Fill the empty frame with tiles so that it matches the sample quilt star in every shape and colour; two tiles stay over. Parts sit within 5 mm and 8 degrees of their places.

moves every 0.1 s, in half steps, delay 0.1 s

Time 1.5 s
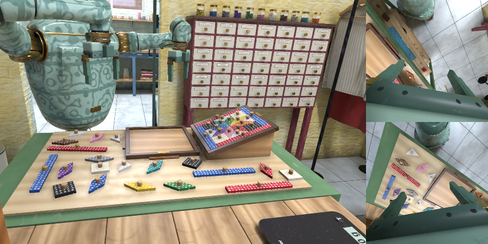C520 R433550470500600500555499583110e378496424 L499559540500600501554500584110e497518611

hold
B501502497
B503507490
L500500502 B505514479
R502500502 B508520468
L500500502 B511527458
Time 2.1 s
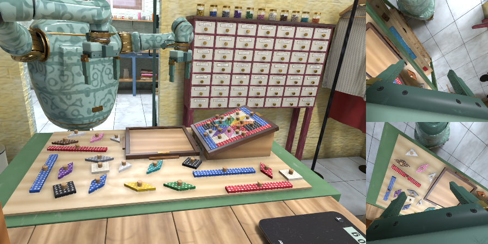C520 R433550470500600500559499581110e377496426 L501559537500600501558500581110e501518609

B513533450
B516538441
R500498502 B518542434
B520547427
B522549424
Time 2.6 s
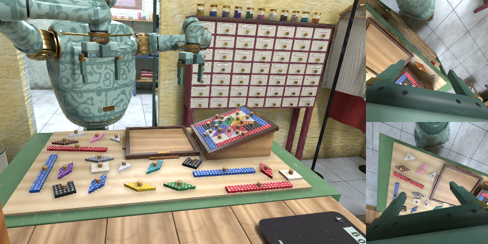C520 R432550470500600500574499567110e368496438 L513559522500600501574500567110e527518593

B523551420
B523552419
B523552419
B523551420
B522550422
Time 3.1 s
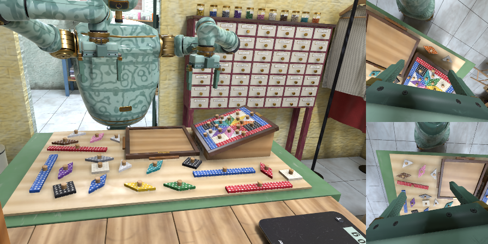C520 R432550470501600500591499542110e361496458 L524559496500600501590500543110e557518561

B521547427
B519543433
B516539440
B513534448
B511528457
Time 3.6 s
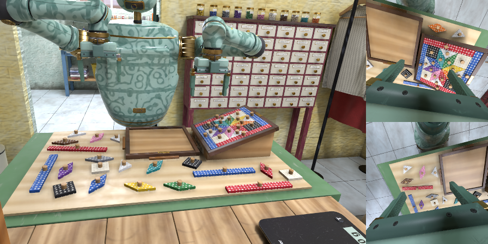C520 R431550470501600500598499518110e359496477 L527559472500600501598500519110e576518525

B509521467
B506515477
B503508489
hold
hold
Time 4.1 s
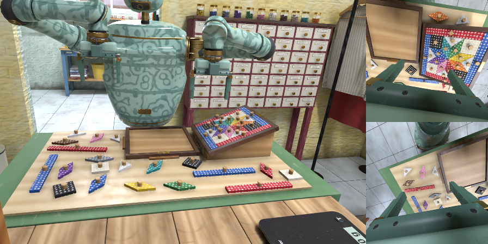C520 R431550470500600500600500509110e360496485 L526559464500600501599500510110e581518509

hold
hold
hold
hold
R498500500500500500460 L500498500500500500460
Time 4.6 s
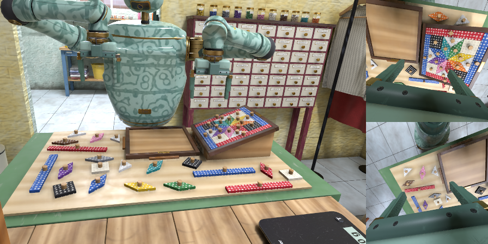C520 R431550470501600500600499509110e360496485 L526559464500600501599500510110e581518509

R497502496500500500460 L502500487500500500460
R494508491500500500460 L505500473500498500460
R488522480500502500460 L512502445500496500460
R480540469500504500460 L517508417500494500465
R474564460500504500488 L522524392498494500500
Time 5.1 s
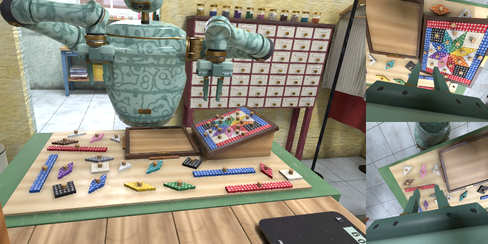C520 R429553467500600500600500509026e359497484 L528560455500600501599500512024e579518507

R473580454 L524542377498492500500
R473590452500502500500 L525566373498492500500
R471592453498504500500 L524582379496494499500
R471596453498504500500 L520594403496494499500
R473594454498504500500 L515594428
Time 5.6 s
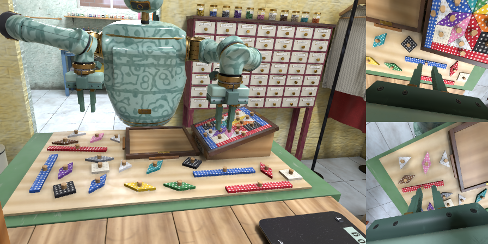C520 R423573456500600501600500506024e356508482 L535573427500600502598500518024e563527493

R476582460 L510584457496498499500
R480568467498502500500 L505572481496498499500
R485548476 L501550494
R491528485 L502530500
R495512493 L502514502
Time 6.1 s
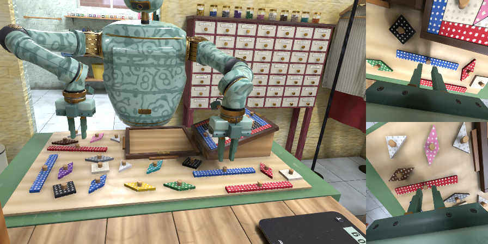C520 R416594446500600500600500504024e357519480 L537594417500600501598500520024e552537487

R498504498500502500500
hold
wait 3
R500498502
R502496502
hold
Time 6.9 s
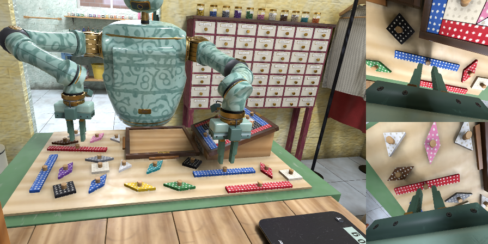C520 R416595445500600500600500503024e357520480 L537595417500600500598500520024e552538488

R500498502
hold
hold
R496504501
R492510501
R494516501
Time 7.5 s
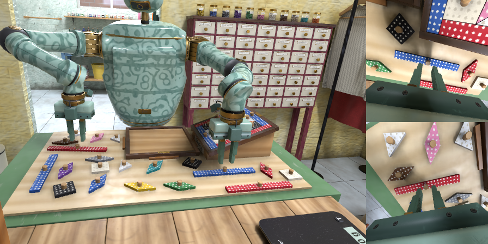C520 R416596445500600500600500503024e357520480 L537595417500600500598500520024e552538488

R498520502
R500520502
R500518502500500498500
R500514500
R500508500500500500476
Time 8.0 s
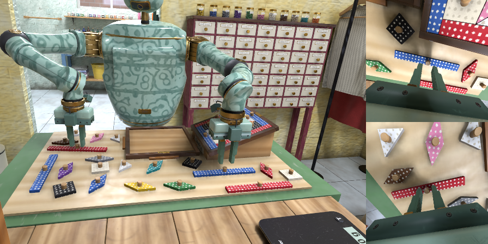C520 R415601445500600500600500503024e357523480 L537595417500600500598500520024e552538488

hold
hold
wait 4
R498490502
R500478502
R502460502
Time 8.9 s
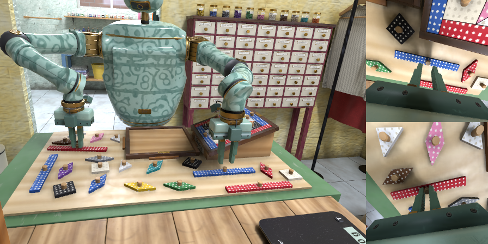C520 R415601445500600500600500503012e357523480 L537595417500600500598500520024e552538488

R507448503500504500500
R518452507500516500500
R532466510500530500500
R550482517500546500500
R566492524500558500500 L500498500
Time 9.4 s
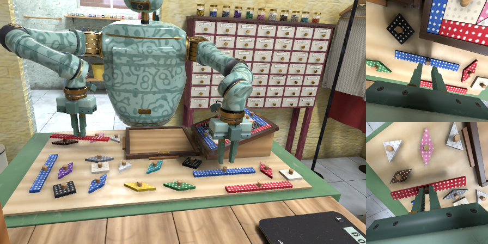C520 R418591446500600500600500495012e358518480 L537595417500600500598500520024e552538488

R574498527500564500500
R579500528500568500500
R579500528500570500500
R578500526500572500500
R578498526498572498500
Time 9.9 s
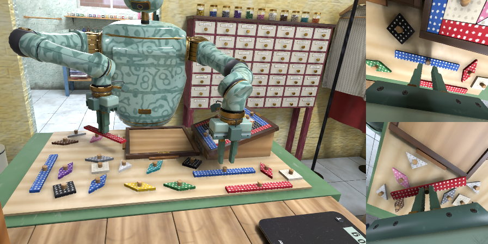C520 R438590453499600500578501437012e371521473 L537595417500600500598500520024e552538488

R577498528498568498500
R568498526500562498500
R557502522500552500500
R541510515500538500500
R526520509500524500500
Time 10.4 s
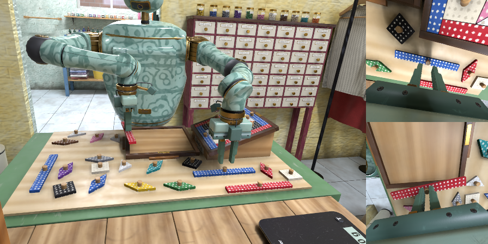C520 R457590460500600500530500404012e386526469 L537595417500600500598500520024e552538488

R511524504
R503522504 L498498502
R500512502
hold
R498500500
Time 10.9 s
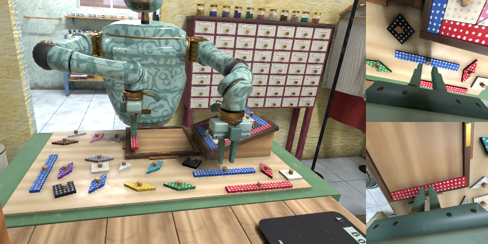C520 R460595461500600500519500402012e390530468 L537595417500600500598500520024e552538488

hold
hold
hold
R500504500 L501504506
R500508500500502500500 L502512510
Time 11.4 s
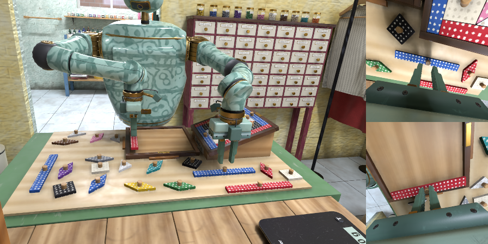C520 R460595461500600500519500402012e390530468 L537595417500600500598500520024e552538488

R500510500 L501518508
R500512500 L501522504
R497512496 L500522500
R495510495 L498520500
R497506494 L498514502
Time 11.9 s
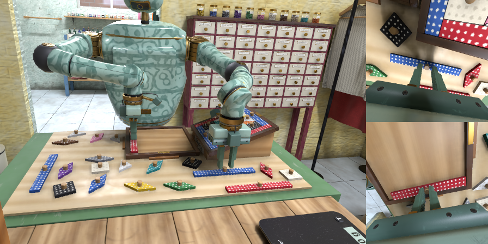C520 R460598460499600500519501402012e390532468 L538600418500600500598500520024e553541489

R500504498500500500512 L500508502500500500476
hold
L500500500
hold
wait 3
R498490500 L500488500
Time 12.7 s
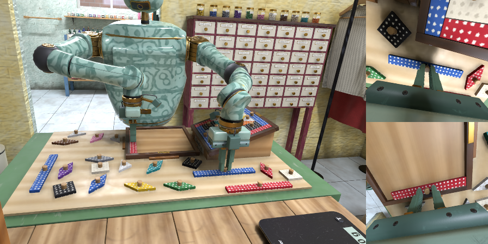C520 R460599460499600501519501402024e390532468 L537602418500600500598500520012e553542489

R498478500 L500474502
R498466498 L496452503
R493460497 L491436504
R478470482 L473424507
R461486465 L450426516
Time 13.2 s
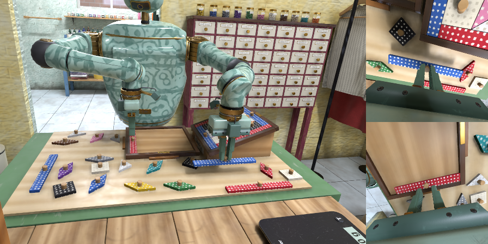C520 R458592459500600500519500402024e389528468 L536591418500600500598500520012e554538489

R438494442 L426428526
R421498427 L407434538
R409498419498498500500 L399454550
R407500416 L397476558
R406500412 L401500568
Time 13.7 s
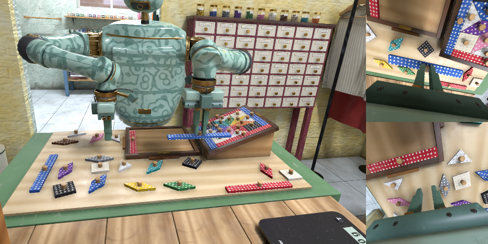C520 R440591441500600500519500402024e377525471 L514576427501600499598500520012e554529487

R406498412500500500500 L408520572
R406498414 L422546572
R409500415 L435564565
R416512424 L456572549
R431522434498498500500 L473568531
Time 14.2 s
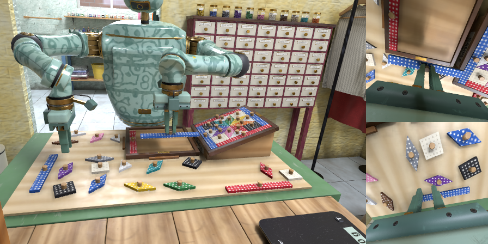C520 R417591420500600501520501402024e371524473 L495584442501600499598500520012e552532487

R453526454 L489552516
R472522473 L495532507
R488514490
L500502502
L500498502500498500500
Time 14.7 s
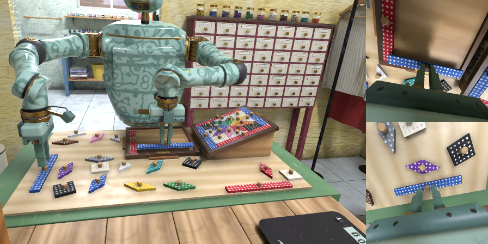C520 R406597409500600500520500402024e374528472 L491596446500600500598500520012e551539487

hold
L500498500500500500500
hold
hold
R498506502 L502498500
R498514502 L502498498
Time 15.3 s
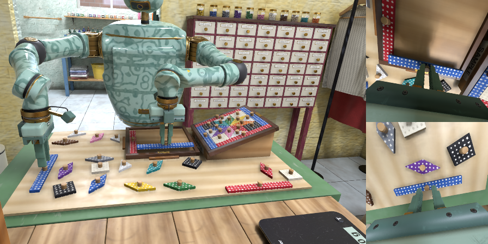C520 R406597409500600500520500402024e374528472 L491596446500600500598500521012e551539487

R498518502 L502498498
R500516500 L502500498500502500500
R500512500 L502504500e498512502
R500508502500500500476 L500510500
L500512502
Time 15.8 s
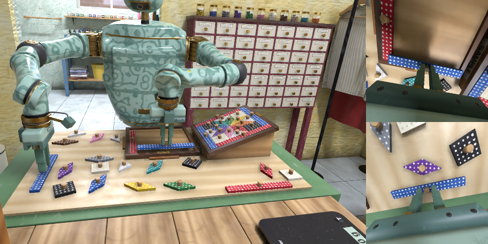C520 R405601409500600500520500402024e374530472 L492596445500600500598500520012e551540487

L500512500
L502512500
R500498500 L502510500
R500490500 L504506499
R500476502 L502504500500500500512
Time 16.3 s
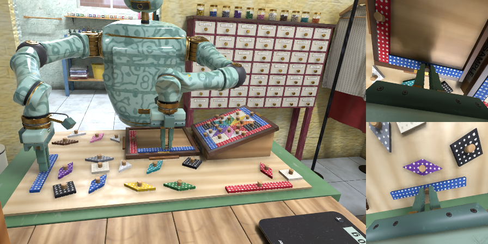C520 R405602409500600500520500402012e375531472 L492599445500600500598500520012e550542488

R503458504498502500500
R505446507500504500500
R516450521500512500500
R532462539500522500500
R552476561500532500500e477494508 L500490502
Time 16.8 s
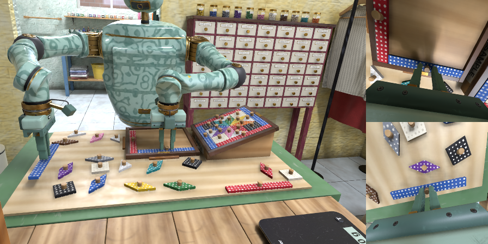C520 R407592411500600500516500401012e372525472 L492600445500600500598500520024e550543488

R565490577502540500500 L500478502
R576498588502548500500 L502466500500502500500
R578500591502550500500 L504460497500506500500
R579500593500550500500 L512468488502516500500
R581498593500550498500 L521484480504530499500
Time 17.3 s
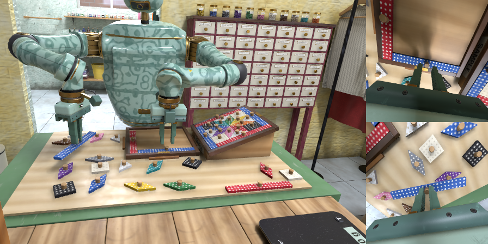C520 R422589428499600500483499401012e368525474 L492595445500600500598500519024e551539487

R581500595502552500500 L533494467506546501500
R581500593502550500500 L543500459506560499500
R581500593502550500500 L550500454506568499500
R581500593502550500500 L552500453507572497500
R578498591500550498500 L557500455507572495500
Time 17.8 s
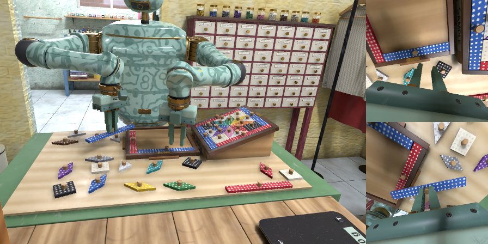C520 R443589453499600499441499420012e375529471 L500592437501600505598500480024e549540487

R579500593500552500500 L558500452505572493500
R578500591502550500500 L559498454505572493500
R578500591502550500500e584538494 L559498456505572493500
R570500580500546498500e584536501 L561498456502574491500
R558504568500538500500e572530505 L563500456500574490500
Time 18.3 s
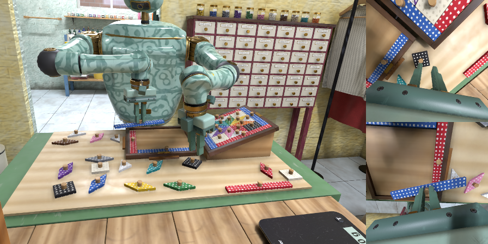C520 R465589479499600500409500459012e395536468 L517592424510599510560501420024e542540484

R542516549500526500500 L563498458500572490500
R526530532500516498500 L565498457498572488500
R511532514 L563498458496572489500
R503526504 L565498457496574489500
R500514500500500500500 L566496459496574489500
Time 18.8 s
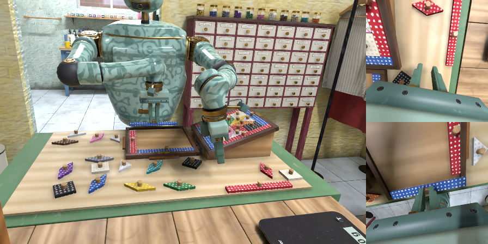C520 R475594491500600500402500480012e407544470 L534592413522598500497501400024e540539483

L566496459494572491500
L566496461492572491500
L564498463490572492500
L561508468491564494500
L550518472493554493500
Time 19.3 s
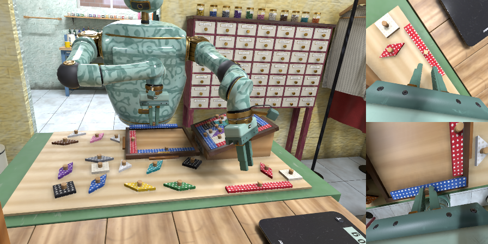C520 R475596491500600500402500480012e407545471 L550592404523596484441501420024e547539486

L535524481493540495500
L520522488495524497500
L511512494496510499500
hold
L500498500498500500500
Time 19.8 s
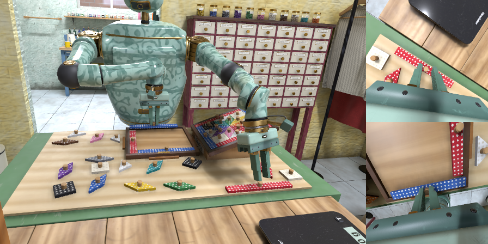C520 R475596491500600500402500480012e407545471 L560597399518594472415501447024e549541487

hold
hold
R500502502
R500504502 L500500502
R500508502 L500506502
R500512500 L500514502
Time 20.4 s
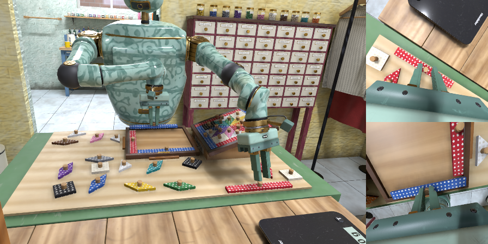C520 R475596491500600500402500480012e407545471 L560597399518594471415500447024e550542487

R498512502 L498518502
R496510503 L498518502
R496508503 L500512502
R498504502500500500512 L500506500500500500476
L500502500
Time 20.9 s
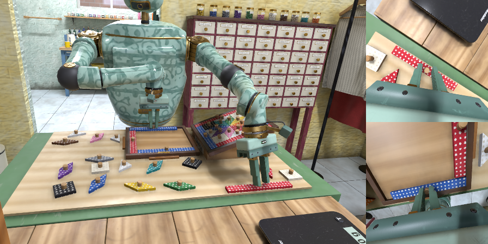C520 R475599491500600500402500480012e406547471 L560601399518594471415500447024e549543488

hold
hold
hold
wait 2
R498490502 L498486500
R498480500 L498472502
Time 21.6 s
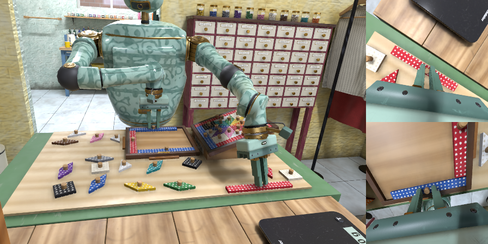C520 R475600491500600500402500480024e406547471 L560602399518594471415500447012e549543487

R498466498 L496450503
R497460493 L491436506500496500500
R489468476 L470426514500486500500
R480484457 L446426525502476500500e512474500
R466494429 L420428540502464500500e503472495
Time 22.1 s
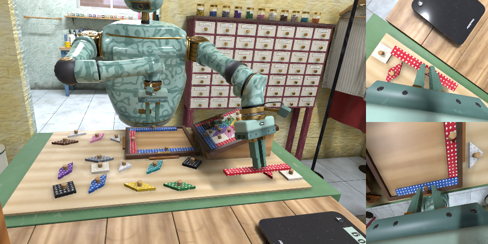C520 R473592487500600500402500480024e405542470 L555587401520594471419499442012e553540488

R459498410 L404436553502454502500
R454498399 L398452566502446502500
R452500395 L402472575504444501500
R451500391 L410488582504442501500
R453500391 L417496589504442501500
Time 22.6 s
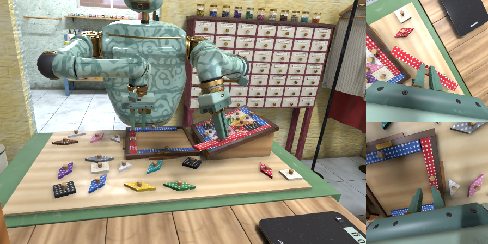C520 R463591465500600500402500480024e392538469 L533574414529594481448499415012e552535487

R453498393 L427500597504442501500
R451500393e490492500 L436500606504440501500
R451500391e500494498 L448502614504440501500
R453502393 L458504620504440501500
R459510404 L469514628504440501500
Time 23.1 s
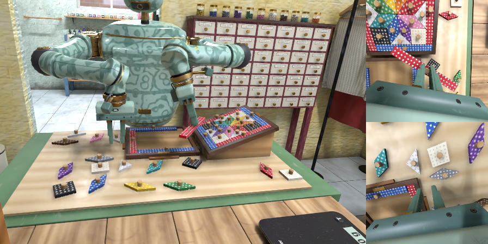C520 R451592436500600501402500480024e388534469 L515574439534594498498499400012e552524486

R465520421 L478528630504442501500
R475526444 L487552623504448499500
R485524466 L491570605504456499500
R495516485 L497576580502468502500
L499568551502480502500
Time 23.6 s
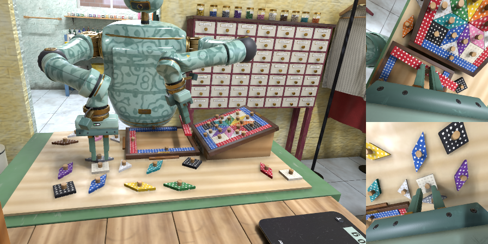C520 R442597416500600501402500480024e393535468 L508586472531594515546499411012e557518489

L499552527502490502500
L500532510
L500514502
L500504500
hold
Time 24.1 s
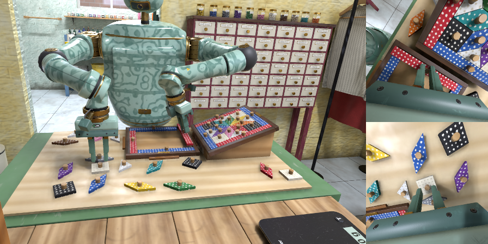C520 R442597416500600500402500480024e394535468 L508596477529594518552500415012e559526490

hold
R498506500
R496514501 L498502500
R498518500 L498508500
R498518502 L500510502
R500512502 L503512504
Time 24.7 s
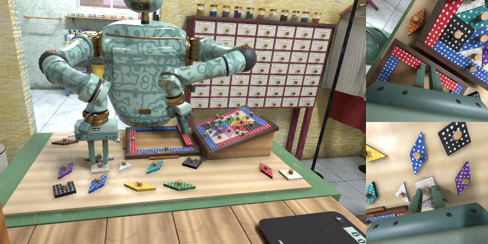C520 R442600416500600500402500480024e394537469 L508597477529594518552500415012e558526490

R500506502500500500476 L503510506
R500502500 L501508504
L500504502500500500512
hold
hold
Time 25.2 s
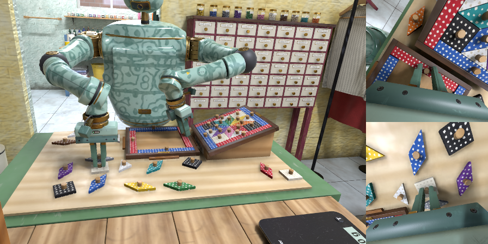C520 R442602416500600500402500480012e394538469 L509600477529594518552500415024e559528490

hold
R500498502
R500490502
R500478502
R501460504 L498490502
R502448510 L498478500
R509450525500502500500 L500468498e507486503
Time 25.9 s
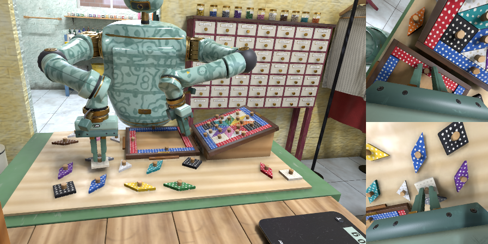C520 R442597416500600500402500480012e393535468 L509599477529594518552500415024e559528490

R517462546 L500466492498500502500e505486503
R526480572502504500500 L503478471497500505500
R534492593502506500500 L504490446494500509500
R538500605502506502500 L506498415491500516500
R541500610502506502500e493520503 L510500392488500521500
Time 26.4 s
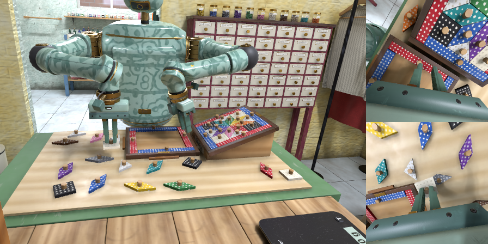C520 R447589431500600499401500483012e386532469 L509593471525595516552500415024e560525491

R542500612502506500500 L512502378486498523500
R542500612502506500500 L510502372484498523500
R542500612502506500500 L511508384486500521500
R541500610502506500500 L508516401487500517500
R537502599502506500500 L505520432488500512500
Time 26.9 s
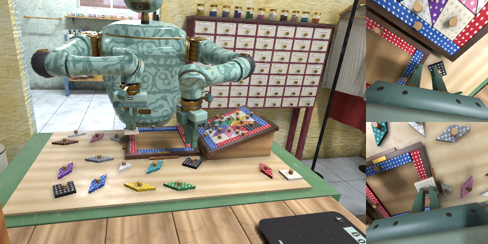C520 R458589460500600499401500488012e387536469 L512594440506600506553502415024e558533490

R530504584 L502520457491500508500
R524518561502502500500 L502512479
R515530538502502500500
R505530517 L500500500498500500500
R501524506
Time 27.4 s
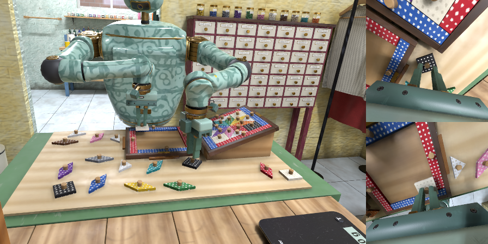C520 R465594479500600501400500492012e394542469 L513598430500600501553500415024e555538489

R500514502
hold
hold
hold
R502500502500502500500 L498508500
R502502502 L498514500
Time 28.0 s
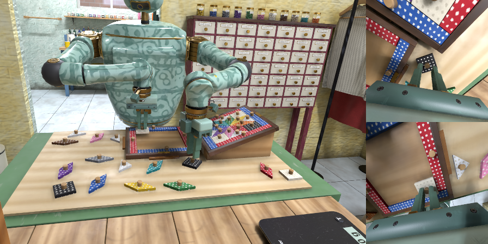C520 R465596479500600500400500492012e394544470 L513598430500600500553500415024e555538489

R502506502500502500500 L500518500
R500510502 L500518502
R496512503 L498514502
R494510503 L500508500498500500476
R494508503 L500502500
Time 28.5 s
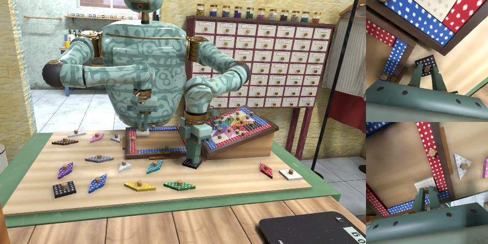C520 R465599480500600501400500493012e394545470 L513602430500600500553500415024e554540489

R498504502500500500512 L500500502500500500500
hold
R500500502
hold
L500498502
L500490502
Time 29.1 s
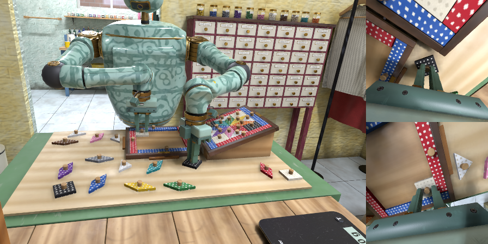C520 R465600480500600501400500493024e394546471 L513603430500600500553500415012e554541489

R500498500 L500476502
R500488500 L498458502500502500500
R498480502 L496448509500504500500
R496472501 L491450530500512500500
R493470497500502500500 L486462554500524500500
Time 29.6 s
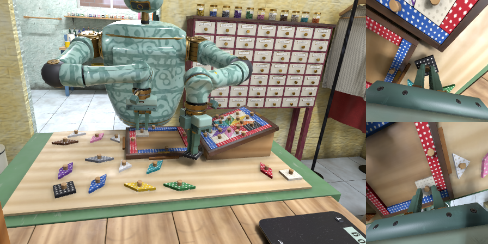C520 R465598480500600501400500493024e394545470 L513595430500600500551500414012e556537489

R480478492500508500500 L478478579502538500500
R463490485500516500500 L470494601502548500500
R442498474500522500500 L465500615502552500500
R429502467500526500500 L464500621502556500500
R427508467500528502500e429510522 L465500625502558500500
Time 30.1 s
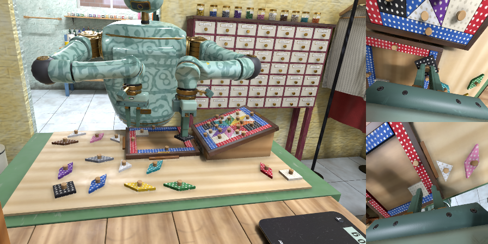C520 R455593475500600501400500506024e386543471 L505590455500600499514499401012e565535495

R436512471498524502500 L464502621502556500500
R454516480498518500500 L468502610502550500500
R471516487500512500500 L475504592502542500500
R487510494 L482516566502532500500e494522499
L487528541502520500500
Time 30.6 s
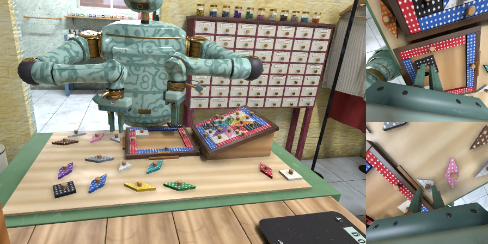C520 R442597469500600500403500523024e371545475 L497590482500600499470499405012e568536497

L492532520502510500500
L497524507
L500514502
hold
hold
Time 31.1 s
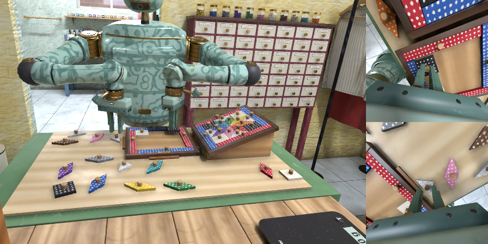C520 R442597469500600500403500523024e371545475 L495597486500600500464500407012e567542497

hold
L498500500
L498504500
L498508502
L498510502
R498506502 L501510504
R498514502 L503510506
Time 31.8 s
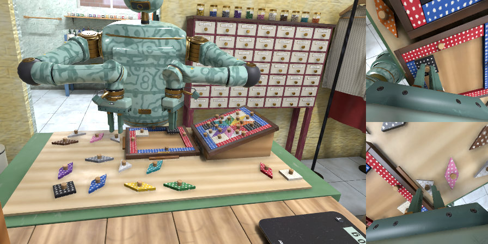C520 R442597469500600500403500523024e371545475 L495598486500600500464500407012e566543498

R498518502 L503508506
R500518500 L502506502500500500512
R500514500 L500502502
R500508502498500500476
hold
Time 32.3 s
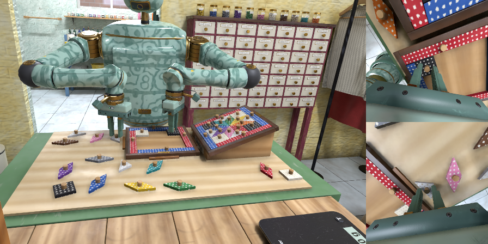C520 R442601469500600500403500523024e371548476 L496600487500600500464500407024e567544498

hold
R500500500
L500496500
L500488500
R500498500 L500474500
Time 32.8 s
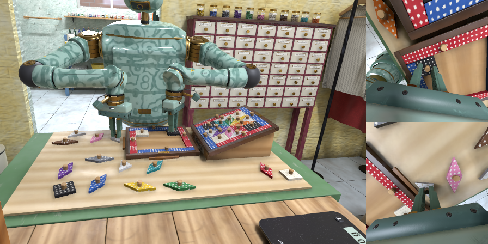C520 R442602469500600500403500523012e371548476 L496600487500600500464500407024e567544498

R500490500 L502454498
R500478502 L502438489
R502460502 L506432468500502498500
R508448500 L514432442500504498500
R529452501 L526438412499506496500e499466496
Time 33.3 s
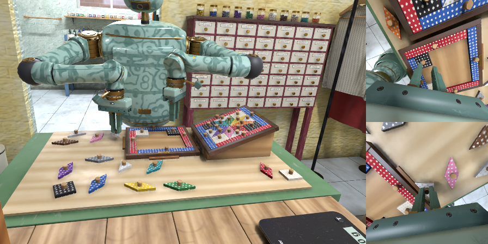C520 R442596469500600499403500523012e371545475 L497586482501600500463500407024e567534496

R553466502 L538452391497506494500
R582482503500502500500 L547472383497508494500
R602494503 L553488384497508494500
R618498502500502500500 L562498388495508493500
R623498503 L568500398495508493500
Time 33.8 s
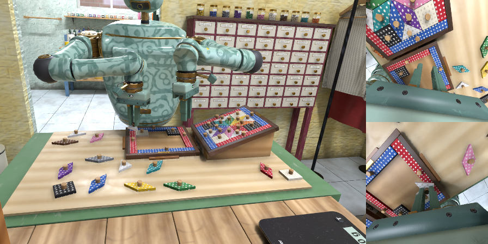C520 R462590470499600500403499524012e388541470 L509577453505600499457501410024e566529495

R627498505500502498500 L576500406495510493500
R625498503 L581500413493510493500
R611500504498502498500 L589502422493508493500
R592504503498502498500 L595502431495508493500
R565516502 L601500440495508493500
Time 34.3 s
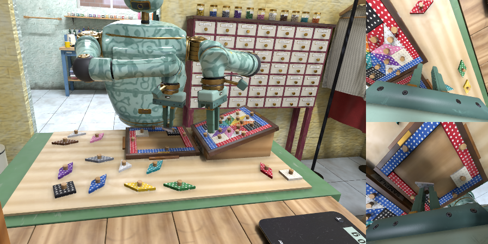C520 R493590471499600501403498526012e420539472 L531577430510599495450501414024e564532494

R541528500 L606502447493508493500
R518530501 L614512456493508493500
R506524501500502498500 L620524465495508493500
R500512500 L627544474495508493500
L631564481495508493500
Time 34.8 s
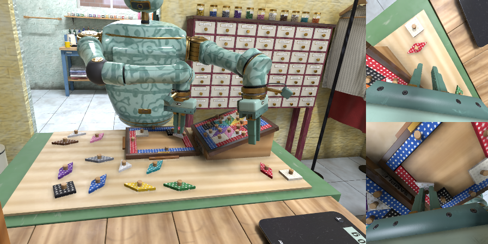C520 R501596471500600500404500527012e429542476 L560580419513599491443500418024e565535495

L624572489493508493500
L609570496495508493500
L580552501
L549532501497502494500
L525516501
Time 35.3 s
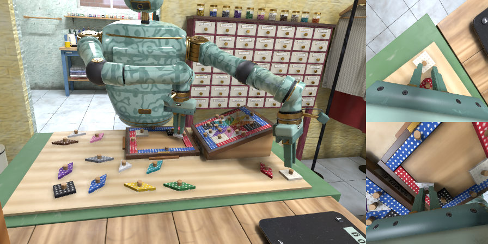C520 R501596471500600500404500527012e429543476 L586595418516598488438500421024e565540496

hold
hold
hold
R500502500 L498506500
R500506500 L498514500498500500500
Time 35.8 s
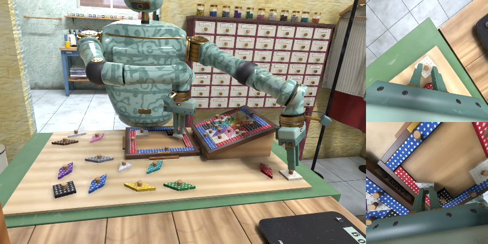C520 R500596471500600500404500527012e429543476 L589598418518598487438500421024e565541496

R500510500 L498518502
R500510500 L500516502
R502510502 L500512500
R504510501 L498508500500500500476
R502508502
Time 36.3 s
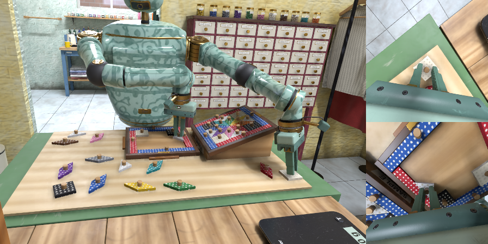C520 R501599471500600500404500527012e429544476 L589602418517597486438500421023e565543496

R500504502500500500512
hold
hold
hold
L500498500
L500488500
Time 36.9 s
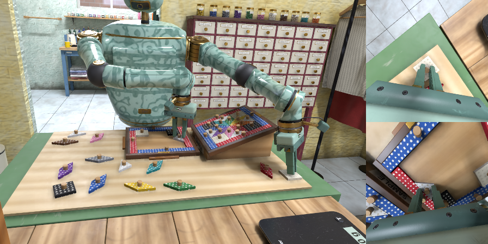C520 R501600471500600500404499527024e430545477 L589602418517597486438500421012e564543496

R500498500 L500472500
R500488500 L496450503
R500478502 L488434500
R498466500 L467426496
R493462495 L440426493502502500500
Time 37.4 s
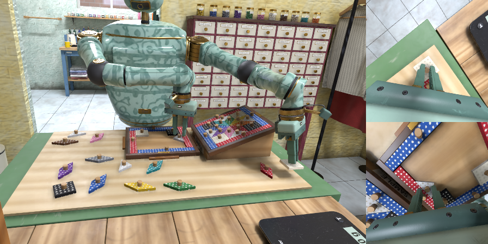C520 R501597471500600500404500527024e430543476 L587591417517597486438499421012e567540497

R480470479 L409428493
R469484463 L385434495e485476485
R451494444500502500500 L374452501500502500500e483484483
R438498428 L372472512e481492485
R430500420500502500500 L374488524502502502500e481498487
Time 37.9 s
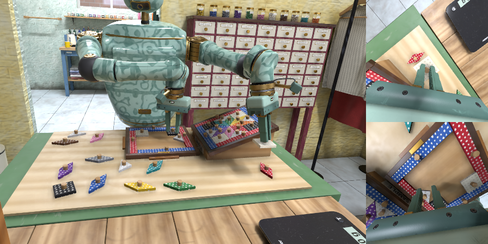C520 R495592463500600500404500528024e424539473 L564576415518597485437500422012e565534494

R427500416500502500500 L378496533502502502500e484500491
R425500414 L386500544e491500494
R427498414498502500500 L390500555502502502500e493496495
R427498414498504500500 L395502567
R427500416 L399504578502502502500
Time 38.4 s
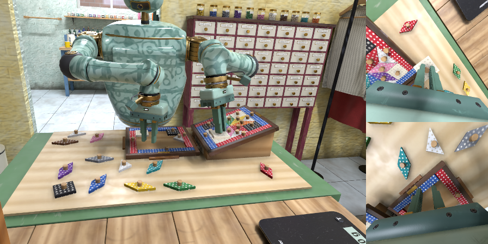C520 R474592438500600500404500530024e410537469 L530574426518597485436500423012e562534492

R433512425500502500500 L405516589
R445520435498502500500 L412530596502502502500
R463524454498502500500 L424552596
R477520474 L441570588
R490512490 L460576567
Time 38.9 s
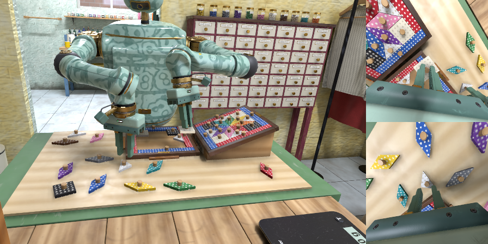C520 R460596421500600501405500531024e406537469 L507582448517597484435499424012e561534492

L474572544
L486552521
L496532509500502500500
L498514502
L500504502
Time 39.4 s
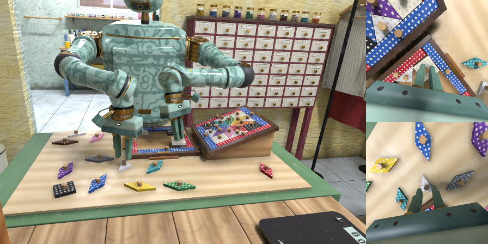C520 R459597420500600500405500531024e406537469 L502596456517597485434500425012e559542493

hold
hold
R500506500 L500502502500494500500
R500514500 L500504502500490500500
R500518502 L500506500500492500500
R500518502 L500508500
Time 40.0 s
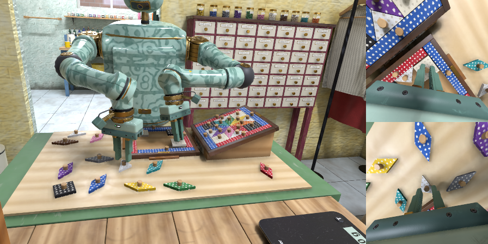C520 R459599420500600500405500531024e406538469 L502597456517597486437500422012e559543493

R500514502 L502512500
R500508500500500500476 L504512499
R500502500 L504508499
L502502500500500500512
L500500500
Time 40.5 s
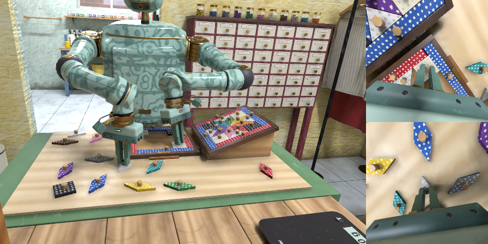C520 R459602420500600500405500531012e407540469 L503600456518597486438500422012e559545493

hold
hold
hold
hold
hold
hold
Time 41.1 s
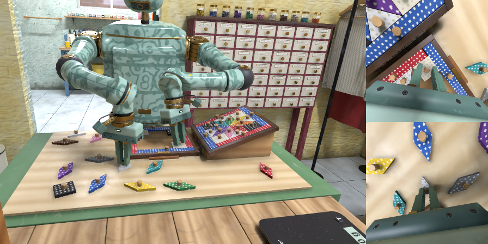C520 R459602420500600500405500531012e407540469 L503600456518597486438500422024e559545493

hold
R500490502
R500476502 L500498502
R501460504 L500488502
R500450510 L500478502
R503454528500498500500 L500466500
R506470552500496500500 L502458498502500502500e504480497
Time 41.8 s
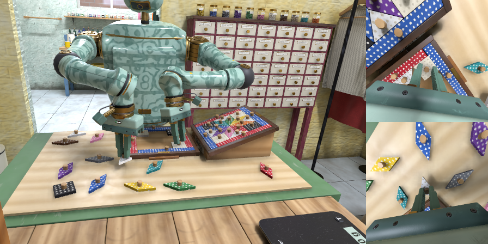C520 R459594421500600500405500531012e405536468 L503598456518597486438500422024e560543493

R511484579500494500500 L508466488505500507500
R515494601502492500500 L514482477511500514500
R518500615502490500500 L521494470516500519500
R518500619502490502500 L522498465516500519500
R515500609502492502500 L517498472513500516500
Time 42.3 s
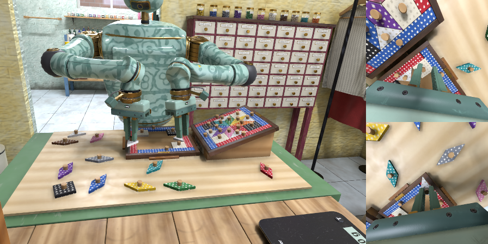C520 R462590442500600499403501526012e395536468 L506591451508599493438500422024e562541494

R514502593504494499500 L509498484508500511500
R508514566504496499500 L505500493
R506526542502496500500 L502500498
R504528522
R502524510
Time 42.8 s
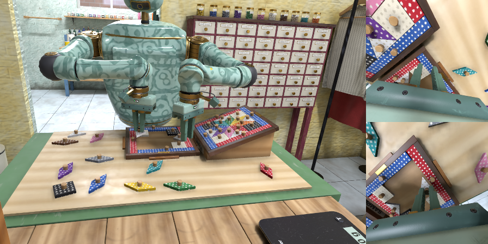C520 R465593463500600500402500520012e393539469 L509591447500600500438500421024e563543495

R500514502
hold
hold
hold
R500500500
R500504502
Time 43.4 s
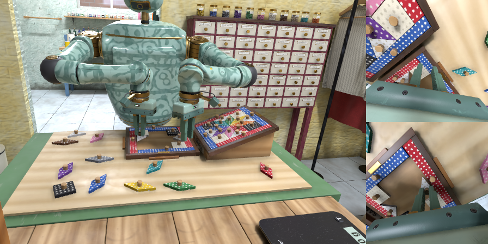C520 R465596464500600500402500520012e393542469 L508591447500600500438500421024e563543495

R500508502500498500500
R498510502
R496512501
R496512499
R498508500
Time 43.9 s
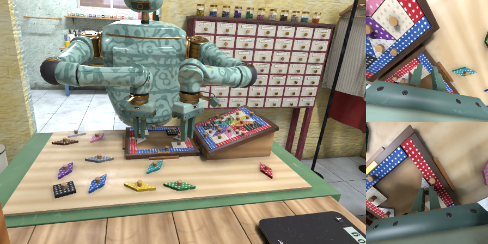C520 R465599464500600500402500519012e393543470 L508591447500600500438500421024e563543495

R498504500500500500512
hold
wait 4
R500498502
R500490502
R500478502
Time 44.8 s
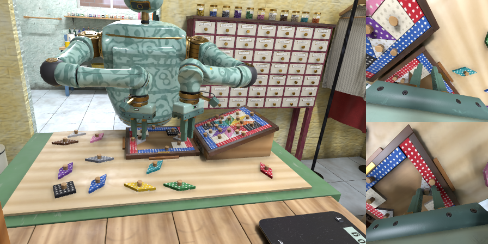C520 R464600464500600500402500519024e393544470 L508591447500600500438500421024e563543495

R498466498
R494460491498500500500 L498498500
R487468474496500501500 L491500494
R477482453494500501500 L483500483
R464494427492498501500e478490500 L465500466
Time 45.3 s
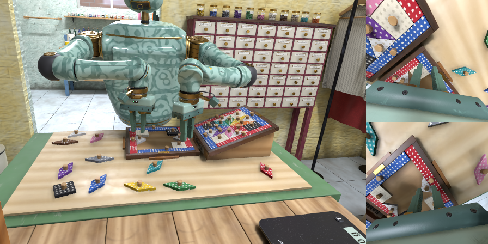C520 R463592461500600499402500519024e392538469 L508591446500600500438500421024e562543494

R452498407488498502500e474492503 L448498449
R446498396486498503500 L432500433500500500500
R445498390484498503500 L427502426
R444500388484498503500 L430514432
R444498386482498503500 L440526440
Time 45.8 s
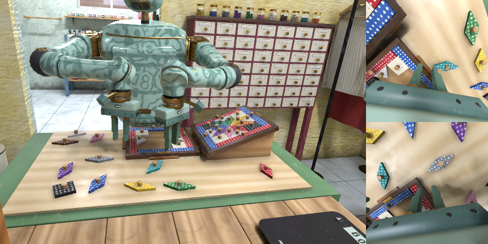C520 R451591437498599489402500517024e386535469 L494592432500600501438501422024e542542485

R444498386482498503500 L457530457
R444498388484498503500 L473524475
R446498388484498503500 L488512488
R447498390482498503500
R453508401484498503500
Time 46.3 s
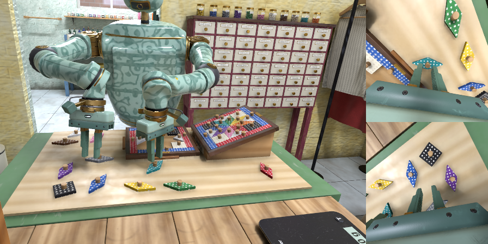C520 R437591407496597476401500516024e387534469 L484598422500600501438501421024e525543482

R460520416486498503500
R473524442490500500500
R483522465492500500500
R493512485
R499504496
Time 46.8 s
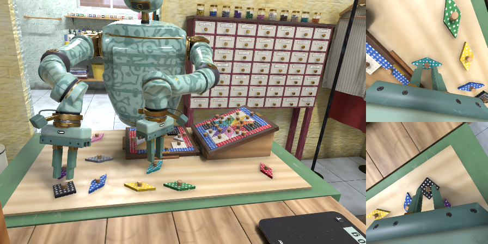C520 R427596387495594467401500515024e396537469 L484598421500600500438500421024e525543482

hold
hold
L500506500
L500514500
L500518502
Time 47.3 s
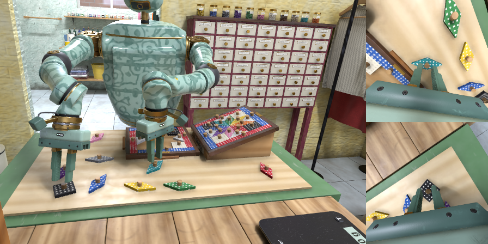C520 R427596387495594466401500515024e396537469 L484598421500600500438500421024e525543482

L500518502
L500512502
L500506500500500500476
hold
L500500502
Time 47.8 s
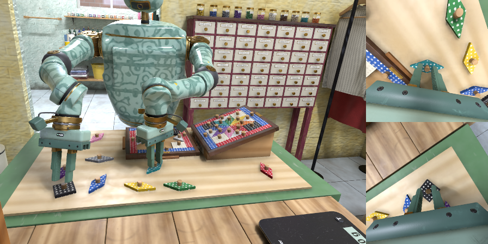C520 R427596387495594466401500515024e396537469 L484602421500600500438500422024e524545482

L500500502
hold
hold
L500498500
L500490500
L500478502
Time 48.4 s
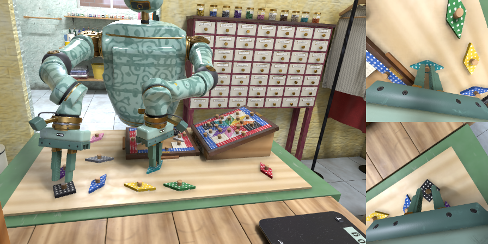C520 R427596387495594466401500515024e396537469 L484602421500600500438500421012e524545482

L501460504500502500500
L502448510
L505452528500506500500
L509464549500512500500
L514480577502520500500
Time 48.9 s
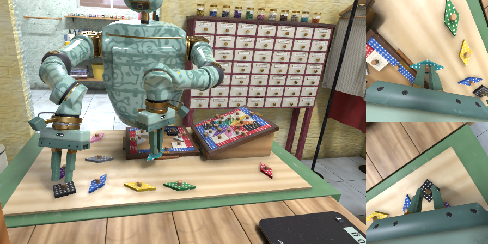C520 R427596387495594466401500515024e396537469 L485593424500600499436499423012e529542482

L518494596502526500500
L521500610502528500500
L522500616504530499500
L522502618504530499500
L520502614504530499500
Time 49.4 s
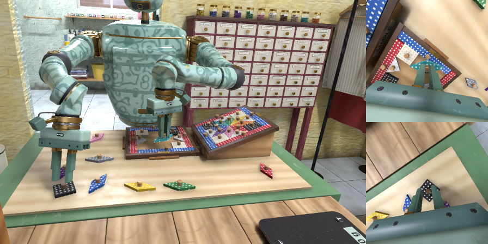C520 R427596387495594466401500515024e396537469 L489590448500600498421499439012e549544488

L518502605504526499500
L516504586504522499500
L512516563504516499500
L505528540502510500500
L502530520
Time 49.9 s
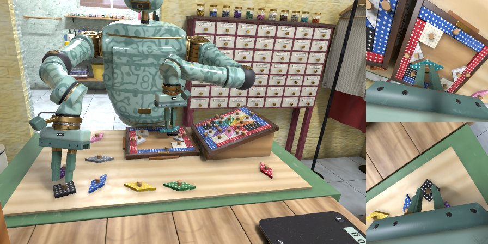C520 R427596387495594466401500515024e396537469 L493591472500600500410500457012e561545495

L501524508
L500514502
hold
hold
hold
R498506500 L498502502
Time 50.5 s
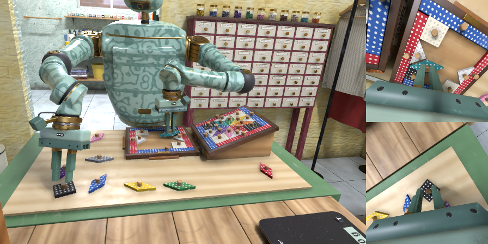C520 R427596387495594466401500515024e396537469 L493597475500600500409500459012e562549496

R498514500 L498504502
R498518502 L498508500
R500518502 L500510500
R500514502 L505512503
R502508502498500500476 L507510505
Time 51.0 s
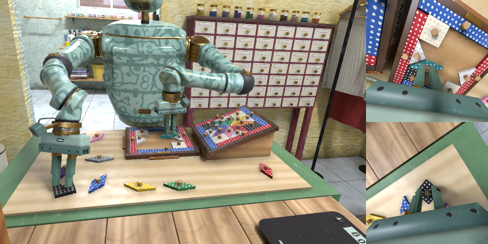C520 R427600387495594466401500515024e397539469 L493599475500600500409500459012e562550497

L505508503
L502504502500500500512
hold
hold
hold
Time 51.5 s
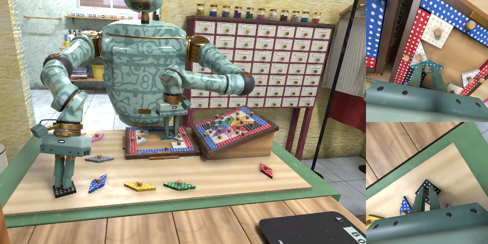C520 R427601387495594466401500515012e397540469 L494600475500600500409500459024e563551498

R498498500
R498490500
R500478500 L498498500
R503460504 L498488500
R506448509 L500476502
R515450526502504502500 L502458498e502476491
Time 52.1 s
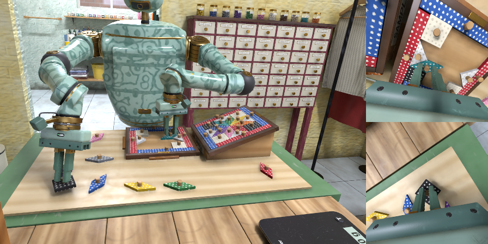C520 R427595387495594465401500515012e395537469 L494599475500600500409500459024e562551498

R531460547502508502500 L502446491
R550478570500512500500 L506442468
R564492590500514500500 L511448441500498500500
R572500602502516500500 L518466413500496500500
R577500608502516500500 L529482393500494500500
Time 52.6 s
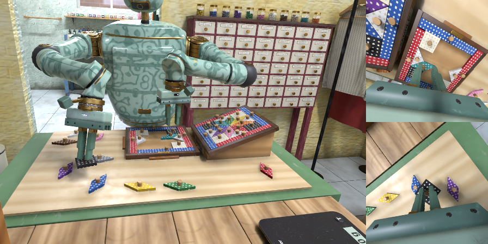C520 R437588401492593465403500522012e389532469 L495587468500600500409500459024e562542494

R578500609502516500500e526486495 L540492387500492500500
R578500609502516500500e541476492 L549498391498492500500
R578500609502518502500e552474494 L557500402498494500500
R577502608502518502500e560484497 L565500412498494498500
R571502596502514500500e561492499 L573500421496492499500
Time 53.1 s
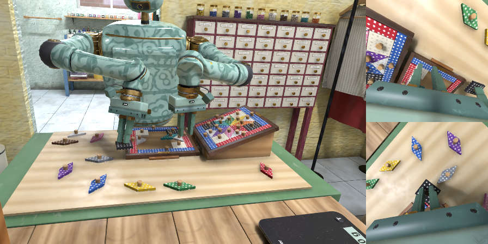C520 R459588432487594467408500538012e396528468 L509585438499600502412500453024e557541491

R558504583502512500500e555488502 L581500432496492499500
R542518559502510500500e547496503 L589500443498492498500
R525530538 L595500454498492498500
R512532518 L602502467498494498500
R503524506 L609504475498494498500
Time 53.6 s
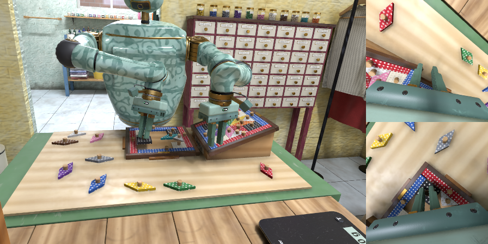C520 R470592448484594470411500546012e409527468 L529585424499600501415500447024e556540490

R500514502 L620514488498492498500
L626530497498492498500
L617546506498494498500
L604556511498494498500
L578548512
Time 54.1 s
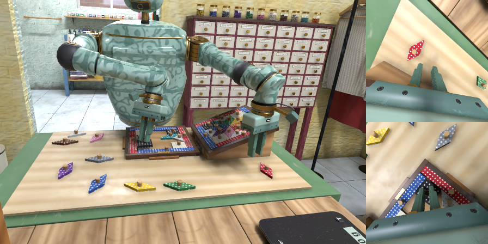C520 R471596449484594470411500546012e409530468 L562592422499600500419499442024e561541494

L549530509500498498500
L523514506
hold
hold
hold
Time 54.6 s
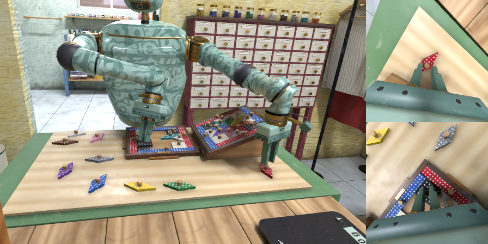C520 R471596448484594470411500546012e409529468 L571598423500600500420500441024e563543495

R500500502500504500500 L500508502
R500504502500506500500 L500514502
R500508500 L500518500
R500510500 L500518500
R498510498 L500514500
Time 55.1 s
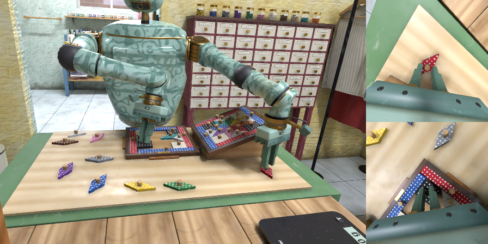C520 R471597448483594470412500548012e410530468 L571600424500600500420500441024e563544496

R495510497 L498508500500500500476
R495508497
R496506499500500500512
hold
hold
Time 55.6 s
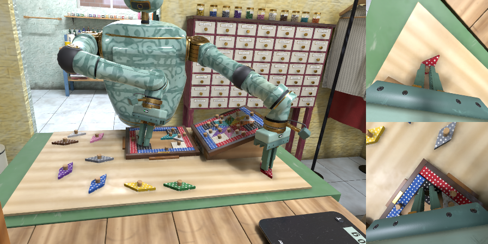C520 R470599448483594470412500548024e409532469 L571603423500600500420500440012e562545495

hold
L500496502
L500488502
R500496502 L500474500
R500488502 L496454499
R500478502 L489440498500502500500
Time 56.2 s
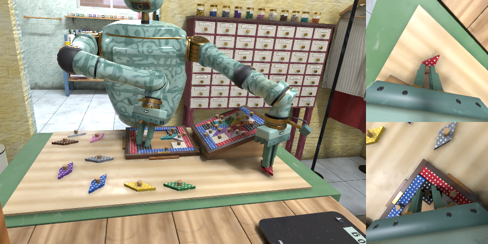C520 R470599448483594470412500548024e409532469 L571599423500600500420500441012e563544495

R496470503 L470432491500508500500
R493466503 L446434484500514500500
R476474511504500497500 L414446478500520500500
R457488520509500496500 L394464475500526500500
R435498531513500493500 L382480478500530500500
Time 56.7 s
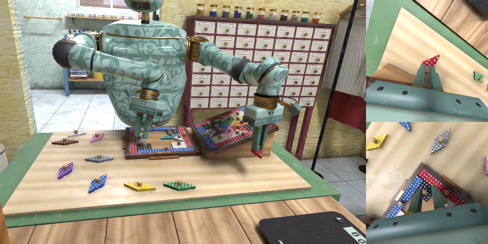C520 R467592449485595472412500548024e406527468 L557584419500600500413500451012e560538492

R418502540515500491500 L381492484500530500500
R409502546519500490500 L385498495500530500500
R403500549521500490500 L389498505500532500500
R403500549521500490500 L395500516500532500500
R403502547519500490500 L397500526500530502500e478508494
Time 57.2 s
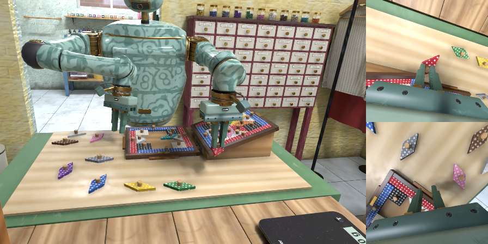C520 R444592460493599486412500548024e380529470 L527582416500600500403500477012e546538485

R412510543517500493500 L401500535500530502500
R428518538515500493500 L407498544500532500500
R448522528511500496500 L411500556502532500500
R468520516507500497500 L414500563502530502500
R485512509 L418500574502532502500
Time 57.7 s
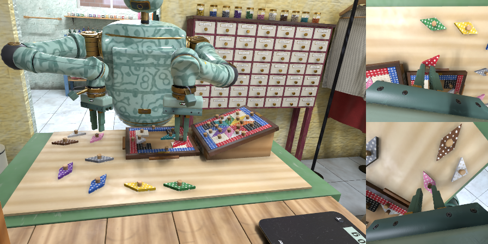C520 R426595468499600498412500548024e356533481 L503582425501600499400501503012e542541485

L424498582502532502500
L428500593502530500500
L431506600502530500500
L441522599502528500500
L454536588502524502500
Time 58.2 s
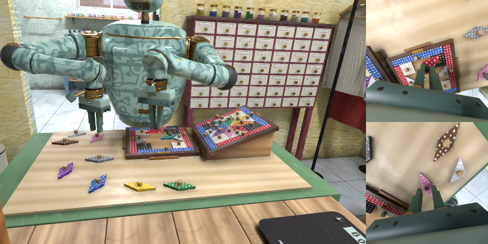C520 R424597469500600500412500547024e354534483 L482583447500600499405501531012e542544485

L469552565502516502500
L482560542502508502500
L492548522500504500500
L497530507
L500514500
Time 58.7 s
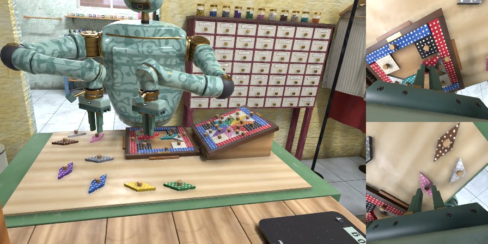C520 R424597469500600500412500547024e354534483 L474596462500600500410500544012e541553488

hold
hold
hold
R500506500 L500502502e498510502
R500514500 L500504502
R500518502 L500508502
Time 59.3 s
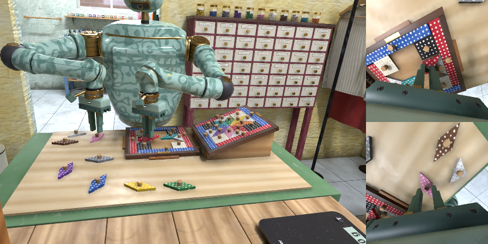C520 R424597469500600500412500547024e354534483 L474597462500600500410500544012e540555489

R500518502 L500510502
R500514502 L498512500
R500508500500500500476 L496510499
L496508501
L498504502500500500512
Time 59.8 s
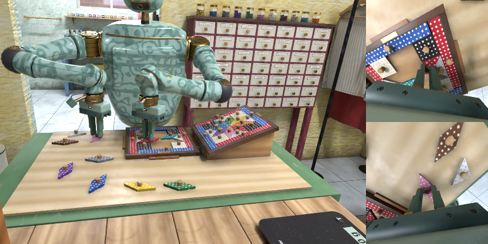C520 R424601469500600500412500547024e354537483 L474600462500600500410500544012e540558489

hold
hold
hold
R500498502
R500490502
R500478502 L500498500
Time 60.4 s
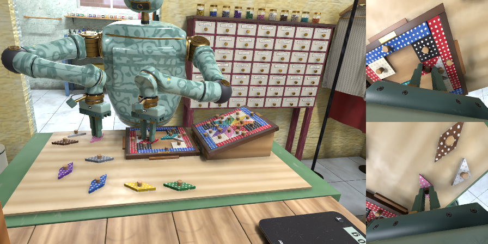C520 R424601469500600500412500547012e354537483 L474600462500600500410500544024e539558489

R500460502 L500490500
R504448501500496500500 L500480500
R516454501500484502500 L502466500
R531468500500470502500 L505460493498498500500
R547484499500454500500 L511470473496492503500
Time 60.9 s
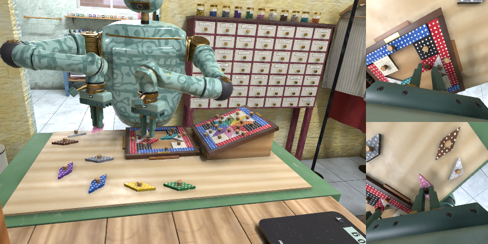C520 R426591470500600500408500540012e355531481 L474595461500600500410500544024e540555488

R559494499502442500500 L519484452494488503500
R565498500500434500500 L531494427491482504500
R569498501500432498500 L541498405487476507500e503516507
R569498501500430498500 L547500393483474505500
R571500501500430498500 L548500387481472506500
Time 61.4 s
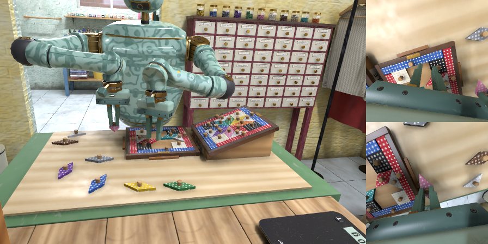C520 R443590470500600500401500485012e370528473 L482592443497600492404499529024e541554488

R571500501500430498500 L548498385480470504500
R569498501500430500500 L549498385480470502500
R569498501500430500500 L551498384480472502500
R567498500500432498500 L550500389480472502500
R561500501500438498500 L546506398482474499500
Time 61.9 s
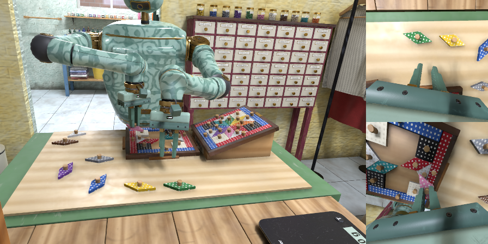C520 R461590470499600500430500428012e389524468 L495593413499597476400500504024e537553486

R551502501500448498500 L537516414484478499500
R537512501500464498500 L525520438486486499500
R523524502500478498500 L515520463489492498500
R511528502 L507512482494496499500
R502524502500496500500
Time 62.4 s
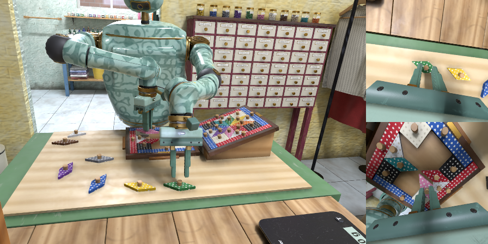C520 R472594470500600500461500408012e401524468 L504597396504594467401500489024e527547483

L500498500
hold
hold
R500500500
L500500500
R500502502 L500506500
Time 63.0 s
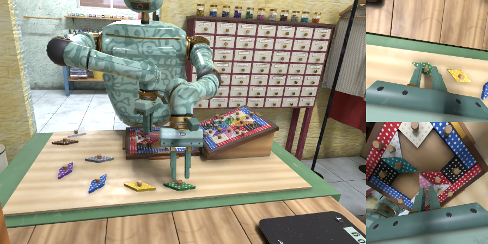C520 R472596470500600500461500408012e402525468 L504597396504594466401500489024e527547483

L498512500
R498506502 L498518502
R498510502 L500518502
R496512501 L500514502
R496510501 L498506500500500500476
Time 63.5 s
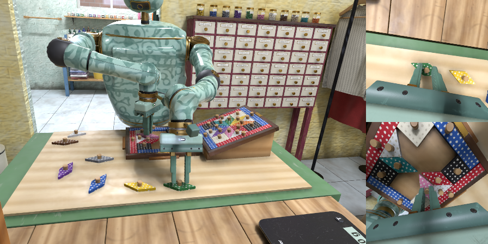C520 R472598470500600500461500408012e402526468 L504601396504594466401500489024e526548483

R496508501 L498502500
R498504500500500500512
hold
R500500502
hold
L500496502
L500488502
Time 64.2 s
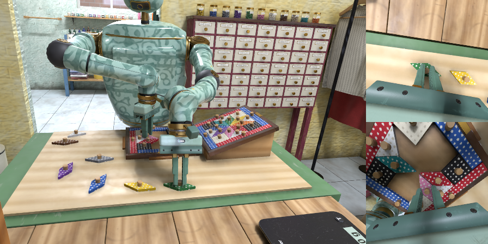C520 R471600470500600500461500408024e402528468 L504602396504594466401500489012e525549483

R500496500 L500476502
R500488500 L501460504
R498478502 L500448510
R496468503 L497450529
R490462502 L494462552500502500500
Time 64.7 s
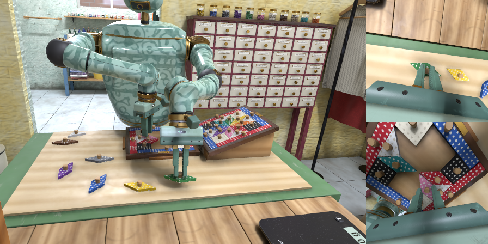C520 R471598470500600500461500408024e401526468 L504596397504594466401500489012e528547483

R472470503 L494480578502504500500
R450484505 L493494601502504500500e573538533
R422496509 L489500614502506500500
R400498511 L487502623504506499500
R386500511500502500500 L487502623504506499500
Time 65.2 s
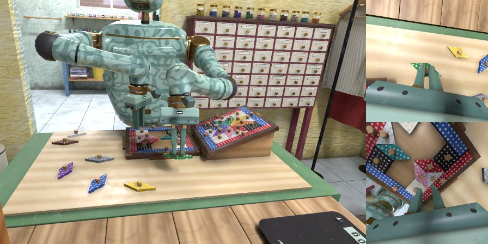C520 R461592471500600500461500408024e390522468 L501589418503593464400500492012e546556490

R380500512 L487504623504506499500
R378500513 L487504623504506501500
R380500512 L488502620504504501500
R378500513 L490504610504504499500
R382502512 L491506591504504499500
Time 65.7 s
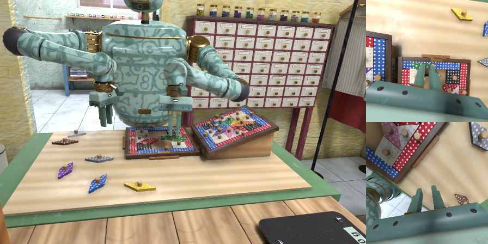C520 R430592473501600500460500408024e359520478 L497589450501593464400499497012e559558499

R392510510 L492520565e511512514
R410520509 L495532540502502500500e503526516
R436526506 L500532520e501526514
R462524503 L502528510e498522513
R524488498500500500500 L503492495500500502500
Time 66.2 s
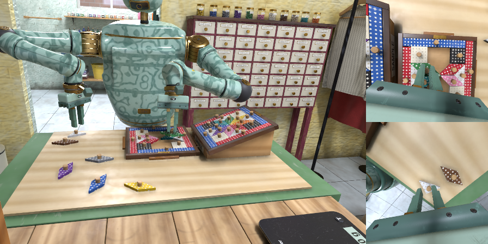C520 R404595476501600500461500408024e338521497 L495593464501594465400501499012e563561503

R535478493500500500500 L505494493
hold
hold
hold
L502500502
Le505486495
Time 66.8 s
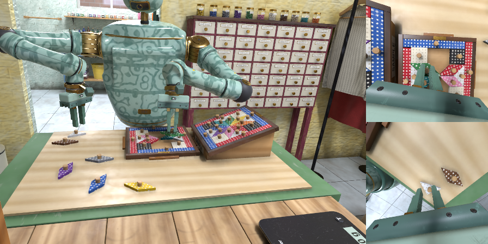C520 R406594475501600500460500408024e339521495 L495592463500594465400500499012e563560502

hold
Le505482495
L498498500
hold
hold
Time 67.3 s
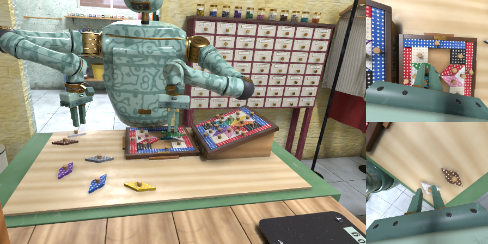C520 R407594475501600500461500408024e339521495 L496592463500594465400500499012e564557501

hold
Le503488495
Le510462488
Le513440483
Le511432484
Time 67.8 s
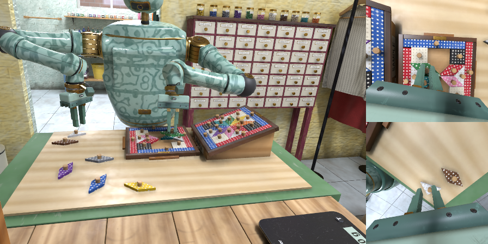C520 R407594475501600500460500408024e339521495 L495592463500594465400500499012e565553500

L498500502e507432484
Le503432485
L500498502e502430487
Le498440490
hold
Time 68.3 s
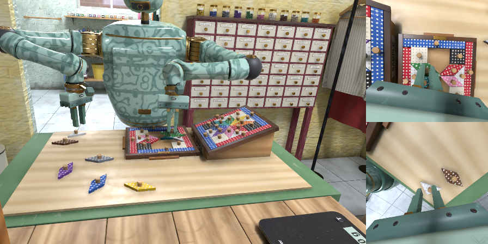C520 R407594475501600500460500408024e339521495 L495592463500594465400500499012e566535496

hold
hold
R492506501 L499504506
R484512503500500502500 L498510511
R480514504 L498514509
R482514503 L499516504
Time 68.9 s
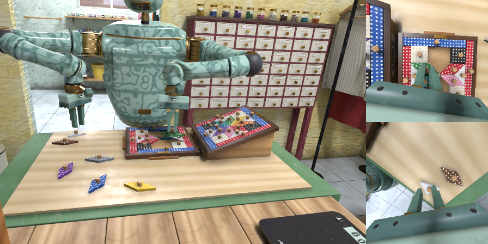C520 R405595475501600500461500408024e338522496 L495593464500594465400500499012e566532495

R488514502 L500516500
R496516501 L500512500
R500518500 L500512500
R500518500 L502512502
R500514500 L502512502
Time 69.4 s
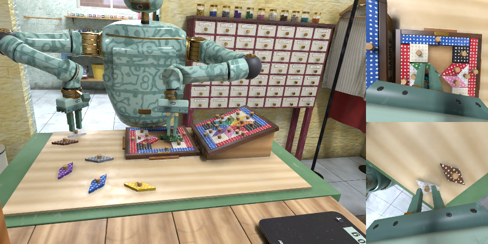C520 R402600475500600500460500408024e337524497 L495597465500594465400500499012e566534495

R500508502500500500476 L504510501
L504508501
L502504502500500500512
hold
hold
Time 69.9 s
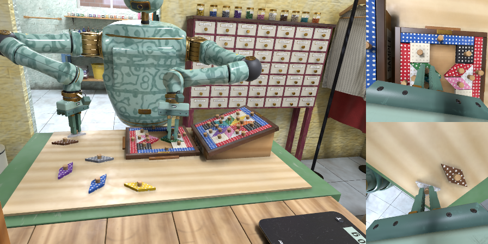C520 R402602475500600500461500408012e338524497 L496600465500594465400500499016e566536496

hold
R500498500
R500490500
R500478500 L500498500
R502462500498502500500 L500488500
R507450497498504500500 L500474502
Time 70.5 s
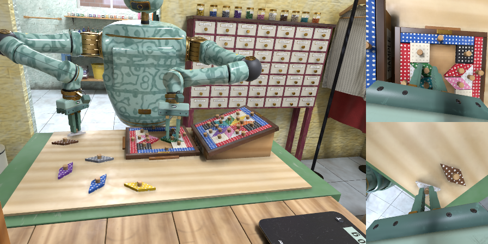C520 R402600475500600500460500408012e337524498 L496600465500594465400500499024e566536496

R522454486500510502500 L501456504
R537466471502518502500 L501440506504502499500
R557482455500530500500 L505434513510504500500
R572494442500540500500 L506434523516508499500
R583498435500544500500 L509446539526512497500
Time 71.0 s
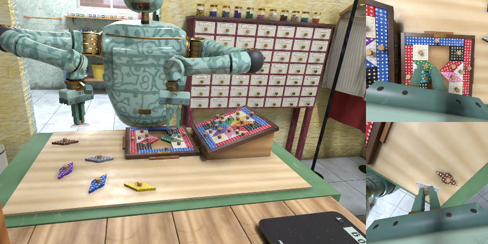C520 R410590469499600500448500415012e344520491 L496587466499595468400500500024e568527496

R587500433498544498500 L513462548534514498500
R587500431498546498500e587506443 L513480548534514498500
R587500433498546498500 L512492544530514496500
R578500438498542498500 L510498533522510496500
R566504449498534498500 L506500519516506497500
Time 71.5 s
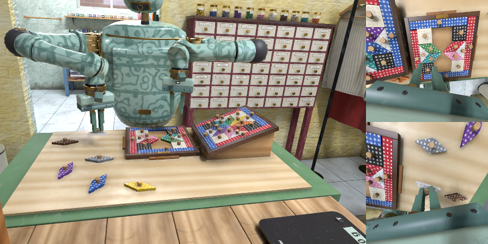C520 R433590452500600501418500443012e367521474 L499579477499600493401500512024e570519498

R544504463498524500500 L502500510
R527504479498516500500
R512502490
hold
hold
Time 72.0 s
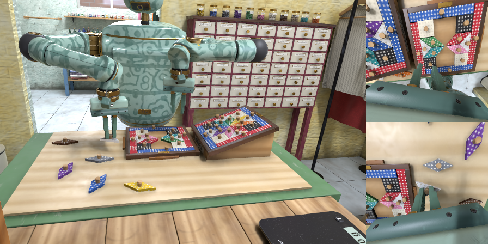C520 R444591443500600501408500461012e379523470 L500579480500600500401500515024e570519498

hold
hold
hold
R498500500
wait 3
B500500504
B499500517
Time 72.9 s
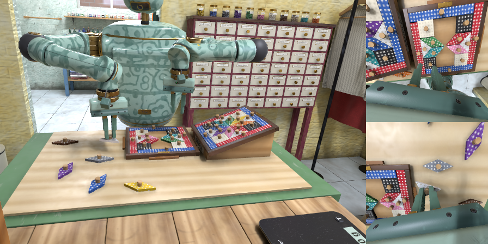C520 R444591443500600500408500461012e379524470 L500579480500600500401500515024e570519498

B497499533
B496499549
B495498560
B495498566
B495498567
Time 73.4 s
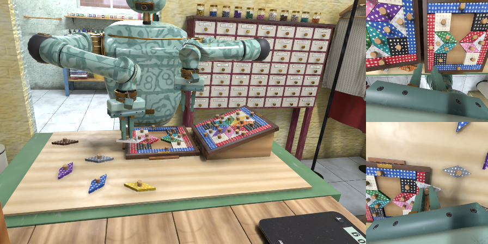C520 R460591444500600500414500449012e392524462 L511579488500600500400500501024e578519515

B496499561
B496499551
B497499536
B499499519
hold
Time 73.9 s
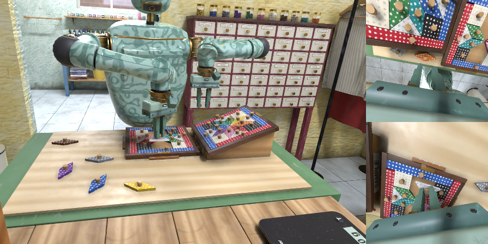C520 R485591449499600500426500432012e415524453 L526579502500600500402500481024e586519543

hold
hold
hold
R503504504 L499506504
R505510503 L499516504
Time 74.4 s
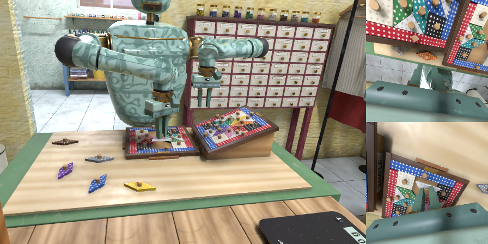C520 R486591449500600500427500432012e416524452 L526579503500600500402500480024e586519544

R503516504 L501534504
R500520502 L500548502
R500520502 L498560500
R500518500 L498568500
R500514500 L500564500
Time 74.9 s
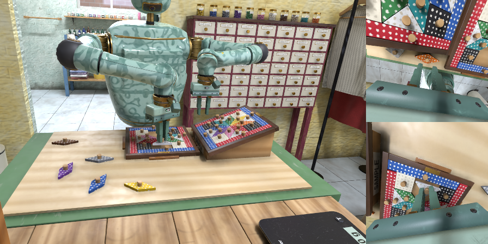C520 R486595450499600500427500432012e417526453 L526589503500600500402500480024e586526543

R500512502 L500554502
R500512500 L500538502
R500510498 L498524500498498500476
R500506498 L498510500
R500504498500500500512 L500502502500500500500
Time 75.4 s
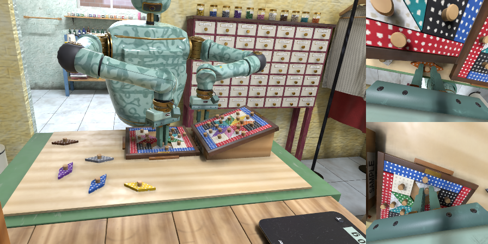C520 R487599449500600500427500432012e417528453 L526602503500600500402500480012e585535544

hold
hold
hold
L500500502
L500492502
R500498502 L498480502
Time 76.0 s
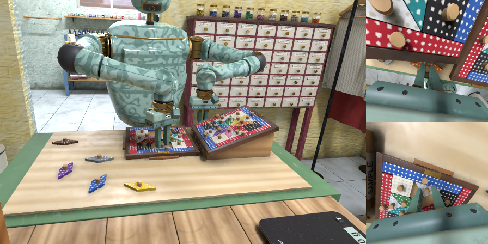C520 R487600449499600500427500432024e417529453 L526602503500600500402500480012e585535544

R500488502 L496460501500498500500
R498478500 L488448500500496500500
R498468498 L464452501500488500500
R497464493500498498500 L435464500500476500500
R495472472497498496500 L407480491502462500500
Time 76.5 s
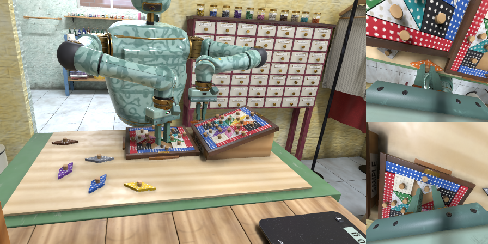C520 R487596449500600500427500432024e417526453 L523593503500600500403500476012e584528541

R488486449495498497500 L388492480502452500500
R482498424493498495500 L387498464500446500500
R478500402492498491500 L395498451498444502500
R477498390490498490500 L410498434498442502500
R476498384488496490500 L424500419498442502500
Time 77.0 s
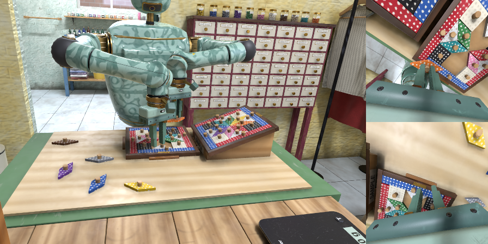C520 R483592433504600496428500430024e413525452 L496590496501600500422501437012e563521519

R475500380488496490500 L441500401498442502500
R476500384490496490500 L456498388498442502500
R478508396490496490500 L475498387498448500500
R481516412490498492500 L488502394498456500500
R486520437493500495500 L497514421498470500500
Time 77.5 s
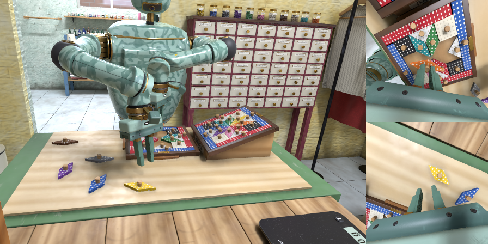C520 R478592406513599489431501428024e413528452 L482590472500600501460501408012e541520508

R495520462495500497500 L503524449496480501500
R499512484 L503528475
L502524491
R500498500498500500500 L500514500500500500500
hold
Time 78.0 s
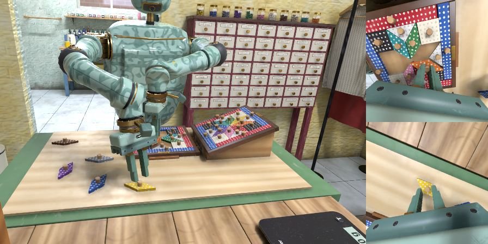C520 R476597394516598485431501428024e417532453 L482595457500600500480500402012e533526506

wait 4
R500498502
hold
R500498502
hold
hold
R500506500 L500502500
R500514500 L498506500
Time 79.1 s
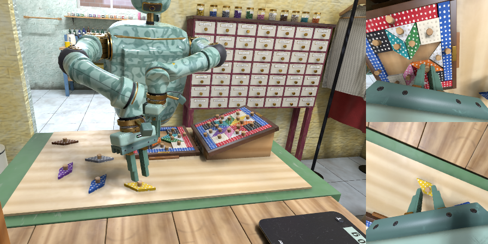C520 R476597393516598485431500428024e417532453 L482596457500600500480500402012e533526506

R500518500 L498510500
R500518500 L498512500
R500514502 L498512500
R500508502500500500476 L500510498
L500506498
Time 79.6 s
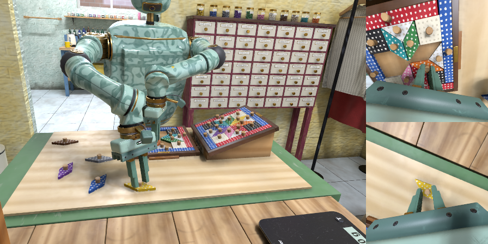C520 R476601393516598485431500428022e418534453 L482599457500600500479500402012e532528506

L500504500500498500512
hold
hold
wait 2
R500490502
R500476502
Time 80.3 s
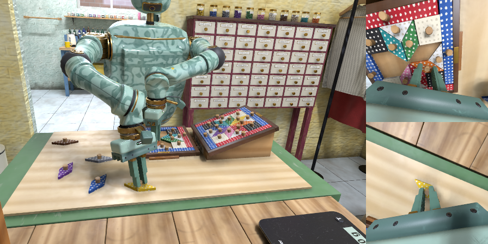C520 R476601393516598485431500427012e418534453 L482600457500600500480500402024e532529506

R499458504 L500488500
R500448508500502500500 L500478502
R505450526500510500500 L501466506500502500500
R511462547500518500500 L502462512500504500500
R516480572500526500500 L510470533500508498500
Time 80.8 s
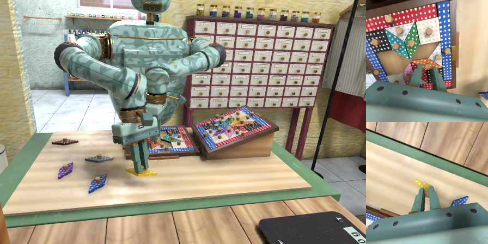C520 R476591396516597484429500430012e415528452 L482596457500600500480500402024e533526506

R520492594500532500500 L519484556499516496500
R524498605502538500500 L534494581499524494500
R525498609502540500500 L545498597497530493500
R525500613502540502500 L556500603497534493500
R525500613502540502500 L566500602499536492500
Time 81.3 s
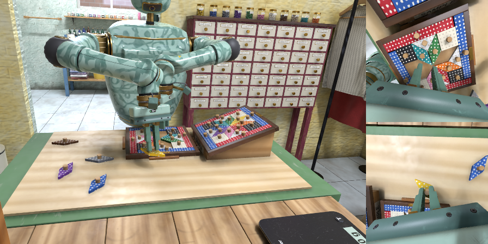C520 R481589419511597479411500454012e408524452 L488592473504600497464499407024e547520510

R525500613502542500500 L575500594498536490500
R525500611500542500500 L581500582496536491500
R523502601500536502500 L587500571497536493500
R520504586502530502500 L593502564497536493500
R513516561502522500500 L601502552495536493500
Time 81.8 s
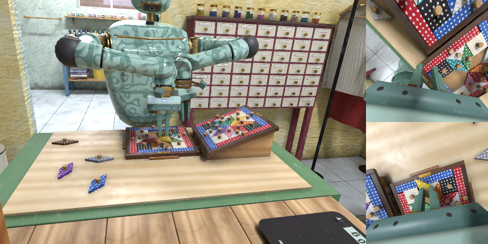C520 R488589450502597477400500492012e416524452 L510592498509599490433499426024e568518523

R509530537500514500500 L606500543495536493500
R504532520 L614500533495538493500
R501524506 L618502522493536493500
R500512502 L610512514493532493500
R500504500 L597522506495526495500
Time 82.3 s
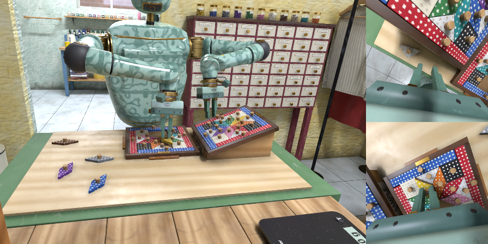C520 R490595457500597477400500501012e421528453 L536592507509598482414499449024e591523554

L571526501497518496500
L547522499497512496500
L522512498
hold
hold
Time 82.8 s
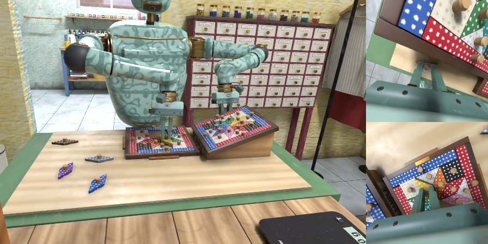C520 R490596457500597477400500500012e421528453 L552597508509597478407500463024e595528572

hold
R500500502 L498506502
R500504502500502500500 L498514502
R500508500 L498518500
R500510500 L498518500
R500512500 L498514500
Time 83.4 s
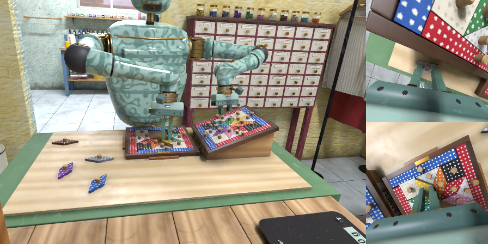C520 R490597457500597477400500501012e422529453 L552600508509597478407500463024e595529571

R500512498 L500508502498500500476
R500508498
R500504500500500500512
hold
hold
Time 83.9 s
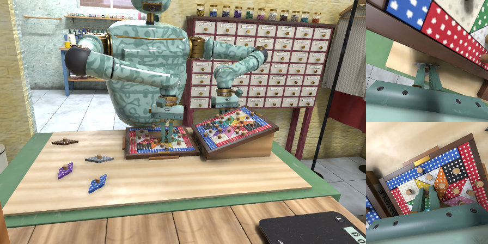C520 R490599457499597477400500501020e422531453 L552602508509597477407500463012e595531571

hold
L498498500
L498490500
R500498500 L500478500
R500488500 L498460502
R498478500 L494448503502494500500
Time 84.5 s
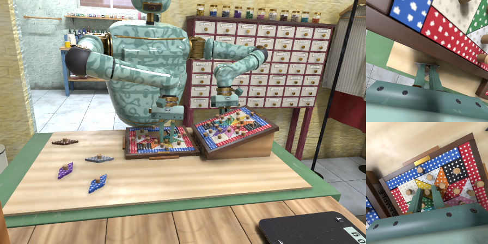C520 R490599457499597477400500501024e422531453 L552600508509597477407500463012e595530572

R496466501 L482450503502482500500
R491462496 L471462506500468500500
R477472484502500500500 L454480507500452500500e486468436
R456486474504500499500 L441494509502440502500e473464409
R431494458506498501500 L432498507502430500500
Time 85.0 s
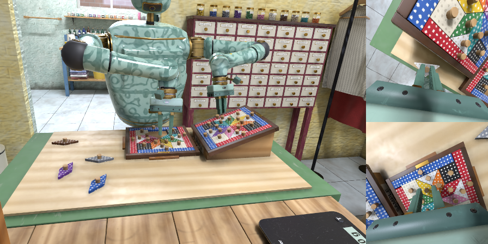C520 R489592456500597477400500501024e419526453 L548590509513597479415500448012e594522564

R410498446508498500500 L432498505502426500500
R399500438510498500500 L431498503500424500500
R396500436510498500500 L431500501500424502500
R396498434510498500500 L433500498500424502500
R396498436510500500500 L434498494500424502500
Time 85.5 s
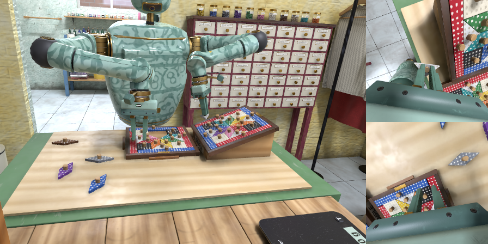C520 R468591442500599484400500500024e394525454 L530589509523597491464500407012e579512536

R396500436508500500500 L433498492500426502500
R396500436508498500500 L435500488500426502500
R396500434508498500500 L434500484500426500500
R398500436508498500500 L435498480500426500500
R408510444508498500500 L437498477500426502500
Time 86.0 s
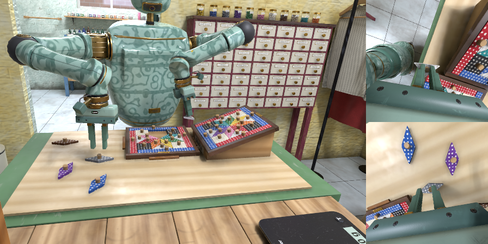C520 R437591423501600494400500498024e375525460 L511589506523597510539500408012e560504520

R422522454506500501500 L436500473500424502500
R445526468504500501500 L437500469498424502500e451502479
R468522480502500502500 L438500465498426502500
R486512490 L440498462500426502500
L442498460500428500500
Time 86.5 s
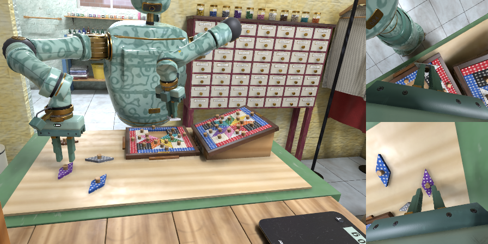C520 R419596411500600500400500497024e371527462 L494589498511597522589500455012e545502513

L447500459498434500500
L456504463498446500500e478514490
L471518475498460502500e492534487
L483532485500476502500e496538489
L493532493e497528493
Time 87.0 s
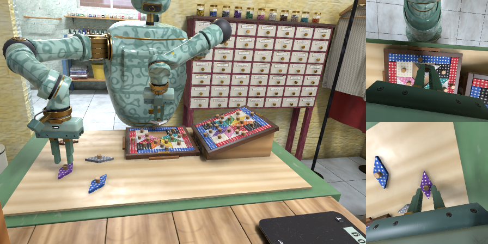C520 R419597411500600500400500497024e371528462 L481591488499597525600499507012e537505509

L498524498498498500500
L500514500
hold
hold
L500498502
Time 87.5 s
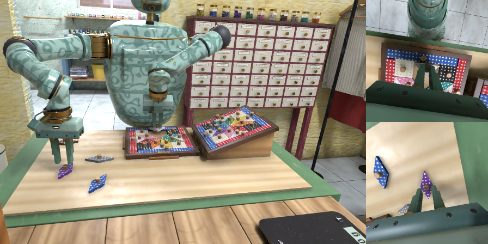C520 R419597411500600500400500497024e371527462 L480597487497597524599500512012e536510508

hold
R500506502 L502500500
R500514502 L502502500500498500500
R500518502 L500508500
R500516500 L500510502
R500512500 L499512504
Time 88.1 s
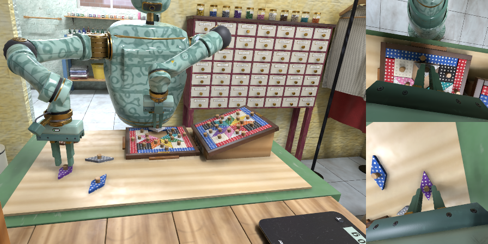C520 R419600411500600500400500497024e371528462 L480597487497597524599500513012e536510508

R500508502500500500476 L499510506
L499508504
L500504502500500500512
L500502502
hold
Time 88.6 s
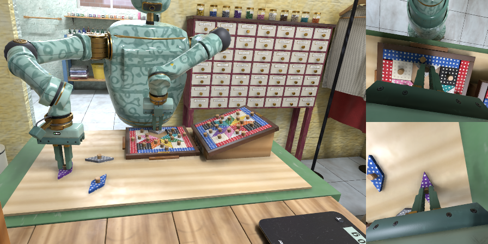C520 R419602411500600500400500497012e371529462 L480600487497597524599500513012e536512508

hold
R500498500
R500488500
R500476500 L500496500
R503460504 L500486500
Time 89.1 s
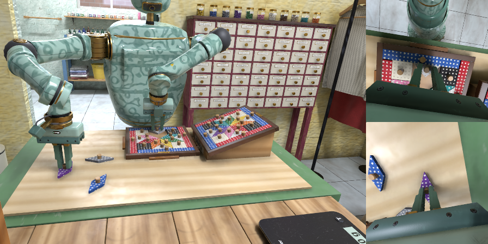C520 R419601411500600500400500497012e371529462 L480600487497597524599500513024e536512508

R506448509500498500500 L500472502
R519450523500492500500 L503450504
R534462542500488500500 L509432502
R557478563502482502500 L527424505498500498500
R572490580502478500500 L547424510496502499540
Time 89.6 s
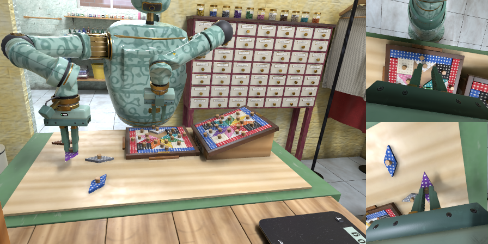C520 R423590416500600499400500492012e370524463 L481590487497597524599500513024e538505510

R583498592502474500500e520492488 L572424515492500500540
R584500598500474500500 L591424517490500500532
R586498600500472500500 L606428521489500498500
R588498597502472500500 L610440522489500498500
R588500597502472500500 L612462522489500498500
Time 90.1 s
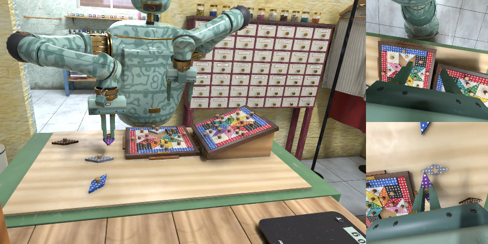C520 R446589442500600499406499467012e376523460 L504569492498599515599501513070e556491524

R588500599502472500500 L614482519489500498500
R586500600502472500500 L614494519489500496500
R583500596502474498500 L610498520489500496500
R578502587502476498500 L599500520489500498500
R564504571502480500500 L585500517491500498500
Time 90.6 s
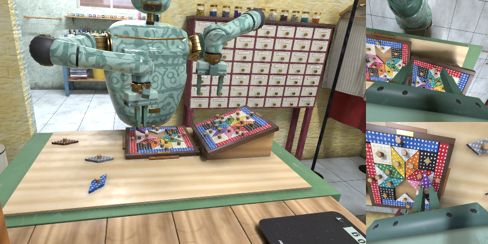C520 R466589465500600500415499447012e396524453 L530565497499600505599501513070e577490546

R544518551502486500500 L561502511495500497500
R526532532500490498500 L536502505497500496500
R511532514 L514500501
R503524506
R500514500
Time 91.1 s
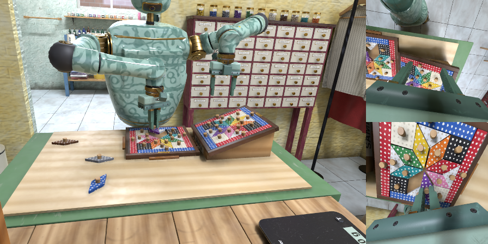C520 R477595477500600500422500437012e411528452 L544565500500600500599500512070e585494557

hold
hold
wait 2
R500500502
R499504504
R499508504
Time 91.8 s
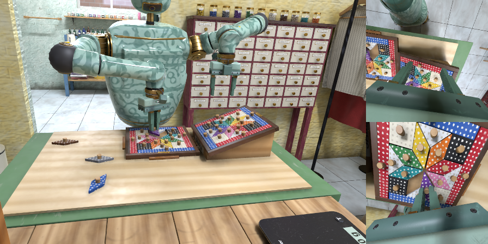C520 R477596477500600500422500437012e411529452 L544565500501600500599499513070e585494557

R498510502
R498510502
R498510502
R498508502
R498506502500500500512
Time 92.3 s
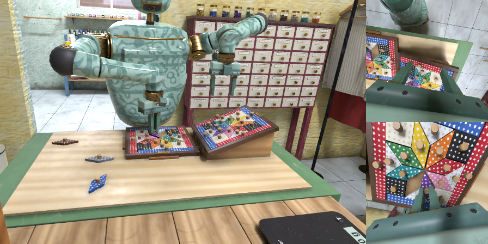C520 R477599478500600500422500437012e411531452 L544565500501600500599499513070e585494557

hold
hold
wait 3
R500496500
R500488500
R498480500
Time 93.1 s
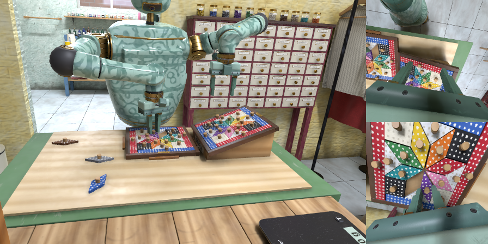C520 R476599478500600500422500437024e411531452 L544565500500600500599499513070e585494557

R498468498
R497460493
R489468474
R481484451
R469494422
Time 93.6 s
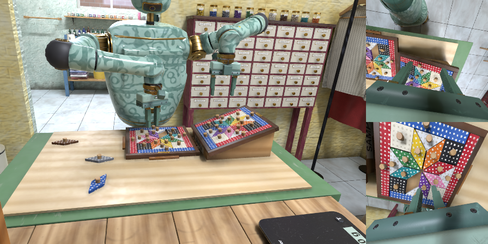C520 R475591474500600500422500437024e408526452 L544565500500600500599500513070e585494557

R463498401500502500500
R458500388
R456500384500502500500
R455498382
R455498380498502500500
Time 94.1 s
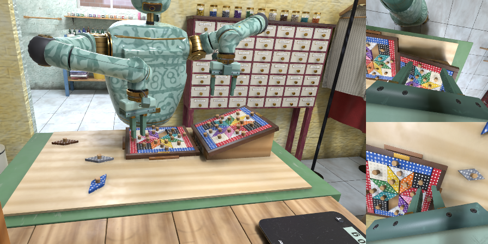C520 R466591449500600501422501438024e395524453 L544565500500600500599499513070e585494557

R455498382498502500500
R455500380498502500500
R455500382498502500500
R456502384
R460512396498502500500
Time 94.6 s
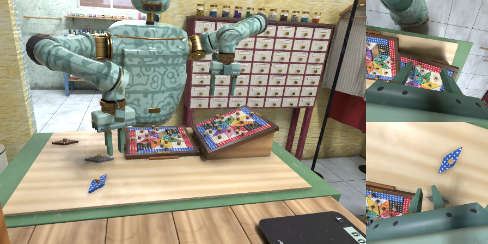C520 R454591417500600501421501439024e394524454 L544565500501600500599499513070e585494557

R467522413
R478524437
R489522461
R497514482
hold
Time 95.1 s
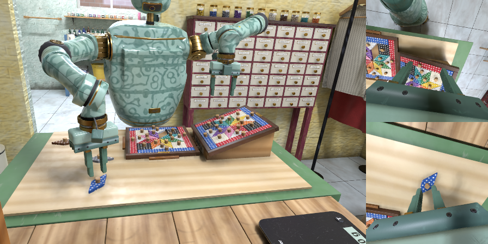C520 R447596397500600501420501440024e403528452 L544565500501600500599499512070e585494557

hold
R500498502
R500500502
R500506502500502500500
R500514502
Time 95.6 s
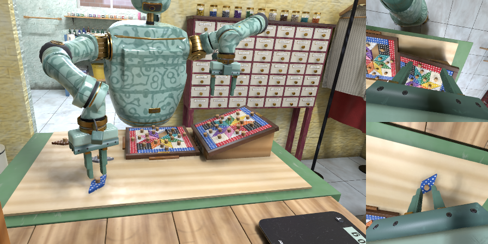C520 R447597396500600500420500440024e404528452 L544565500501600500599499513070e585494557

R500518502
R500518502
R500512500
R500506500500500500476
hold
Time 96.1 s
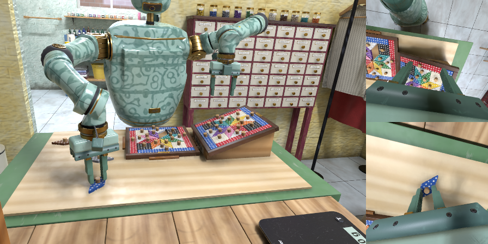C520 R447601396500600500420500441024e404531452 L544565500500600500599499513070e585494557

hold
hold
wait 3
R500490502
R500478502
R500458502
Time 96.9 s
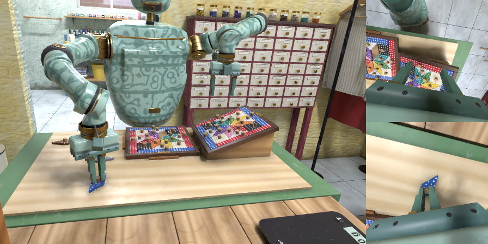C520 R447600396500600500420500441012e405531452 L544565500500600500599499513070e585494557

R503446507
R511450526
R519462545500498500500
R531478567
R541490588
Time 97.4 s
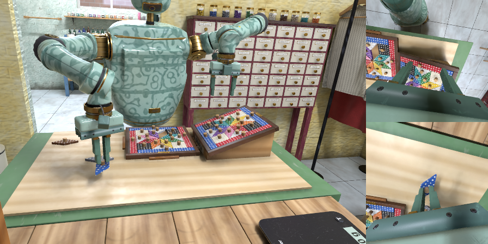C520 R450589403500600499420500440012e400524453 L544565500500600500599499513070e585494557

R548498601502498500500
R548498605
R548500605502498500500
R551500606
R551500606500498500500
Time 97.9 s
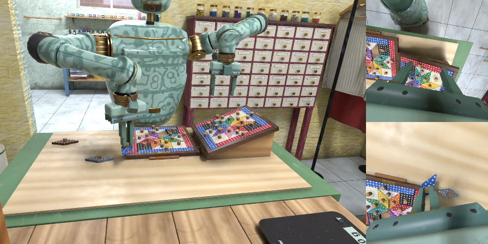C520 R462589429500600500421500439012e395522454 L544565500500600500599499513070e585494557

R551500606500496500500e528498495
R551500606e540496495
R551500608
R551498608502498500500
R550500604
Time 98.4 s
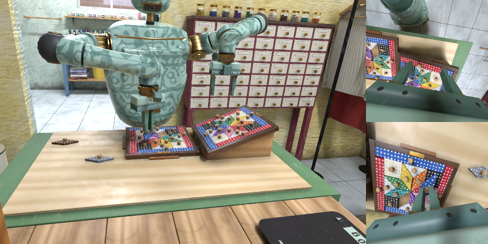C520 R475589458500600499422499437012e403522452 L544565500501600500599499513070e585494557

R544502593502498500500
R537506578502498500500
R527518558
R517530535
R507532517
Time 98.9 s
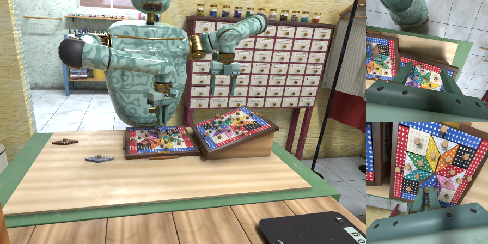C520 R485590477500600500423500436012e418525453 L544565500501600500599499513070e585494557

R501524504
R498512500
R498504500
R500500500
hold
hold
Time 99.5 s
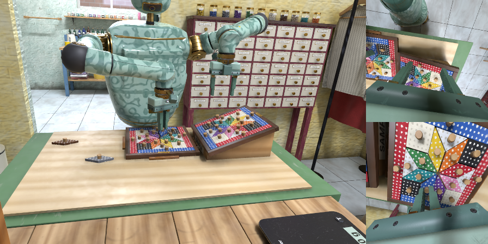C520 R485596479500600500423500436012e420528453 L544565500501600500599499512070e585494557

hold
R500496502500504502500
R500494502498510502500
R500494502498514502500
R500496502498514502500
hold
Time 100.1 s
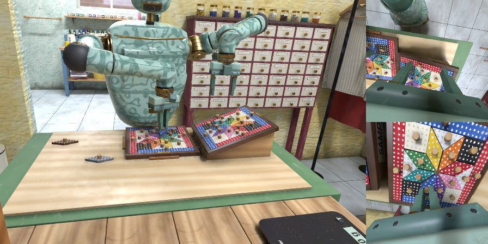C520 R485595479498600500418498442012e421528453 L544565500500600500599499513070e585494557

R500502500500504502500
R500508500
R500510502500500500500
R500512502
R499512504
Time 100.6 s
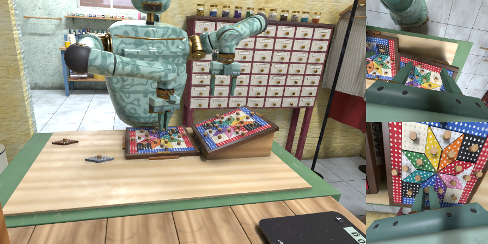C520 R486596479497600500417498445012e422529453 L544565500500600500599499513070e585494557

R498508502
R500504502500500500512
hold
hold
hold
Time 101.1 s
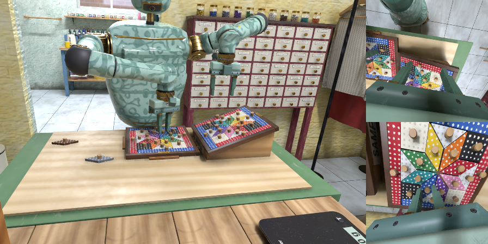C520 R486599480497600500417498445024e422530453 L544565500500600500599499513070e585494557

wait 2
R498496500
R498486500
R498472500
R498452500
R492434500
R474424493
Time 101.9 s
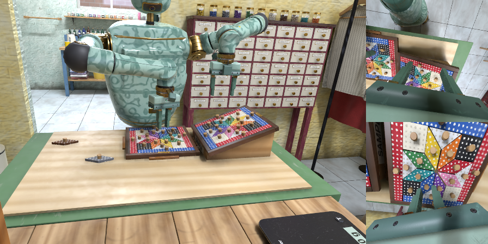C520 R485593479498600499417498445024e421527453 L544565500500600500599499513070e585494557

R455422486500500500540
R429424481500500500540
R410426474500500500532
R397432471
R392442469502500500500
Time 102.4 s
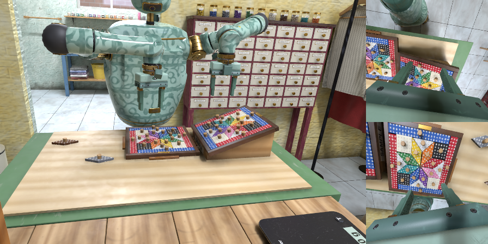C520 R471573475499600499417498444070e404514453 L544565500500600500599500512070e585494557

R392464469
R392484469
R390496470
R392498469
R403500473500500500500
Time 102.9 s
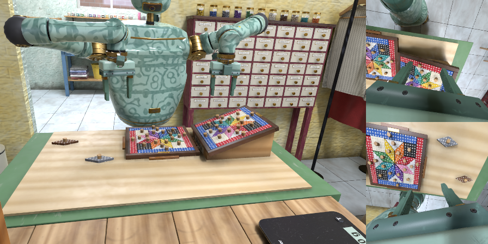C520 R443564467500600500417500444070e372512463 L544565500500600500599500513070e585494557

R418500477
R440502485
R464500491
R483500495
hold
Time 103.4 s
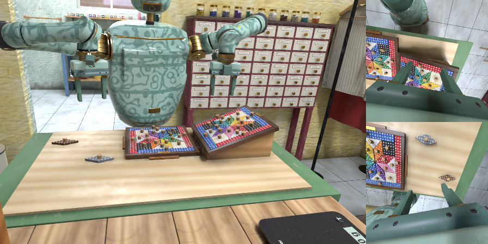C520 R425564461501600500417501444070e354516475 L544565500500600500599500513070e585494557

hold
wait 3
R498500500
hold
hold
hold
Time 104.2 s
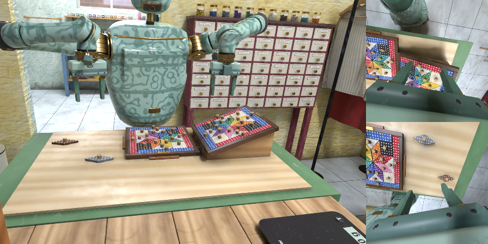C520 R424564461500600500417500444070e354517475 L544565500501600500599499512070e585494557

hold
hold
hold
hold
hold
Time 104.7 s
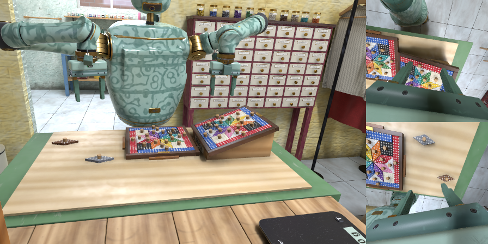C520 R424564461500600500417500444070e354517475 L544565500501600500599499513070e585494557

hold
hold
hold
hold
hold
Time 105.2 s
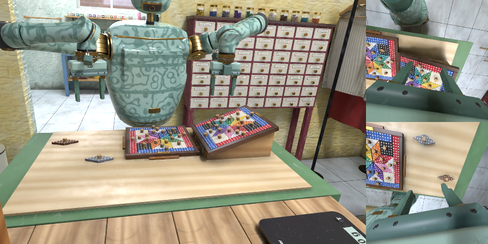C520 R424564461500600500417500444070e354517475 L544565500501600500599499513070e585494557

done
